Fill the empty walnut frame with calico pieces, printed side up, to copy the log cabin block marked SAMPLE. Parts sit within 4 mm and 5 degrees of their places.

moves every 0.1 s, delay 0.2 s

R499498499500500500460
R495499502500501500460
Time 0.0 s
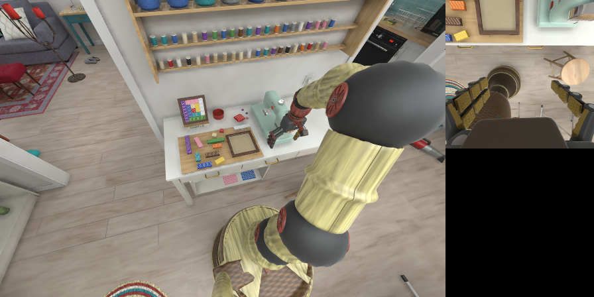C555 R573661371499600499596501528132e547533289

R489499506500501500460
R479501514500503500500
R469504523500504500500
R462507528501505500460
R461509529501505500460
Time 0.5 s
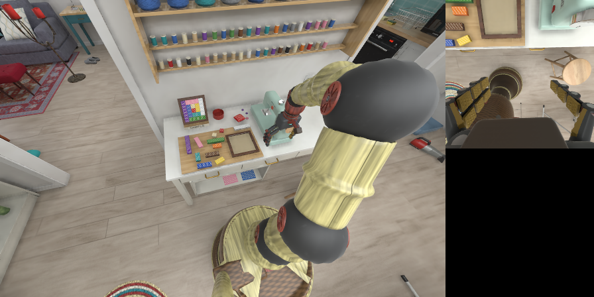C555 R565662377500600499597500524123e545534294

R461511528501505501460
R461513528501505501460
R461516528501505501460
R461518528501505501460
R462520529501506501466
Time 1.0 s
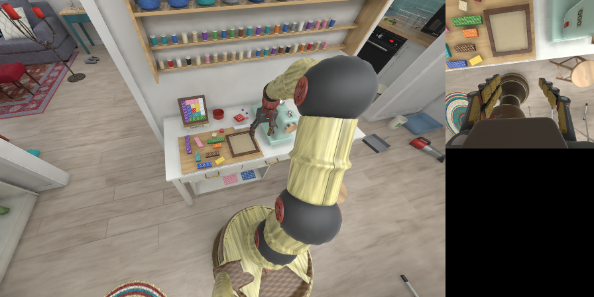C555 R545669393500600499599500514078e540540308

R462521529501506501500
R461523529501505501500
R461524529502505501500
R462526529502505500500
R462528528501505500500
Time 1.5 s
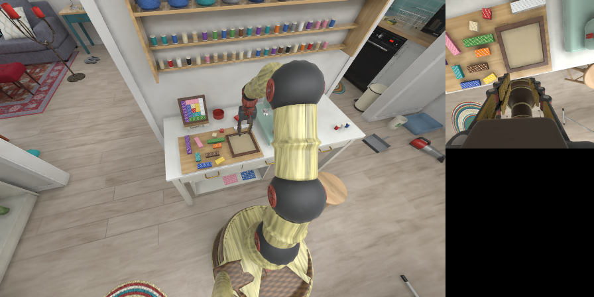C555 R527680407500600498600500505044e534548321

R462530529501505501500
R462532529501506501500
R462533529501506501500
R462534529502505501500
R462535529502505501500
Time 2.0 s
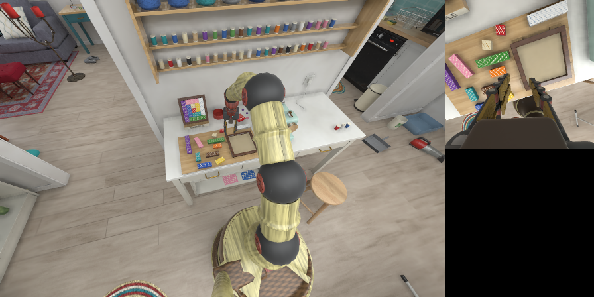C555 R507697422501600498600499495044e524564337

R463537529502505501500
R464538528501505501500
R466537527501505501500
R473530521502504501500
R482519514502503501500
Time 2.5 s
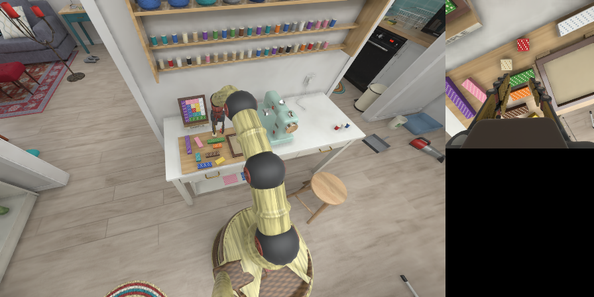C555 R485719439501600498599499485044e510592354

R492508507
hold
hold
hold
hold
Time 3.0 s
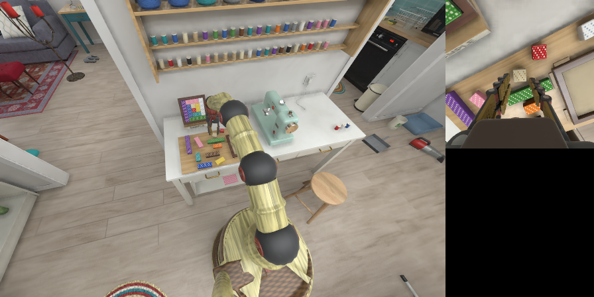C555 R480725443500600500598500482044e508600357

hold
R501498500
R502496499
hold
hold
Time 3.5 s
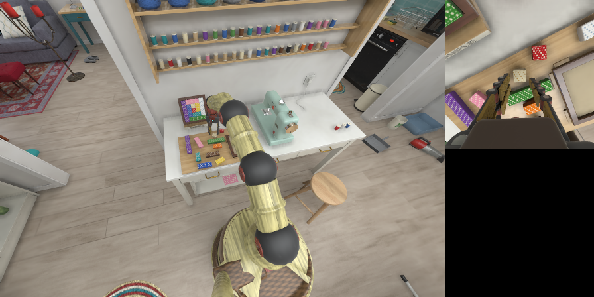C555 R480725443500600500598500482044e508600357

hold
hold
R502506503500499500500
R502513506500498500500
R502516504
R501512501500499500480
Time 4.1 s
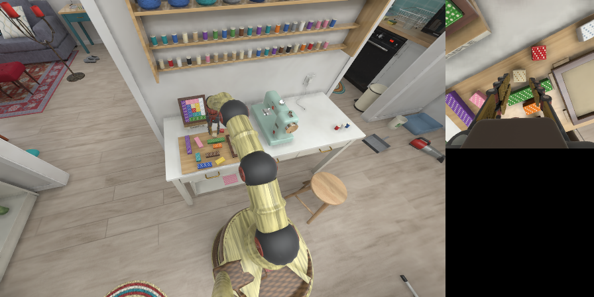C555 R481725444500600500599500483044e508601358

R501506499
R501502499
hold
hold
hold
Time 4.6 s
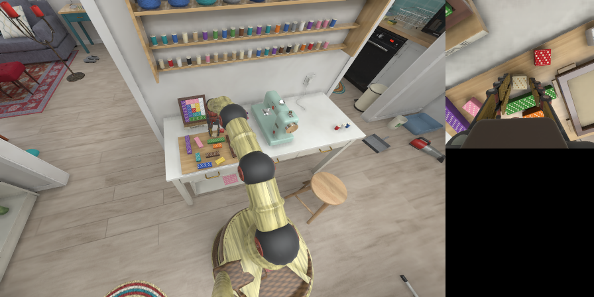C555 R481732445500600500599500485040e508606359

hold
hold
hold
R501494499
R501489499
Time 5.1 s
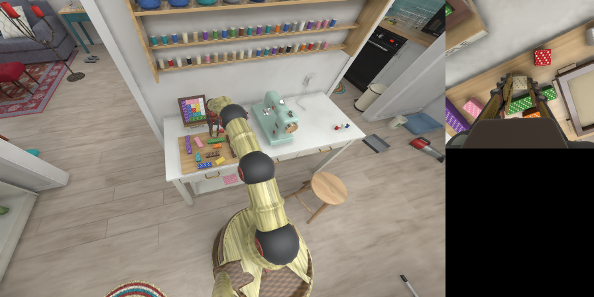C555 R481732445500600500599500485032e508606359

R501482499
R503479498
R510481497500498500500
R520486495500496500500
R535491492500493500500
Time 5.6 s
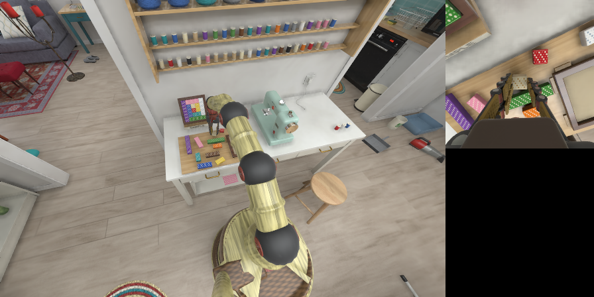C555 R481725445500600500599500485032e509600357

R547493490500490500500
R554494488500489500500
R555496487499488500500
R553497487499488500500
R552500487500488500500
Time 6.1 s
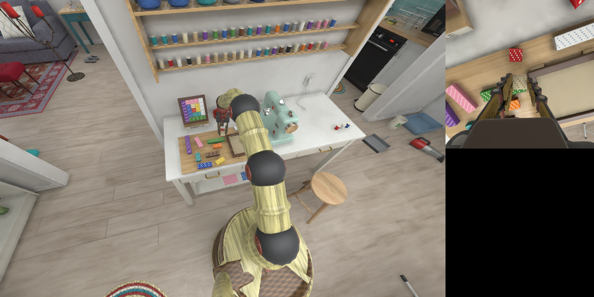C555 R502721440499600501600501501032e521590355

R550501488500489499500
R546503489500490499500
R534504492500493499500
R521506494500495499500
R509503497
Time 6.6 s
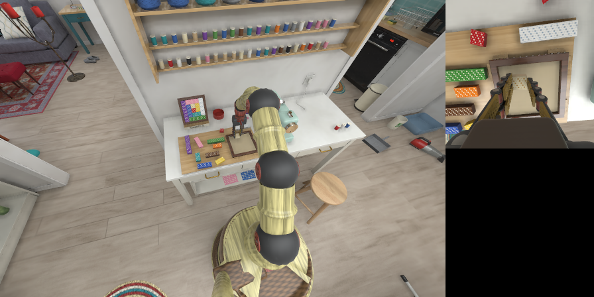C555 R528723434499600500598501521032e534586353

hold
hold
hold
R500498499
hold
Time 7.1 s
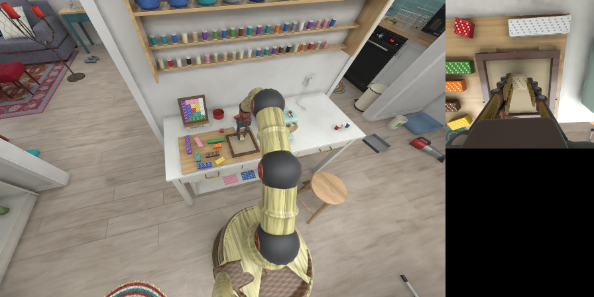C555 R532725433500600500597500524032e535586353

hold
R499498499
hold
hold
hold
R499501498500500501500
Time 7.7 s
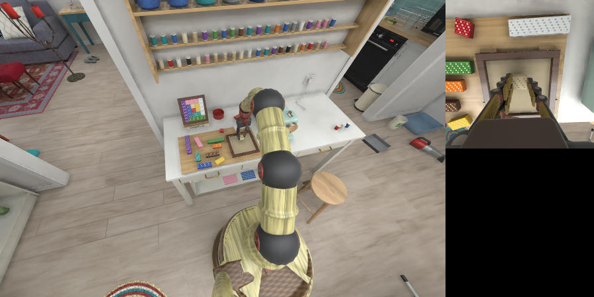C555 R531725434500600500597500524032e535586353

R498504497
R498508497
R499508498
R500507499
R500505500
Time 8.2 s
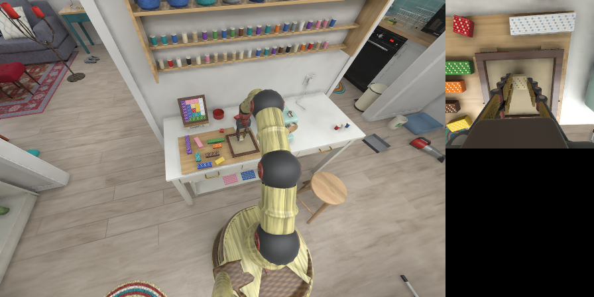C555 R531728433499600500597501524032e535588354

R500503499
R500501498500500500510
R500499498500500500508
hold
hold
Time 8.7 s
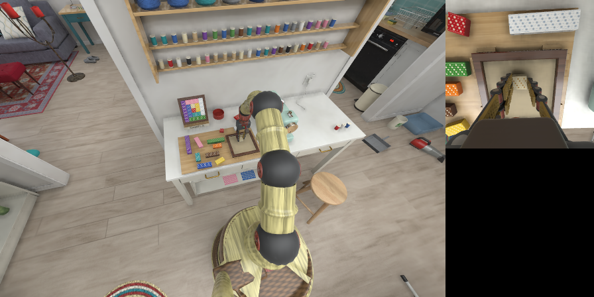C555 R531730433499600500597501524033e535590355

hold
hold
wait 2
R499491499
R498484500500500500503
R492482504500502500500
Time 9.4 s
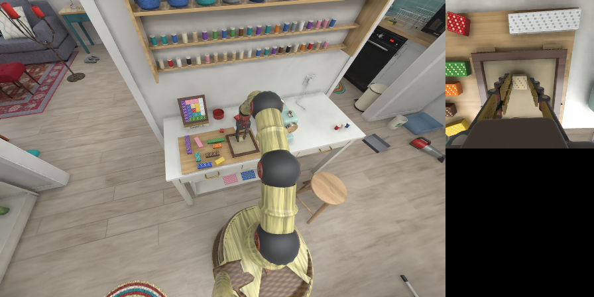C555 R531730433499600500597501524041e535589355

R483487509500505500500
R469491517500508500500
R458493524500511500500
R452495527500513499500
R452497526500513499500
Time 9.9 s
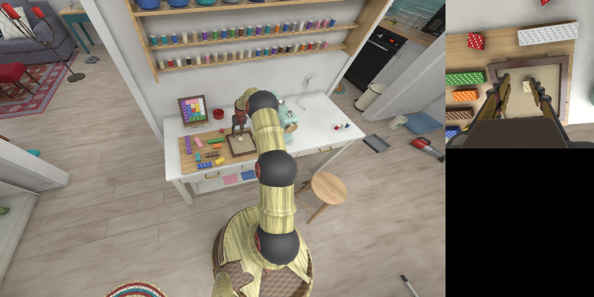C555 R519723441499600500599501513044e528591356

R454500525501512500500
R459501523501511501500
R470504516501508501500
R482506510501505500500
R493504504
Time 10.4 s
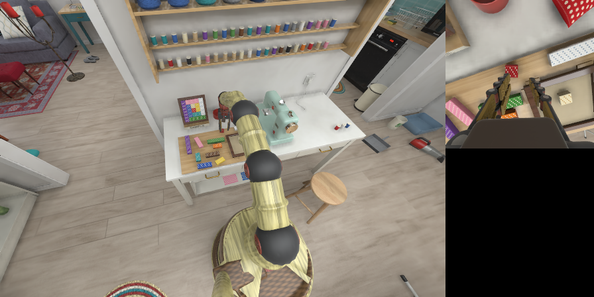C555 R497725453500600499600500492044e517606361

R498500500501501501500
R501497499
hold
hold
hold
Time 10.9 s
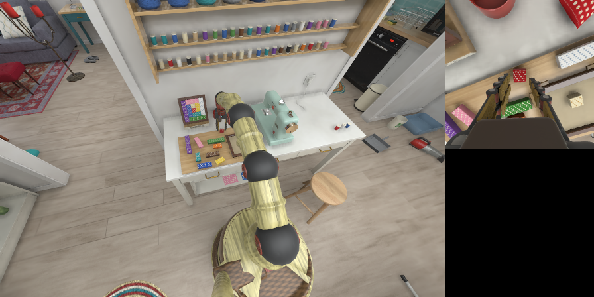C555 R495726454500600500599500490044e516608362

R501503500
R501508500500499500500
R501511499
R500510499500500500480
R500506499
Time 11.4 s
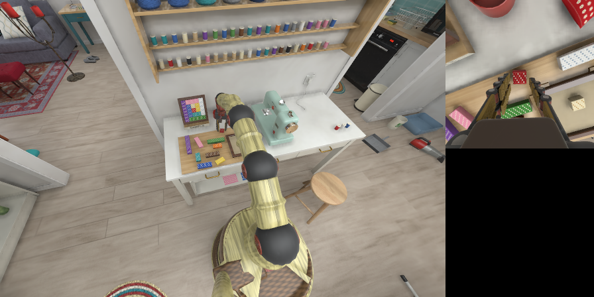C555 R495729455500600500600500491044e515611363

R501503498
R501499499
hold
hold
hold
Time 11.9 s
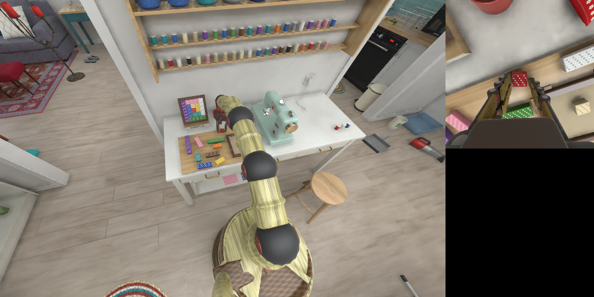C555 R495732455500600500600500490034e515613363

hold
hold
R501494499
R501488499
R501480499
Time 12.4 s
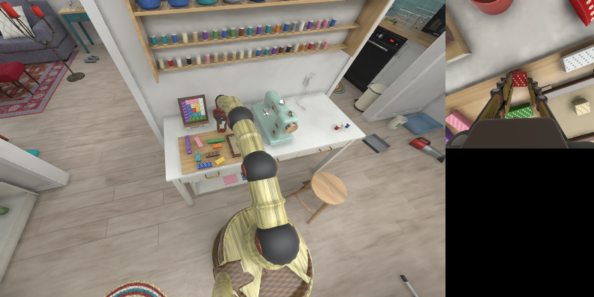C555 R495731455500600500600500490032e515613363

R502476497
R507479493500498500500
R515486487500496500500
R527492477499494500500
R536493470499492500500
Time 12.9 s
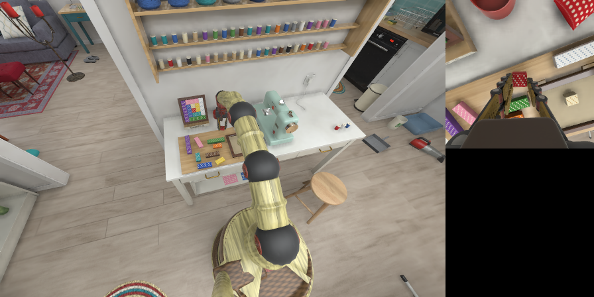C555 R498722452500600500600500493032e517603361

R541494466500490500500
R541495465499490500500
R541498466499490499500
R540500467499490499500
R538502468499490499500
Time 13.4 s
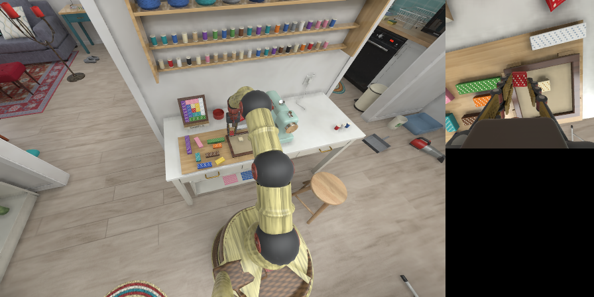C555 R518721436500600500599500510032e527586353

R535502471499491499500
R526504478499494499500
R516505486500496500500
R506504493
R501500497
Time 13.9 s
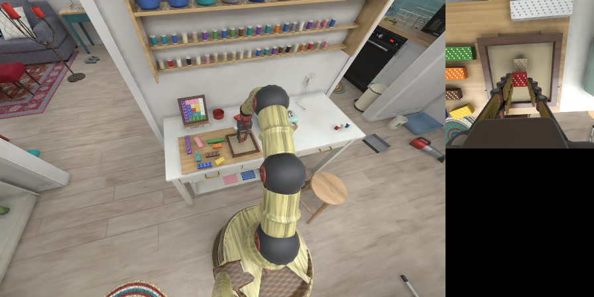C555 R532723424500600500597500523032e534580349

R500498499500500499500
hold
hold
R500502499
R499507499499500500500
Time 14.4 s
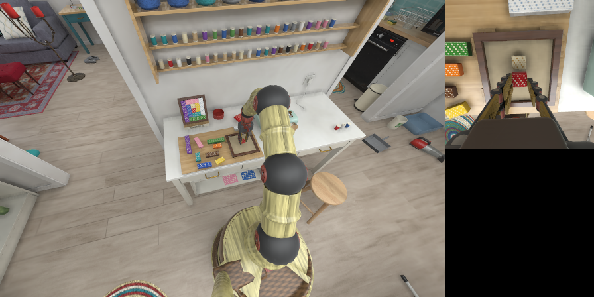C555 R534724423501600500597500524032e536580348

R499510499
R500509500
R500507500
R500505500
R499502500
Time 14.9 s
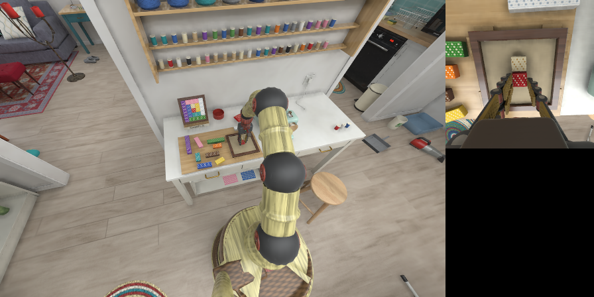C555 R534729423501600499597500524032e536583351

R499500499500500500510
R500499499500500500508
hold
hold
hold
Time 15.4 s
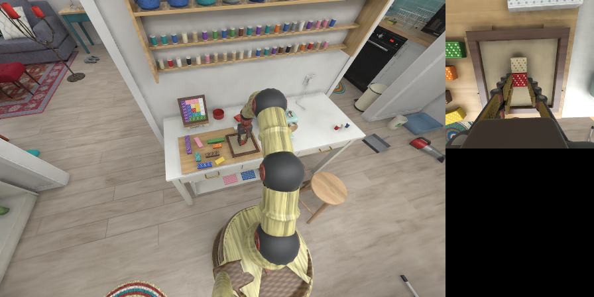C555 R534730423500600499597500524034e535584351

hold
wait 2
R500491499
R498485498501500500537
R493483493501499500500
R485487484500497500500
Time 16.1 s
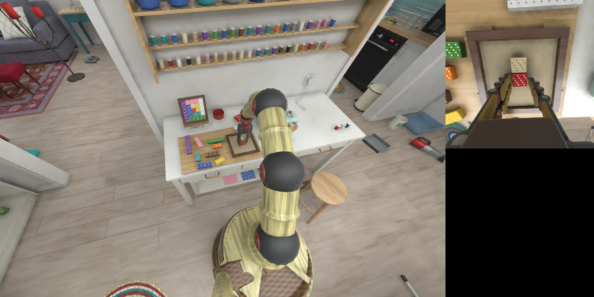C555 R534729423500600498597500524041e535584351

R473490473500494500500
R463492464500491500500
R458494460500490500500
R457496459500490500500
R458498460500491501500
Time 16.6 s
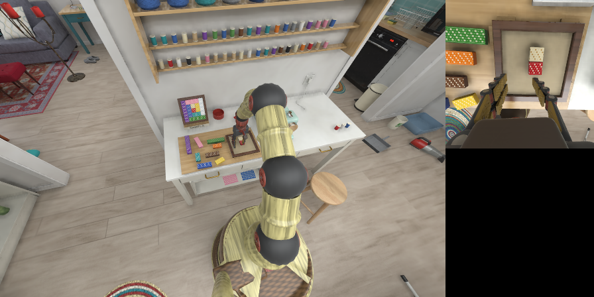C555 R521723411501600500594499534067e527573342

R459501460499491501500
R461503462499491501500
R465505465499491501500
R474506474500493501500
R485508484500496501500
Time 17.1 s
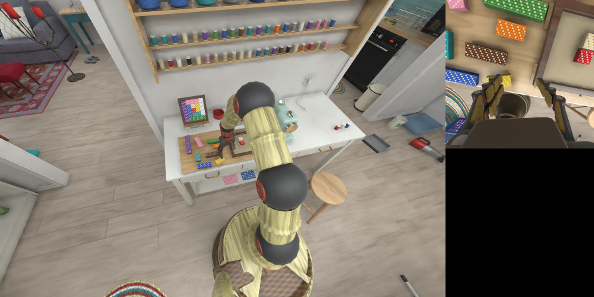C555 R499724391501600500587499550078e515568333

R494505492
hold
hold
hold
R500501498
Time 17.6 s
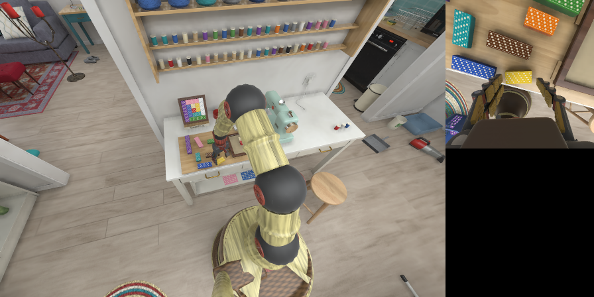C555 R493727385500600500584500554078e512568333

R499505498499500500500
R500509498
R500510499500500500480
R501506499
R501502499
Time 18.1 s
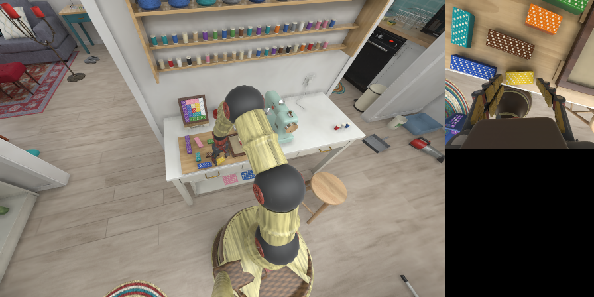C555 R493729385500600499584500554078e511570334

hold
hold
hold
hold
hold
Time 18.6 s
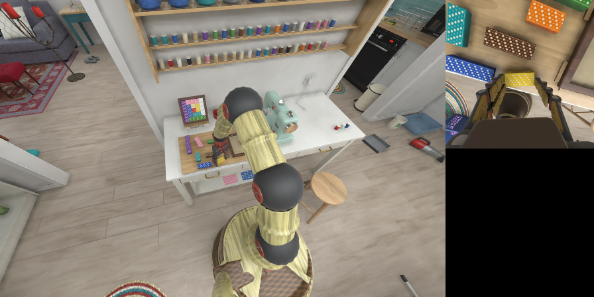C555 R493732385500600500584500554067e511572335

hold
hold
R501499500
R502499500
hold
hold
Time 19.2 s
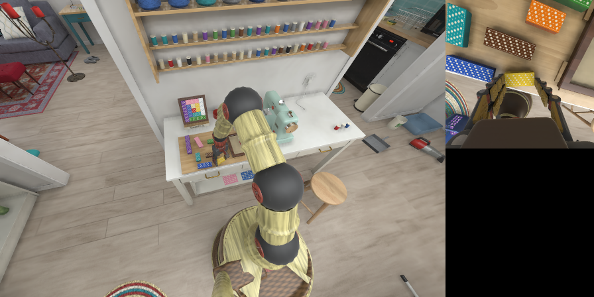C555 R493731385500600500584500554066e511572335

hold
R501495499
R501489499
R501481500
R502477500
R508480506500495500500
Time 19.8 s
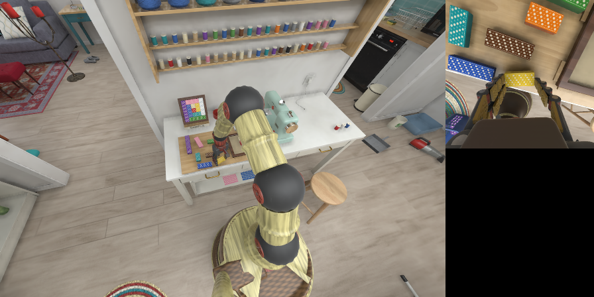C555 R493728385500600500584500554066e512569333

R516486514500489500500
R529491526499481500500
R539493535500474500500
R543494540500471500500
R543495539501470499500
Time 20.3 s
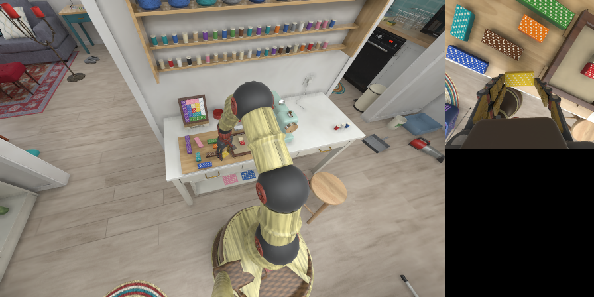C555 R504721395499600499567501574066e520567335

R543496538501470499500
R543497539502470499500
R543500539501470499500
R543501539501470499500
R541502537501471499500
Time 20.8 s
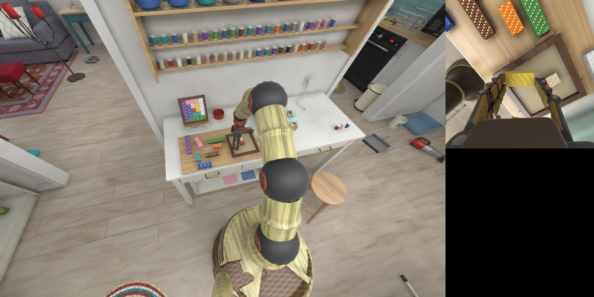C555 R524720414499600499523501597066e529572342

R537503534502474500500
R527505524501481500500
R516505515501488499500
R506503506501494499500
hold
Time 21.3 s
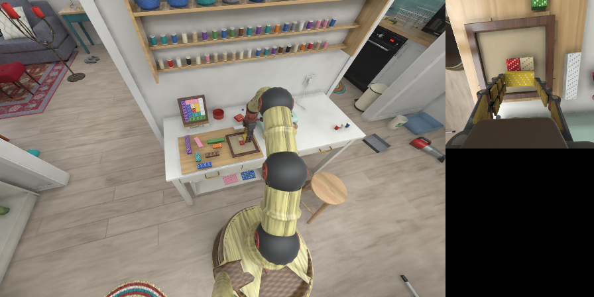C555 R542724431499600499477501597066e540585352

hold
hold
R500498499
hold
R499498499
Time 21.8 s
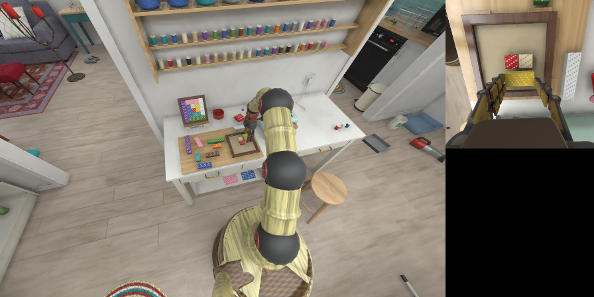C555 R543724432499600500476500597066e541585352

hold
hold
hold
R499502498
R499506498
R499510498
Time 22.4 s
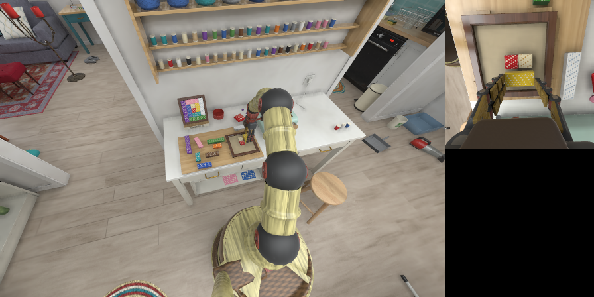C555 R543724432499600500476500597066e541585352

R498509498
R498507498
R498504499
R498502499
R499501498500499500510
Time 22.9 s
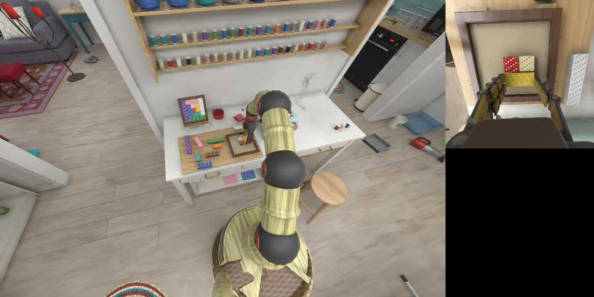C555 R542729431499600500476500597066e541588354

R499499498500499500508
hold
hold
hold
hold
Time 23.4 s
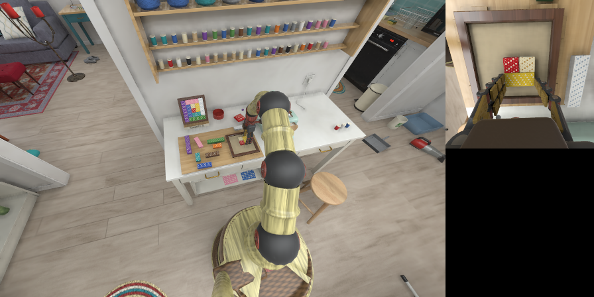C555 R542730431499600500475500597070e540589354

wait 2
R500493499
R498488498500500500503
R491485495
R480486491
R464488484500501499500
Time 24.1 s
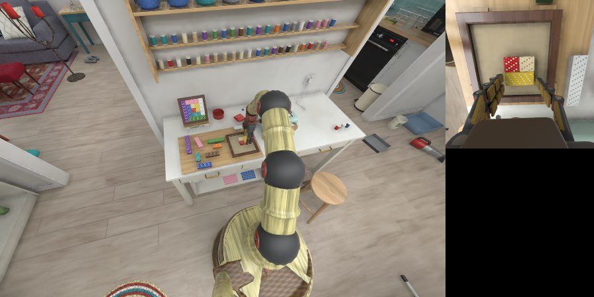C555 R541727431499600500475500597074e540586352

R451490478
R445492475
R445492476
R445494476500500501500
R445495476
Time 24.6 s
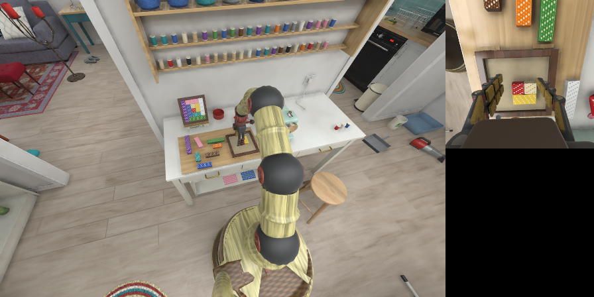C555 R519723422501600500476500597077e526578347

R446497476500501501500
R446498476
R446500475
R445500476
R446501477
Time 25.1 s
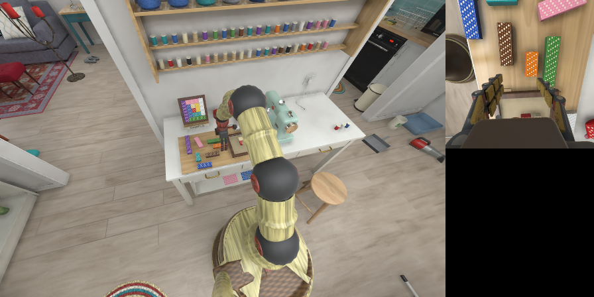C555 R490722409501600501477500597077e510575340

R447503477499501501500
R449504477
R453505479
R466507485
R480508490
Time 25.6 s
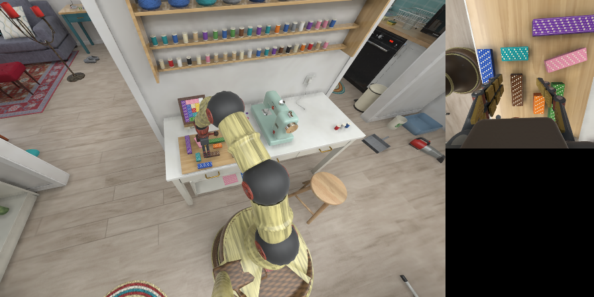C555 R462724398501600500478500598077e495577335

R492505496
hold
hold
hold
hold
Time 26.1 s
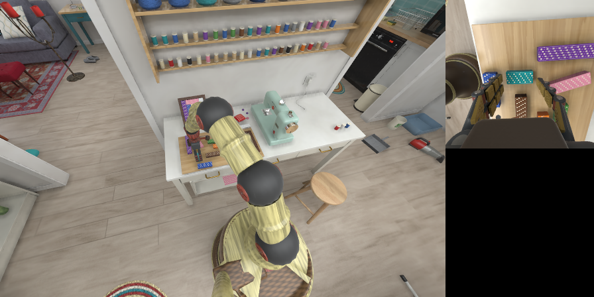C555 R454727394500600500478500598078e492579334

R501498499
R502498499
hold
hold
hold
R501501500
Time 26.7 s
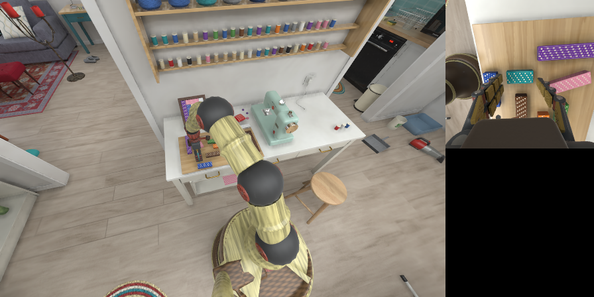C555 R455727394500600500478500598077e492579334

R502505500
R502508500
R501509500500500500480
R501506500
R501503499
hold
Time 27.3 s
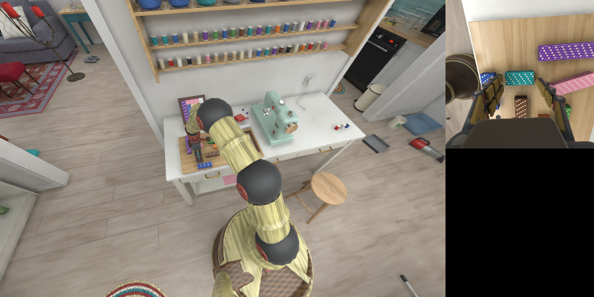C555 R455731395500600499478501598077e491582336

hold
hold
hold
hold
hold
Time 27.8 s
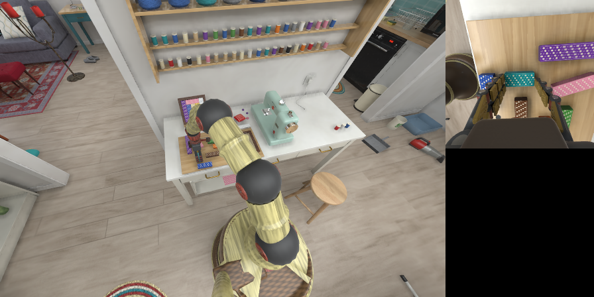C555 R455732394500600500478501598067e491582336

R501494499
R501488499
R501481499
R503477500500501500500
R511479503500506500500
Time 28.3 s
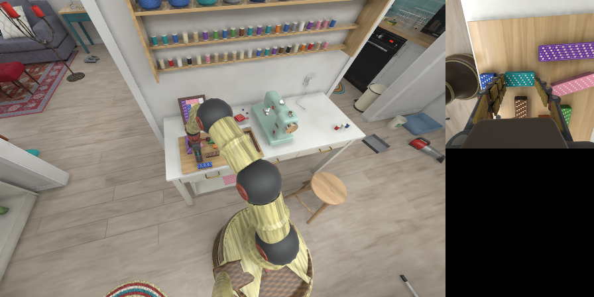C555 R455729394500600500478500598066e492580335

R523486505500512500500
R541491509500520501500
R555492513500527500500
R562492515499531500500
R563494514499532499500
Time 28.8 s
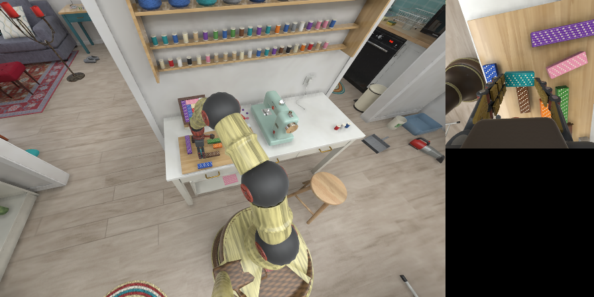C555 R464722397500600500495500600066e499574334

R563496514500532499500
R563497514500531499500
R563498514500531499500
R562499515500532499500
R562501515500532499500
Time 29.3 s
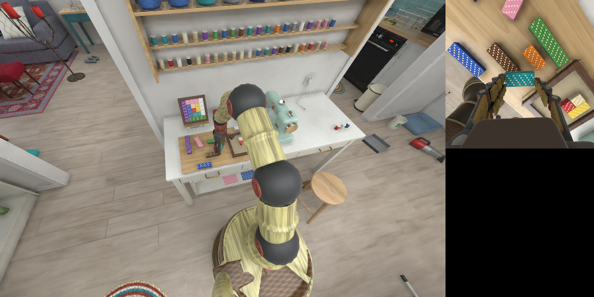C555 R499720405499600499556501583066e519571339

R562502514500531499500
R560503513500530499500
R555504512500527498500
R540505509501520498500
R524506505501513499500
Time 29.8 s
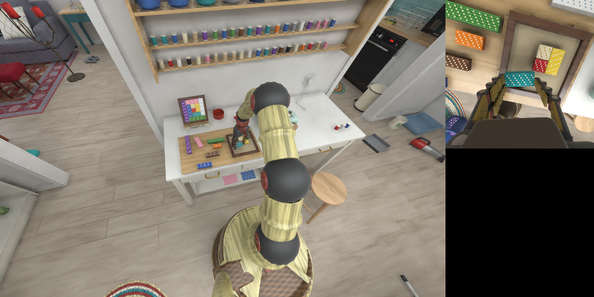C555 R531722413499600499592501539066e536574344

R509504502
R502500500
hold
hold
hold
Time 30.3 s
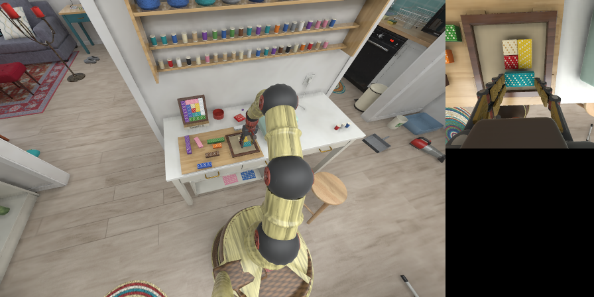C555 R540724415500600499597500524066e539576345

hold
R499498499
R498498499
hold
hold
hold
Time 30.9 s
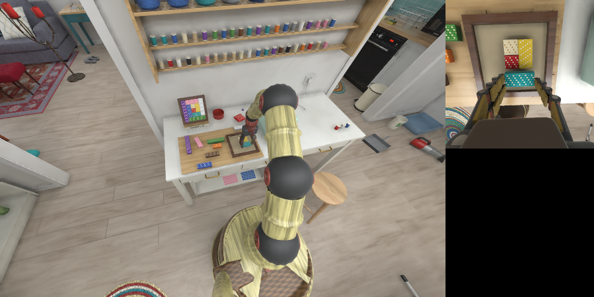C555 R540724415500600499597500524066e539576345

R500503500500501500500
R500507500499501500500
R500510500
R500509500
R500507500
R499505500
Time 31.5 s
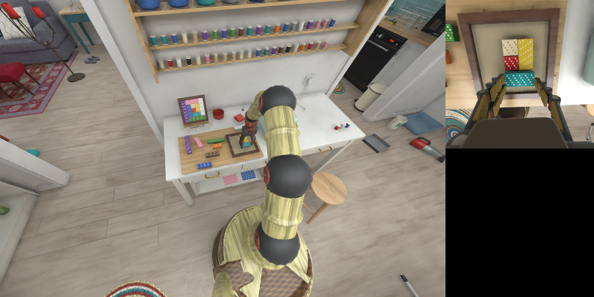C555 R540728415500600498597500524066e539580347

R499503500
R499501500501500500510
R500499499501500500508
R500499498500500500500
hold
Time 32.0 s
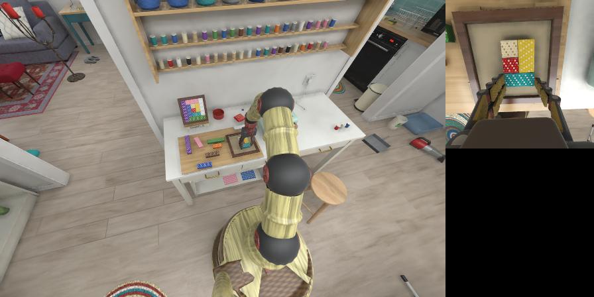C555 R539730416500600499597500524066e539581348

hold
hold
hold
hold
R500492499
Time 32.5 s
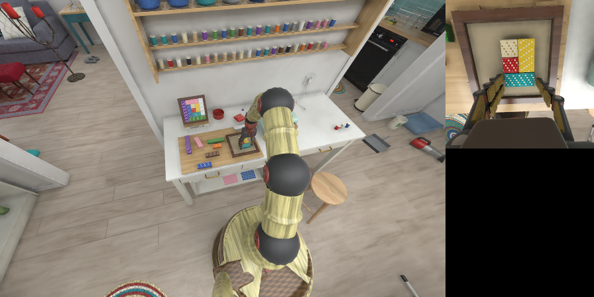C555 R540730416500600499597500524074e539581348

R498486499500500500537
R491483495
R481485488
R465488480
R452491473
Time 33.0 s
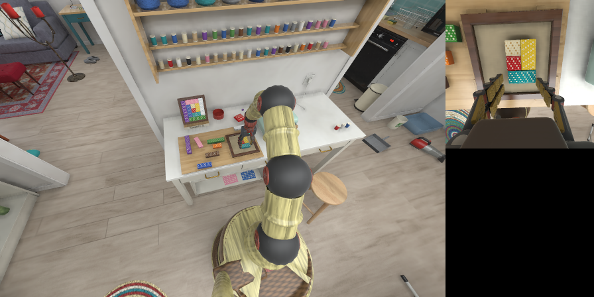C555 R536725414500600499597500524076e537577345

R446493470500501500500
R446493471
R447496470
R447498470500500501500
R447500470
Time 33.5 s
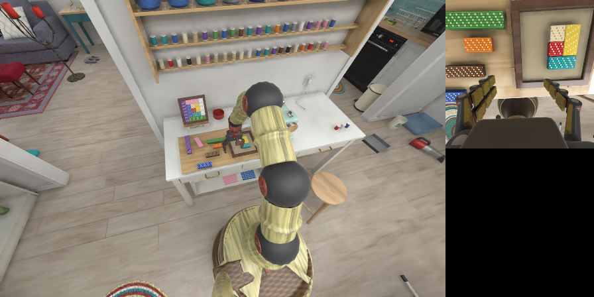C555 R512722401501600499597499523111e525570339

R447501470500501501500
R447503470
R448505471
R450506473
R454507475500500502500
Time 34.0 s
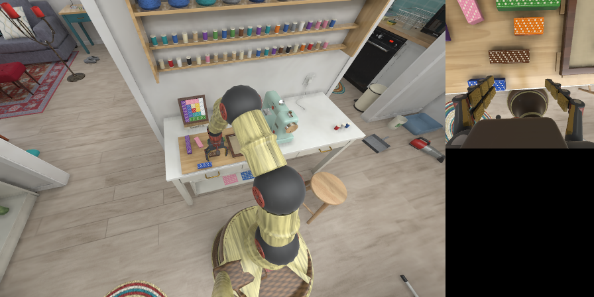C555 R482724385501600500598499521111e506568330

R467509481
R480510488500501501500
R492506494
R498501498
hold
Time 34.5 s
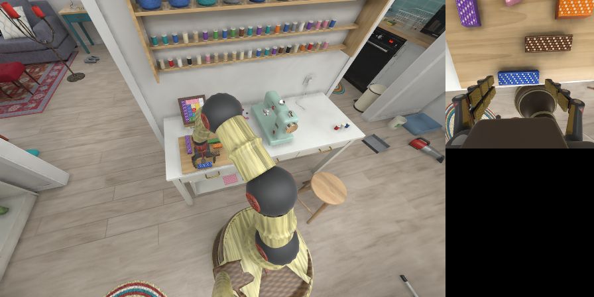C555 R466729376501600500598499521111e497571327

hold
hold
hold
R502499500
hold
hold
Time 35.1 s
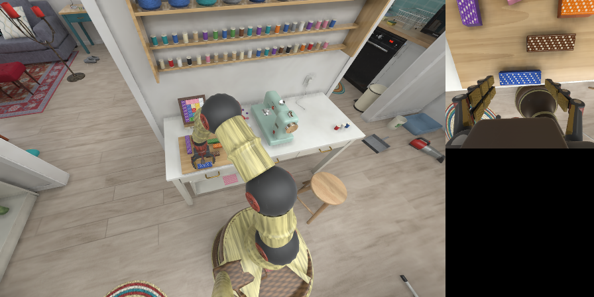C555 R466729376500600500598500521111e496571327

hold
R502500499
R502503499500499500500
R501507499
R501509499500500500480
R501507499
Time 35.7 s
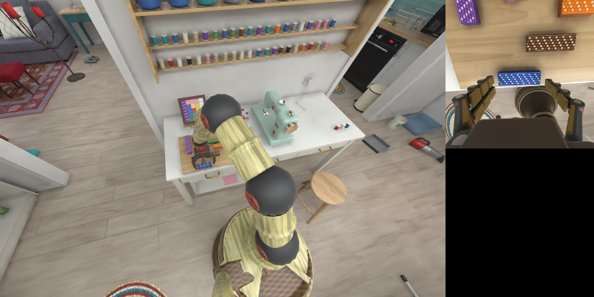C555 R466730376500600500598500521111e496572328

R501503500500500501500
hold
hold
hold
hold
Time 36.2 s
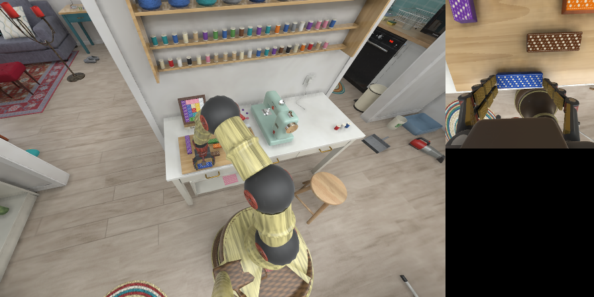C555 R467733376500600500598500521101e496574329

hold
hold
R501494500
R501489500
R501481499
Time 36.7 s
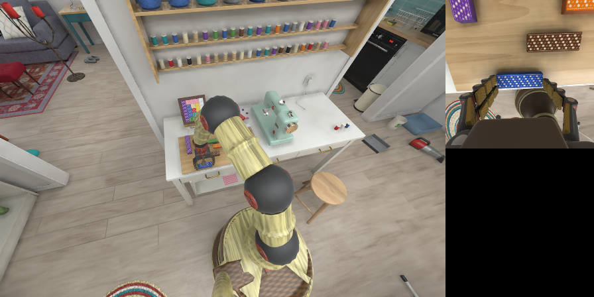C555 R467733376500600500598500521100e496574329

R503477500500501500500
R509480505500506500500
R518486513500513500500
R532491525499524500500
R543492535500533500500
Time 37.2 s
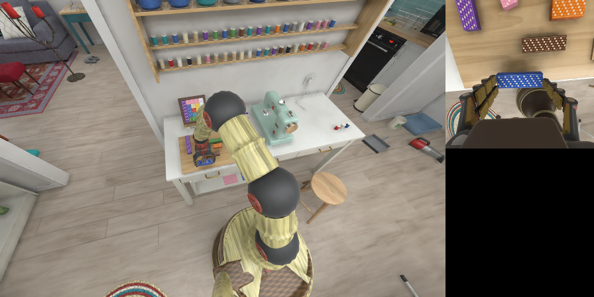C555 R470724379500600500599500512100e500568327

R549494539500536500500
R549495539501537499500
R549496539501537499500
R549497538501537499500
R549499538500537499500
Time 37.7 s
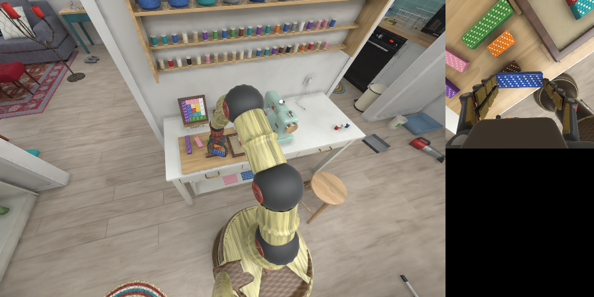C555 R491722396499600500589500455100e511570334

R548501539501536499500
R546503537501535500500
R543503533501532500500
R532505524501524499500
R519506515501515499500
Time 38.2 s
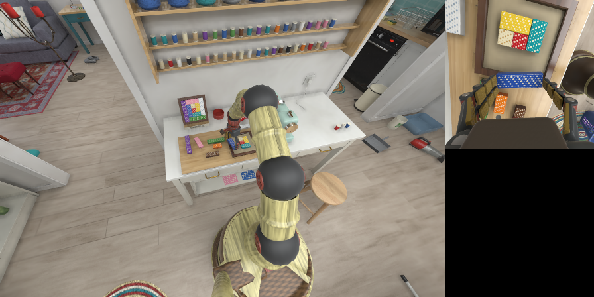C555 R515723416499600499543500410100e525576344

R508504506
hold
hold
Re497500506
hold
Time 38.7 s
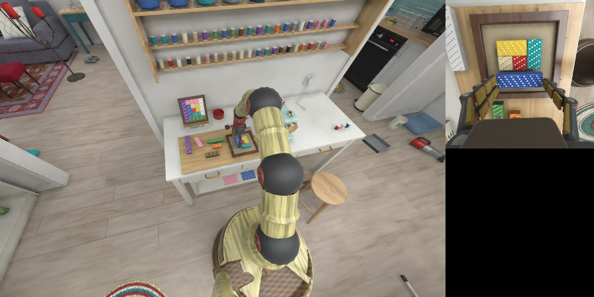C555 R523725422500600500525500403100e530581348

hold
R500503499500501500500
R500508498
R501511498
R501509499500500500500
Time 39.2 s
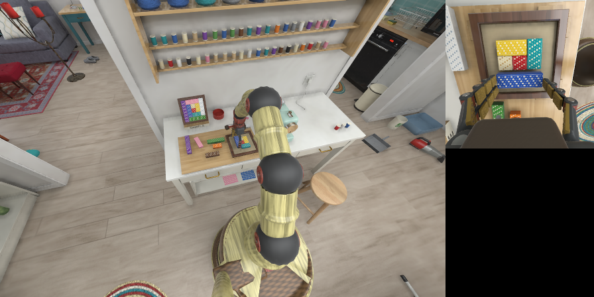C555 R523727422500600500524500403100e530582349

R502507499
R502505500
R502502500
R501500500500500500510
R500499499500500500508
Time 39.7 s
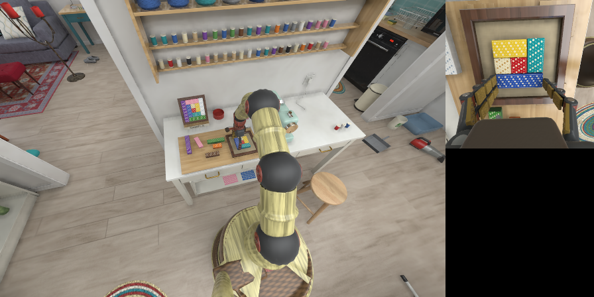C555 R523732422500600500524500403100e530585351

hold
hold
hold
hold
hold
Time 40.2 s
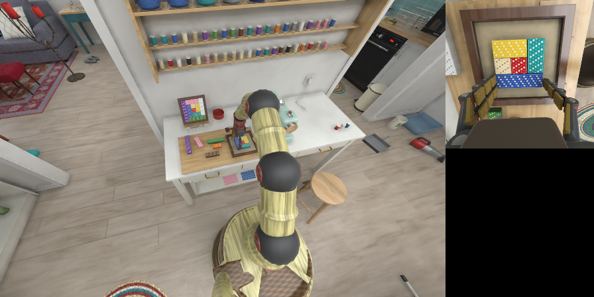C555 R523732422500600499524499403108e530585351

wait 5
R500493499
R498488499500500500503
R490483499500499500500
R478482500500498500500
R460484502500495500500
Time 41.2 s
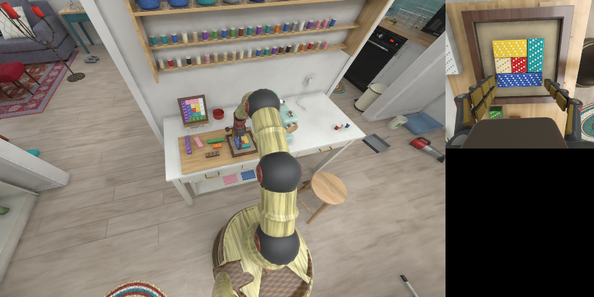C555 R523729422500600500524500403109e529583350

R447488503500494500500
R440491503500493500500
R439492503500493500500
R440494503500493501500
R441497503500493501500
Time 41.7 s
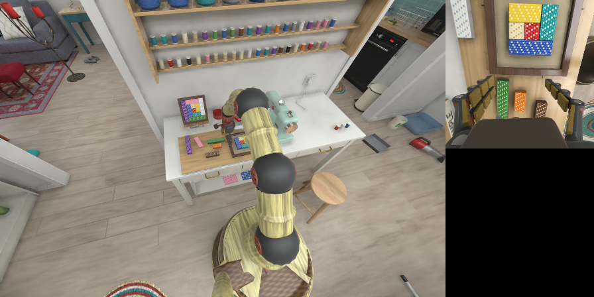C555 R499723424501600500534499406112e515583348

R441500503500493501500
R441503503501493501500
R443505503501494501500
R449507502500494501500
R463510502501495501500
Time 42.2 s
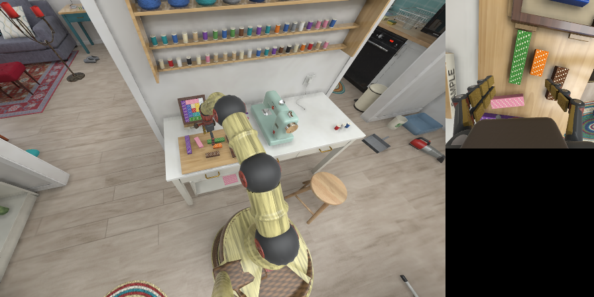C555 R467724426501600500545499411112e498592349

R478512501501497501500
R492507500
hold
hold
R501498499
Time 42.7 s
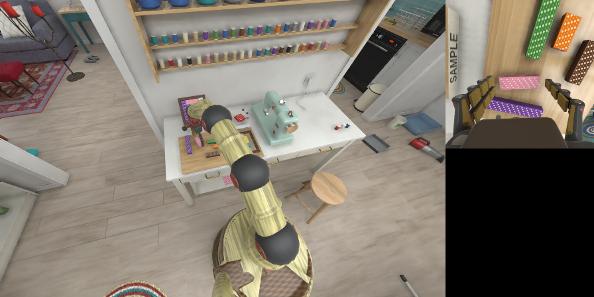C555 R453729427501600500551499414112e493599350

hold
hold
R501499500
hold
hold
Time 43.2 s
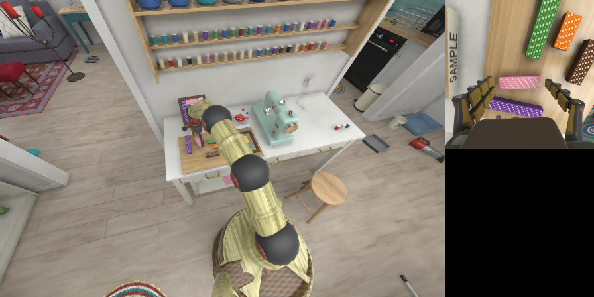C555 R452729427500600500551500414112e492599350

hold
R503500499
R503503499499500500500
R503507499
R502508500500500501480
R501506499
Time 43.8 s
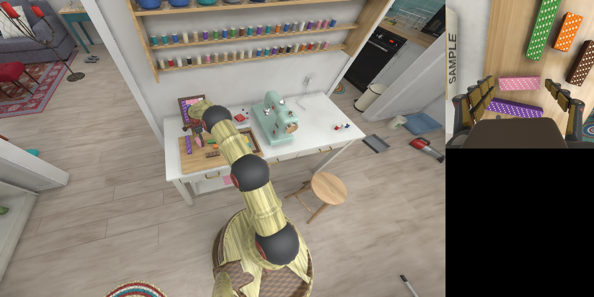C555 R453730428500600499551499414112e492601351

R501502499
R501499499
hold
hold
hold
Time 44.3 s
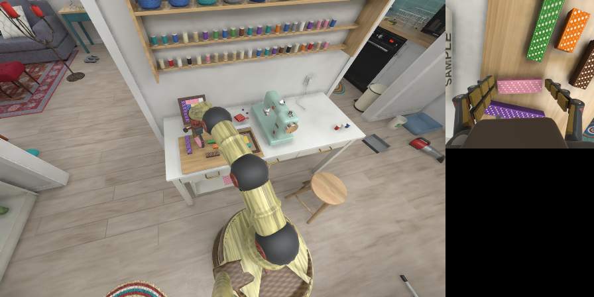C555 R453733428500600500551500414106e492602351

hold
hold
hold
hold
R502498499
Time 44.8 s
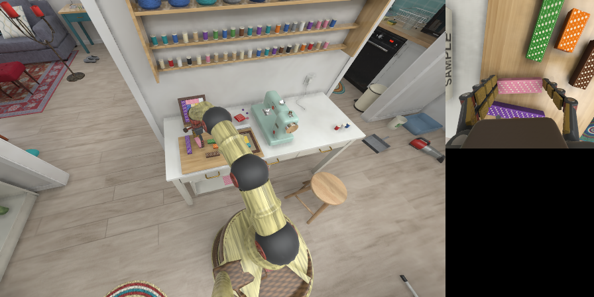C555 R453733428500600500551500414101e492602351

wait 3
R501494499
R501488499
R501480499
R503476499
R510479501500496500500
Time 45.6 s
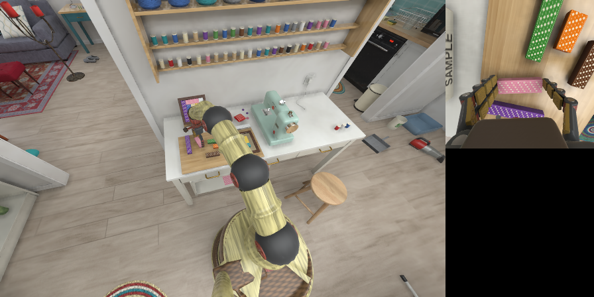C555 R453731427500600500551500414101e493601350

R521487503499490499500
R536491508500483500500
R549493510500477500500
R556493511500475500500
R557494510500474500500
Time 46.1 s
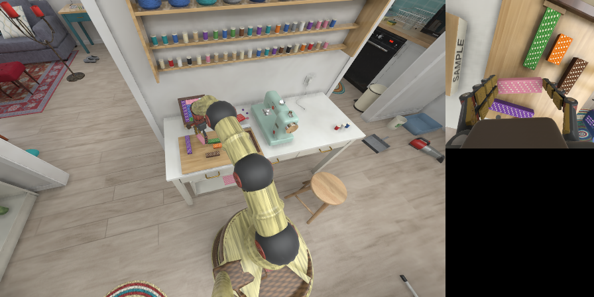C555 R464723430500600500566500425101e501593350

R556495510500474499500
R555497511500474499500
R555498511500474499500
R555499511500474499500
R556500511501474499500
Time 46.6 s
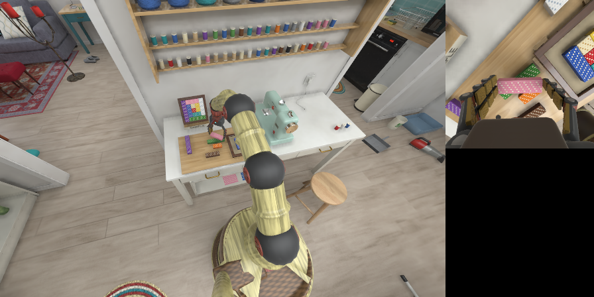C555 R493722436499600499593500464101e516590354

R555501511501474500500
R553502510500475500500
R548503509500477499500
R535505506501483499500
R521505503501490499500
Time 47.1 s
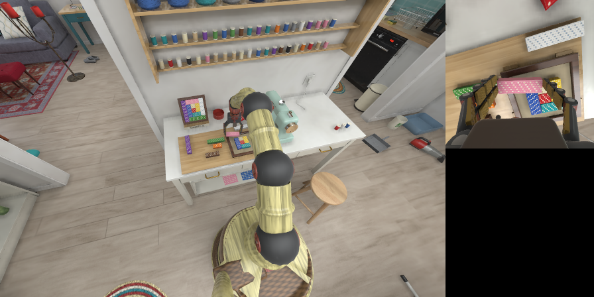C555 R518723441499600499600501507101e528591356

R509503500500495499500
hold
hold
hold
hold
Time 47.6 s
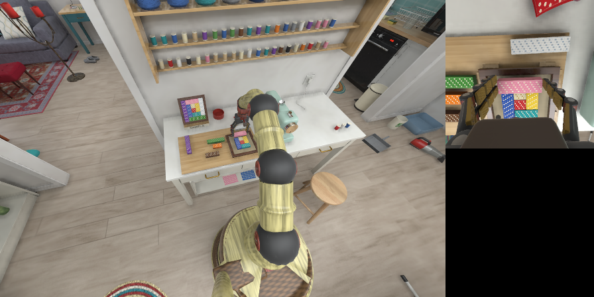C555 R529726443500600499597501525101e533594358

hold
R499498499
R498498499
hold
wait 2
R500500500
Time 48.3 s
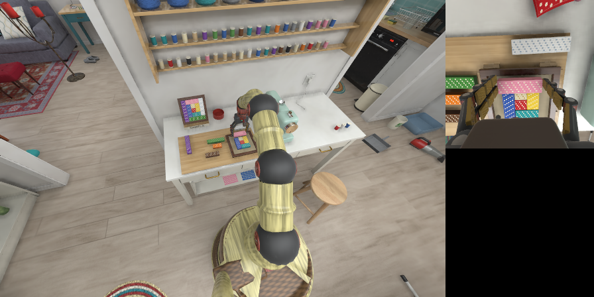C555 R528726443500600499597500524101e533594358

R501503500
R501504500
R500503499
R500502497
R500502495
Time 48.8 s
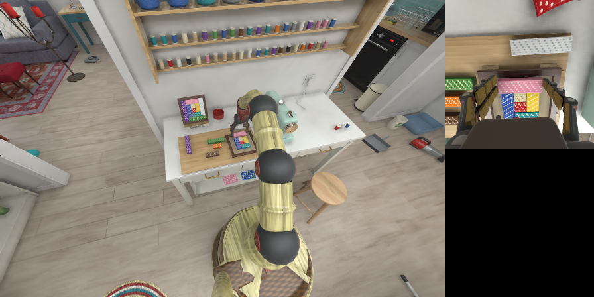C555 R529728444500600499597501524101e533596358

R500504497
R500505499
R500506499
R500504499501500500510
R500501498501500500508
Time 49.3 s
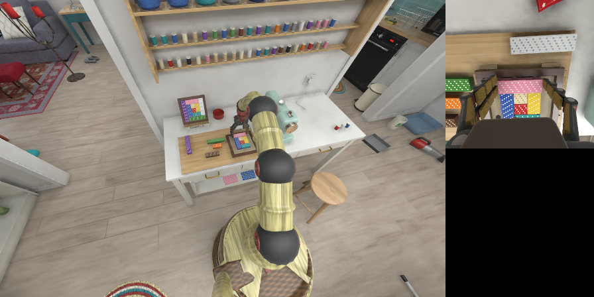C555 R529731443500600499597501524101e533598359

hold
hold
hold
hold
hold
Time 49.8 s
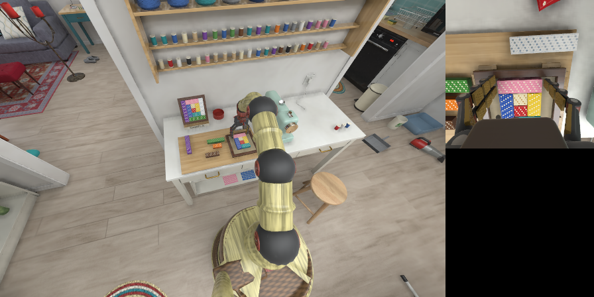C555 R529732443500600500597500524109e533598359

hold
R500494499
R498489499500500500460
R490486497500500500460
R478485494500500500460
R460486490
R445488487500500500460
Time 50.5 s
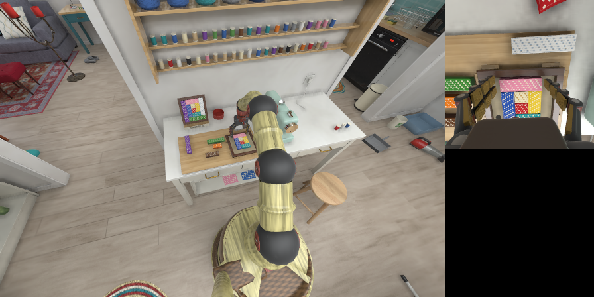C555 R526728442500600500597500524108e531594357

R439490485500500500460
R439491485499500500460
R440492485499500500460
R440492486
R440494485500499501500
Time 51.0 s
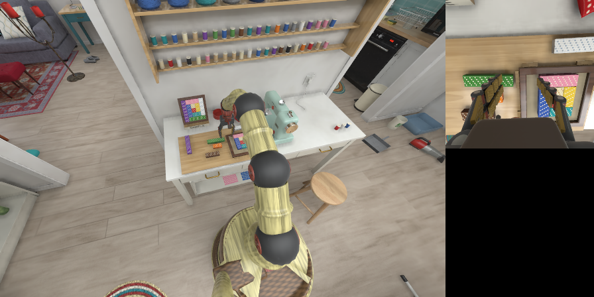C555 R497723436500600500597500524070e515590353

R440495485
R441498486
R441499487
R441501486
R441502485
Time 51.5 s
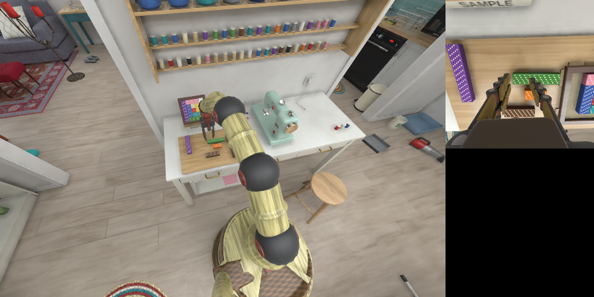C555 R465721429501600500597499525044e498592349

R444503485
R449503488501500501500
R463505491
R478506494
R491503497
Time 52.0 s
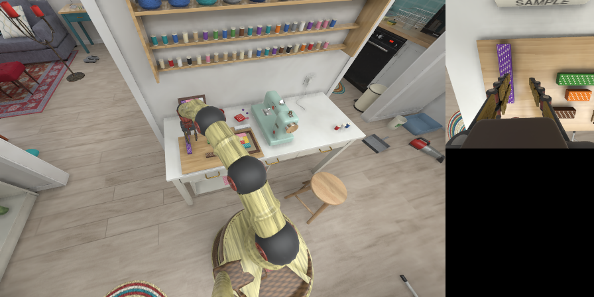C555 R436724423501600500597499525044e484600346

hold
hold
hold
hold
hold
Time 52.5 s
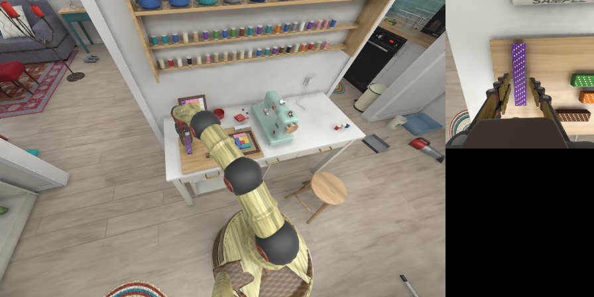C555 R432726422500600500597500525044e482602345

R502498500
R503498500
hold
hold
hold
R500501500499500500500
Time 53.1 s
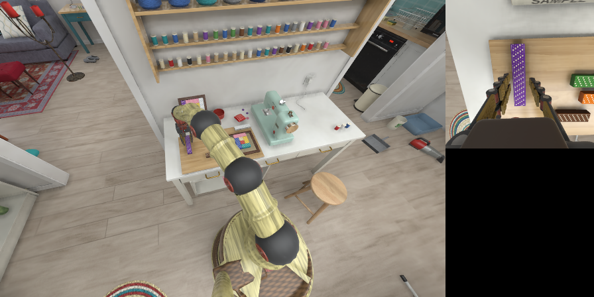C555 R433726422500600500597500525044e483602346

R499505501
R500509500
R501509499500500500480
R501505499
R502502498
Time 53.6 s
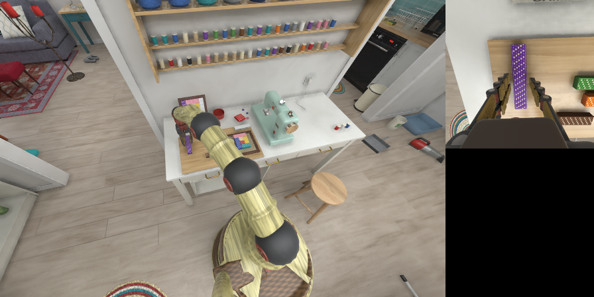C555 R432729422500600499597500525044e482606347

hold
hold
hold
hold
hold
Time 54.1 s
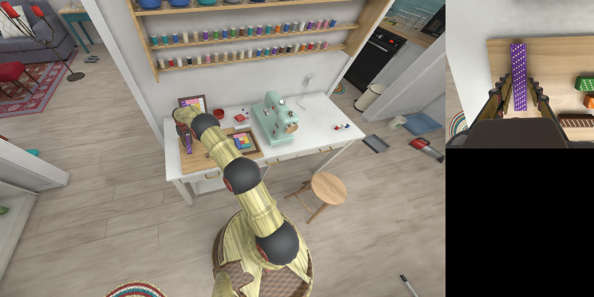C555 R432730422500600499597500525033e482606347

hold
R501494499
R501489499
R501480499
R503475499
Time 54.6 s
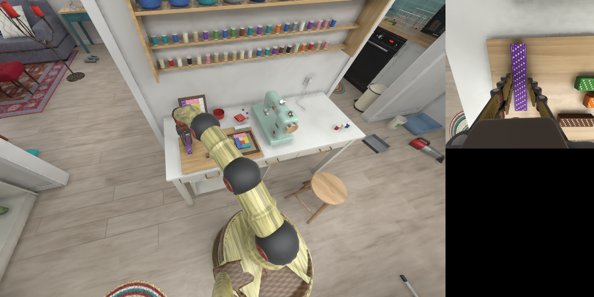C555 R432729422500600499597500525032e482606347

R511477499
R523486499
R541491499
R555491499
R562492499
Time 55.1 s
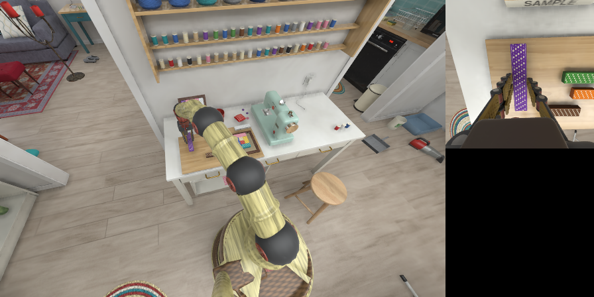C555 R439721422500600499597500525032e485598345

R563493499
R562496498
R561497498
R562498499500501499500
R562499499
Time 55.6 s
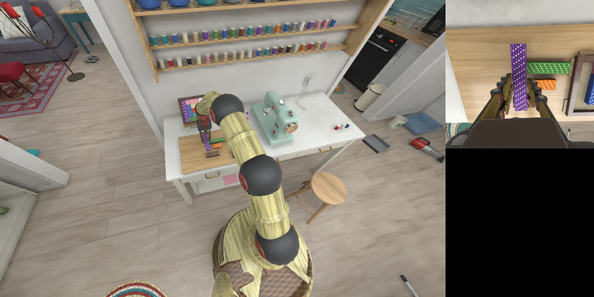C555 R473719421499600499597501525032e504583345

R562500498
R562501498
R559502499
R554504498
R540505499
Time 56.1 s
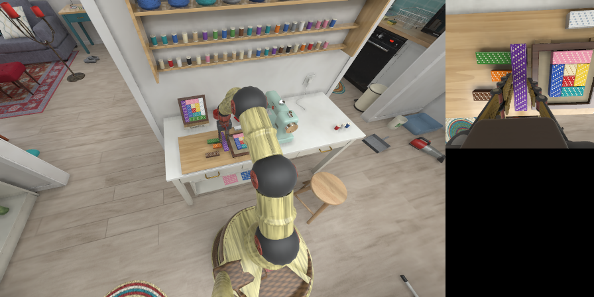C555 R505720421499600500597501524032e521578346

R525505499
R511504499
Re499502506
R499498499
hold
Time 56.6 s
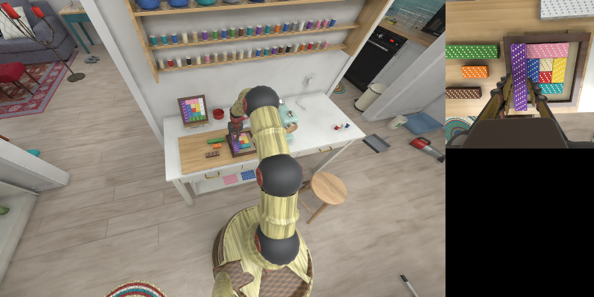C555 R517723421500600499597500524032e527579347

hold
R499500499501500500500
R498503499
R499504498
R500504499
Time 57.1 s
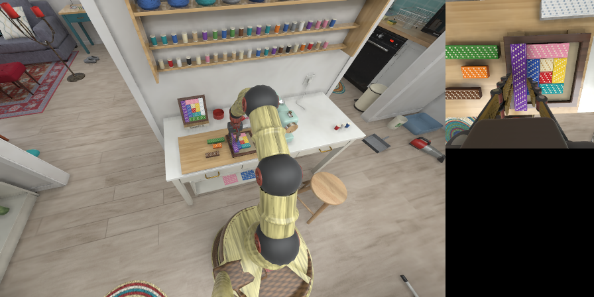C555 R516723421500600500597500524032e526579347

R502503499
R503502499
R502503500
R501505499
R500505499
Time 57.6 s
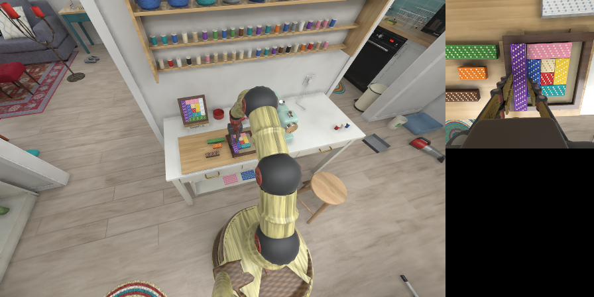C555 R517726421500600500597500524032e526581348

R500501499500500500510
R500499499500500500508
R500498499
hold
hold
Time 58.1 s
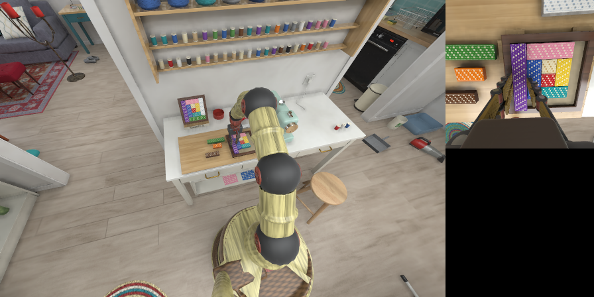C555 R517728421500600500597500524035e526582349

hold
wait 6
R500496499
R499494499500501500500
R495492500500507500500
R490492502500514500500
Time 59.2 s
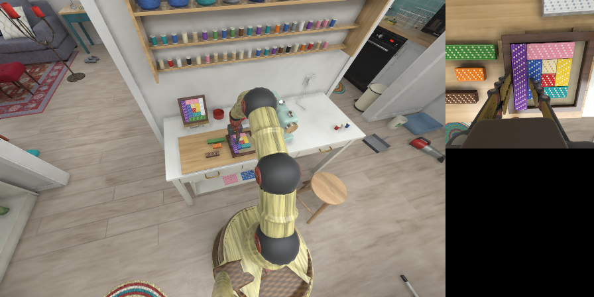C555 R517727421500600500597500524040e526581348

R482492505500524500500
R476493507500534500500
R472494508501538500500
R472495508501539501500
R473497508500539501500
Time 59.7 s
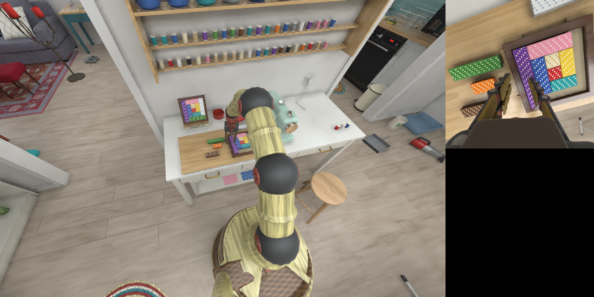C555 R509724423501600500599499490040e522581349

R473497508500539501500
R473499508500539501500
R473499508501538501500
R474501508501537501500
R476501507501534501500
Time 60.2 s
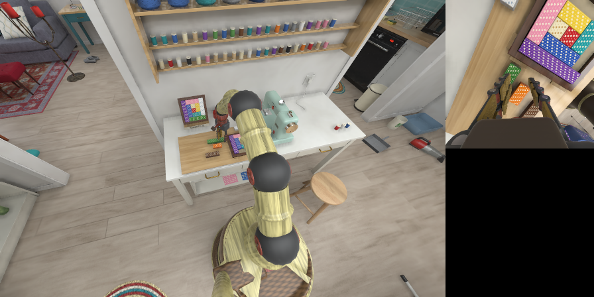C555 R495724428501600499568499427040e515586350

R483502505500525501500
R490503503500515501500
R497502500500507500500
hold
hold
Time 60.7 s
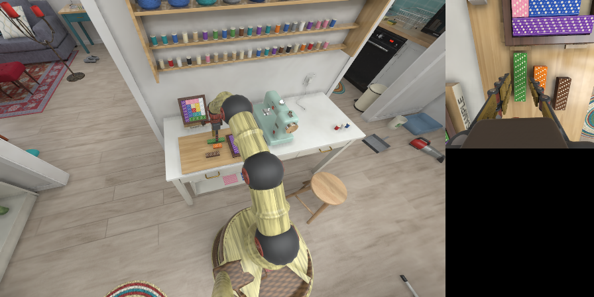C555 R484726431500600499522499402040e509591352

hold
hold
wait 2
R502498500
hold
hold
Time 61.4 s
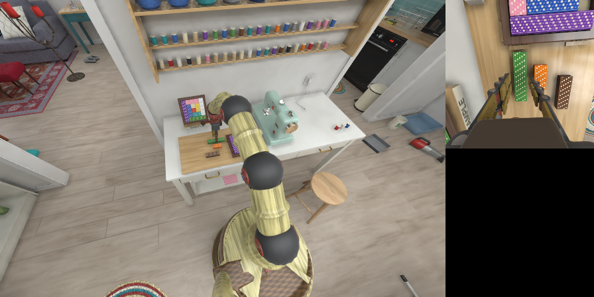C555 R484726431501600500521500402040e509591352

hold
R501502498500501501500
R501506497
R501509497
R501509498500500500483
R501507499
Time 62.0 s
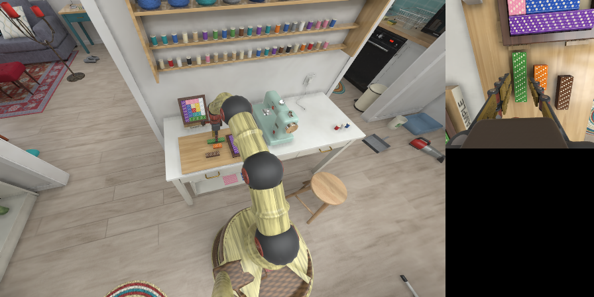C555 R484728431500600500520500402040e509593353

R501503499
hold
hold
hold
hold
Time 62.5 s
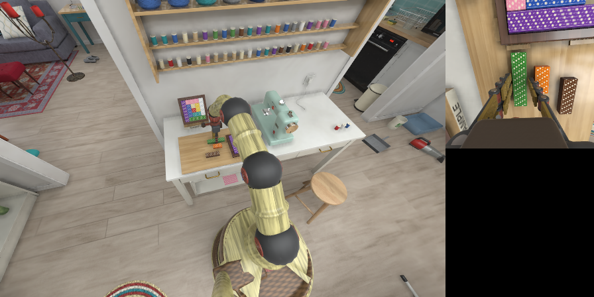C555 R484731431500600499520499402033e509594353

hold
hold
R501493499
R501488499
R501481499
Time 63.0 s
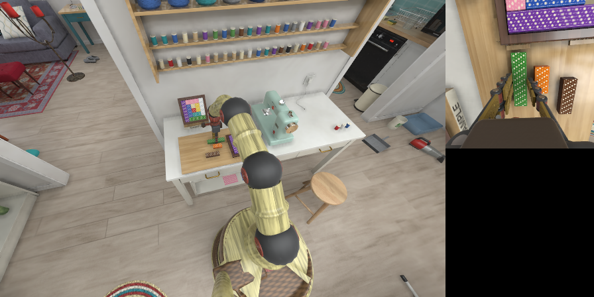C555 R484731431500600499520499402032e509594353

R502478499
R509480497
R519487493
R534492487
R545492484500499500500
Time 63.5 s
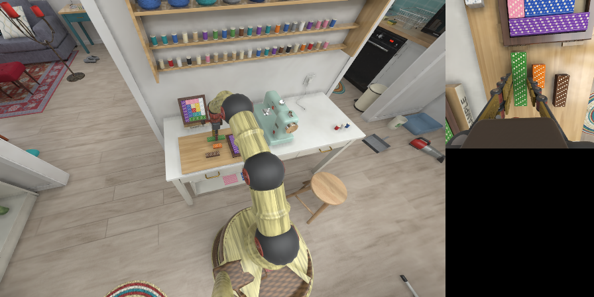C555 R486722430500600500521500402032e512587350

R551493481
R551495480
R550497481
R550499482500499499500
R550500481
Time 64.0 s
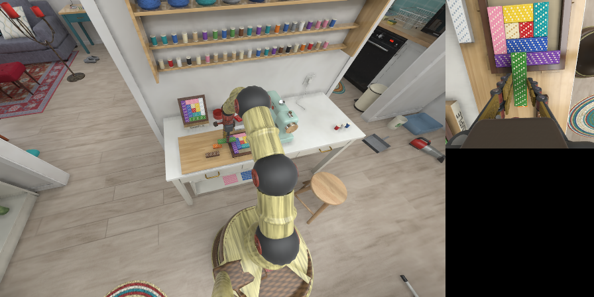C555 R507720422499600500521500402032e522578346

R550500481500499499500
R548501481
R543503483
R531505488
R519506492500499499500
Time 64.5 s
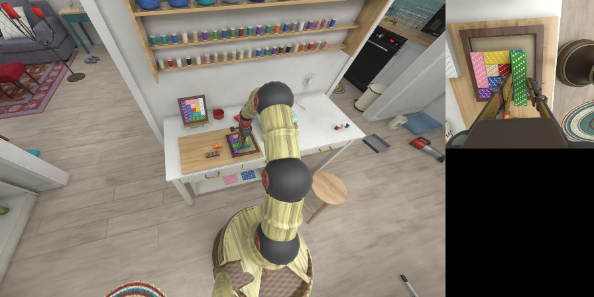C555 R535721412499600500523500403032e538572342

R508504496
R502500498
hold
hold
hold
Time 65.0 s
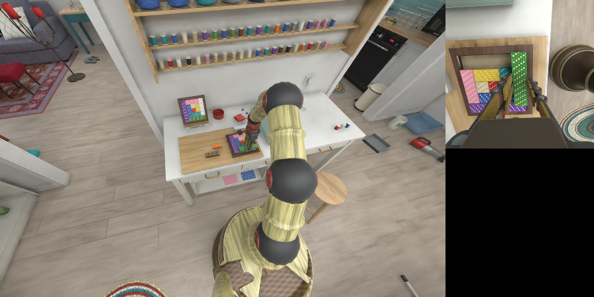C555 R542723409500600500524500403032e540573342

R499498499
R498498499
hold
hold
hold
R500500498500500501500
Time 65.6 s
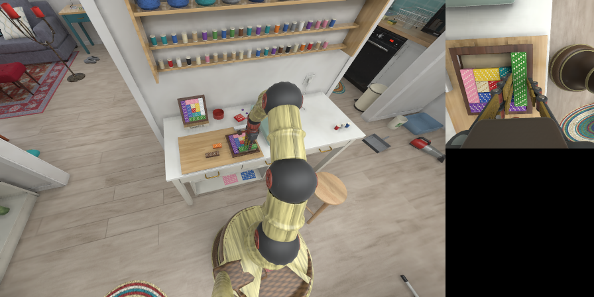C555 R542723409500600500524500403032e540573342

R500503498
R500504498
R499503499
R498502500
R497502501
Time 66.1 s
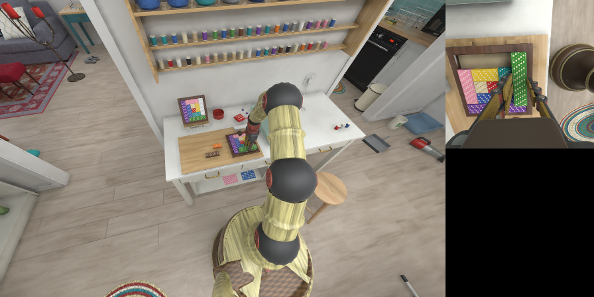C555 R542725409499600500524500403032e540574343

R498503501
R499503500500500500500
R500502499
R500501499500500500510
R500500499500500500508
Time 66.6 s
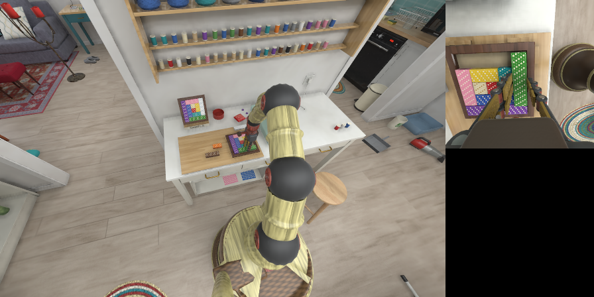C555 R541728409499600500524500403032e540576344

hold
hold
R499498498
hold
hold
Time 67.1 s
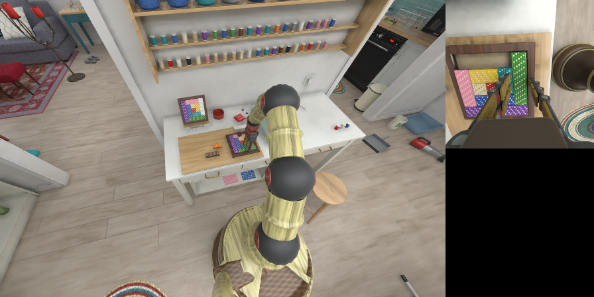C555 R541728409499600500524500403041e540576344

R500498499
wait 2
R500495499
R500493501500500500503
R499490509
R498489520
R496490536
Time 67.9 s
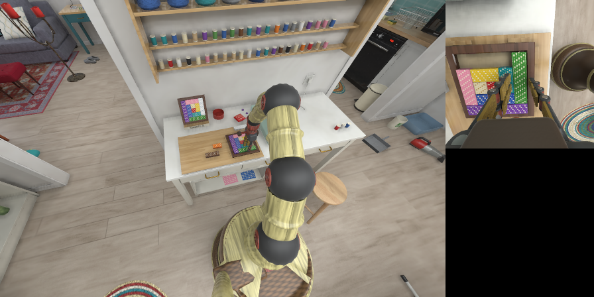C555 R541726410499600500524500403041e540575344

R495492550
R495494557500499499500
R495495557
R495497556501499500500
R495498556
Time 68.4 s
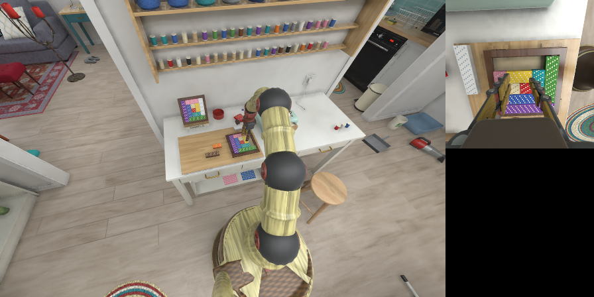C555 R539723436500600498525498403044e538588354

R495501553
R495503548
R496506535
R497506521502499500500
R498503509
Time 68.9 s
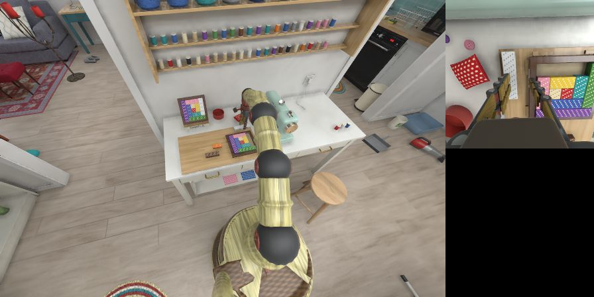C555 R537725462500600498525498403044e538614366

hold
hold
hold
R499502498
R498506498
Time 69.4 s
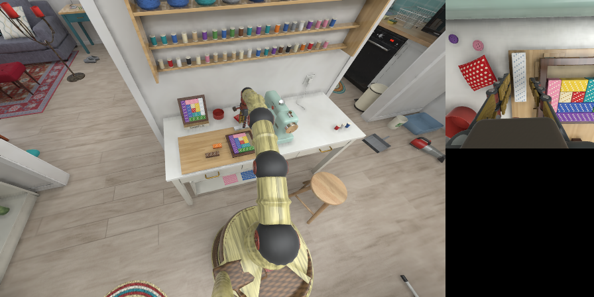C555 R536726466500600500526500403044e537618367

R498509498
R499509498500500500480
R500506498
R500502498
hold
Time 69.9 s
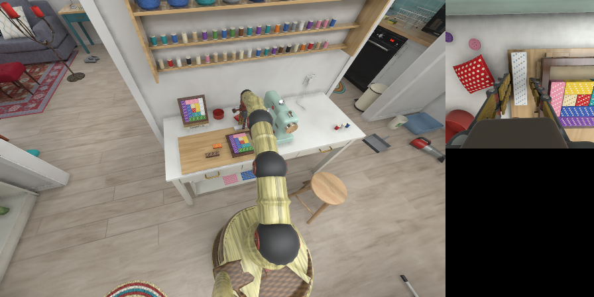C555 R536731465500600499526499403043e537622367

hold
hold
hold
hold
R500493498
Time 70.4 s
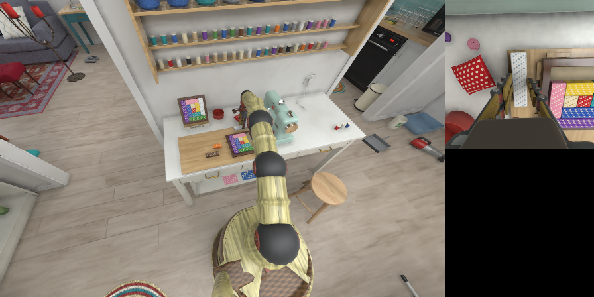C555 R536731466500600500526500403033e537622368

R500488498
R499480498
R499476497500499500500
R501479492500492500500
R505487486500484500500
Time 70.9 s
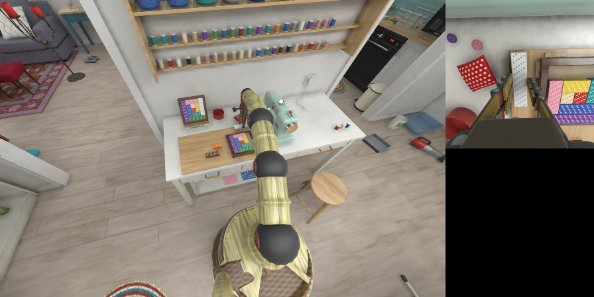C555 R536725465500600500527500404032e537616367

R509493477500471500500
R512493470500460499500
R513494466499455499500
R513495465499455500500
R513498466499455500500
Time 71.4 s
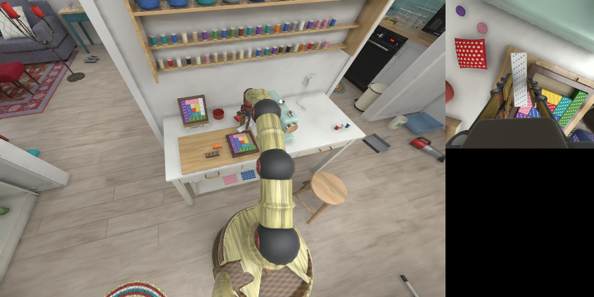C555 R541721454500600500574500433032e540600361

R513499467500455500500
R512500468500456499500
R511501470500460499500
R508503477499470499500
R504504486499481500500
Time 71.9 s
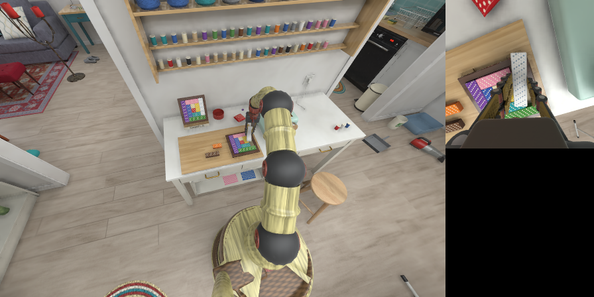C555 R548722437499600501600501507032e543587353

R501502493499491500500
hold
R500497499
hold
R500498499
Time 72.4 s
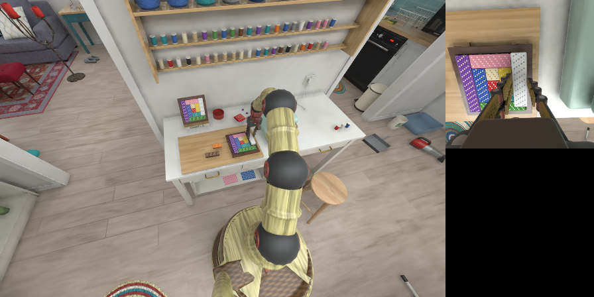C555 R549723434499600500597501524032e544586353

R499501499
R498503500
R498504499
R499503499
R499502497
R498501496
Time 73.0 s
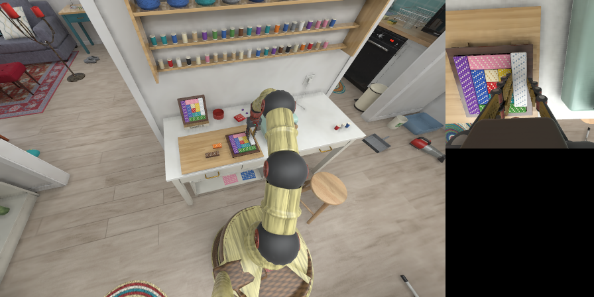C555 R549726434499600499597501524032e544588353

R498502496
R499503498
R500502499
R500501499500500499510
R499499498500500499508
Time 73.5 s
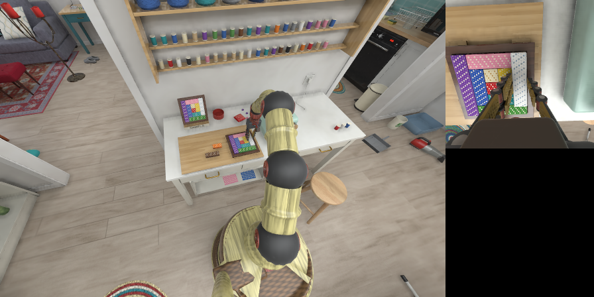C555 R548728433499600500597501524032e544589354

hold
hold
hold
hold
hold
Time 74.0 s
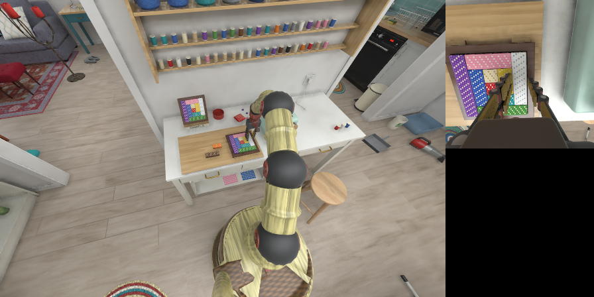C555 R548728433500600499597500524041e544589354

hold
R500492499
R498482498500500500540
R492463492501500500540
R485449485501500500540
R482447482500500500540
R485456484499500500540
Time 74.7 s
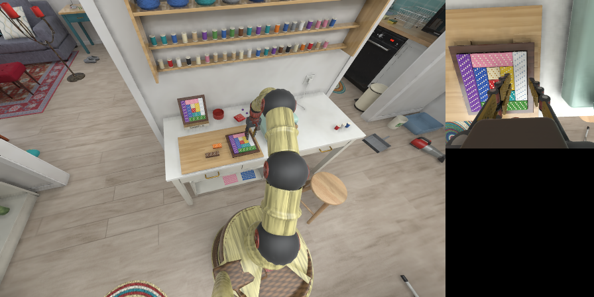C555 R546718431500600500597500524043e541578347

R491474491499500500540
R497491498499500500540
R500500500499500500538
hold
R500497498
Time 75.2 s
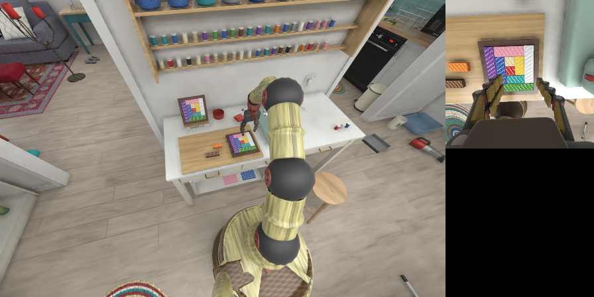C555 R541703427500600500597500524080e540570343

hold
hold
hold
hold
hold
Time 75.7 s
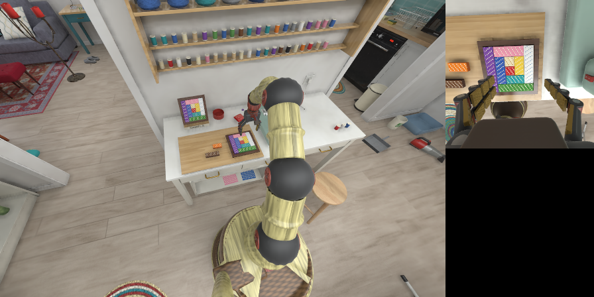C555 R541703427500600500597500524109e540570343

hold
hold
hold
hold
hold
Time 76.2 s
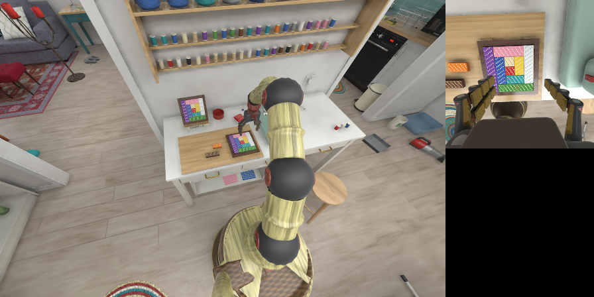C555 R541703427500600500597500524110e540570342

hold
hold
hold
hold
hold
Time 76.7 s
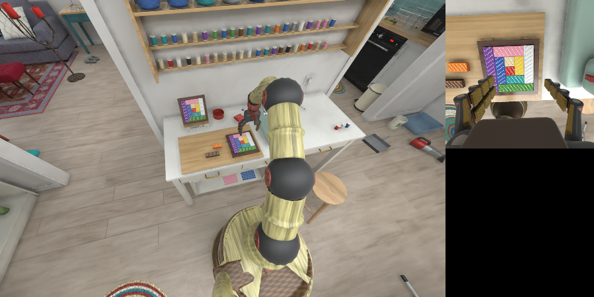C555 R541703427500600500597500524109e539570342

done
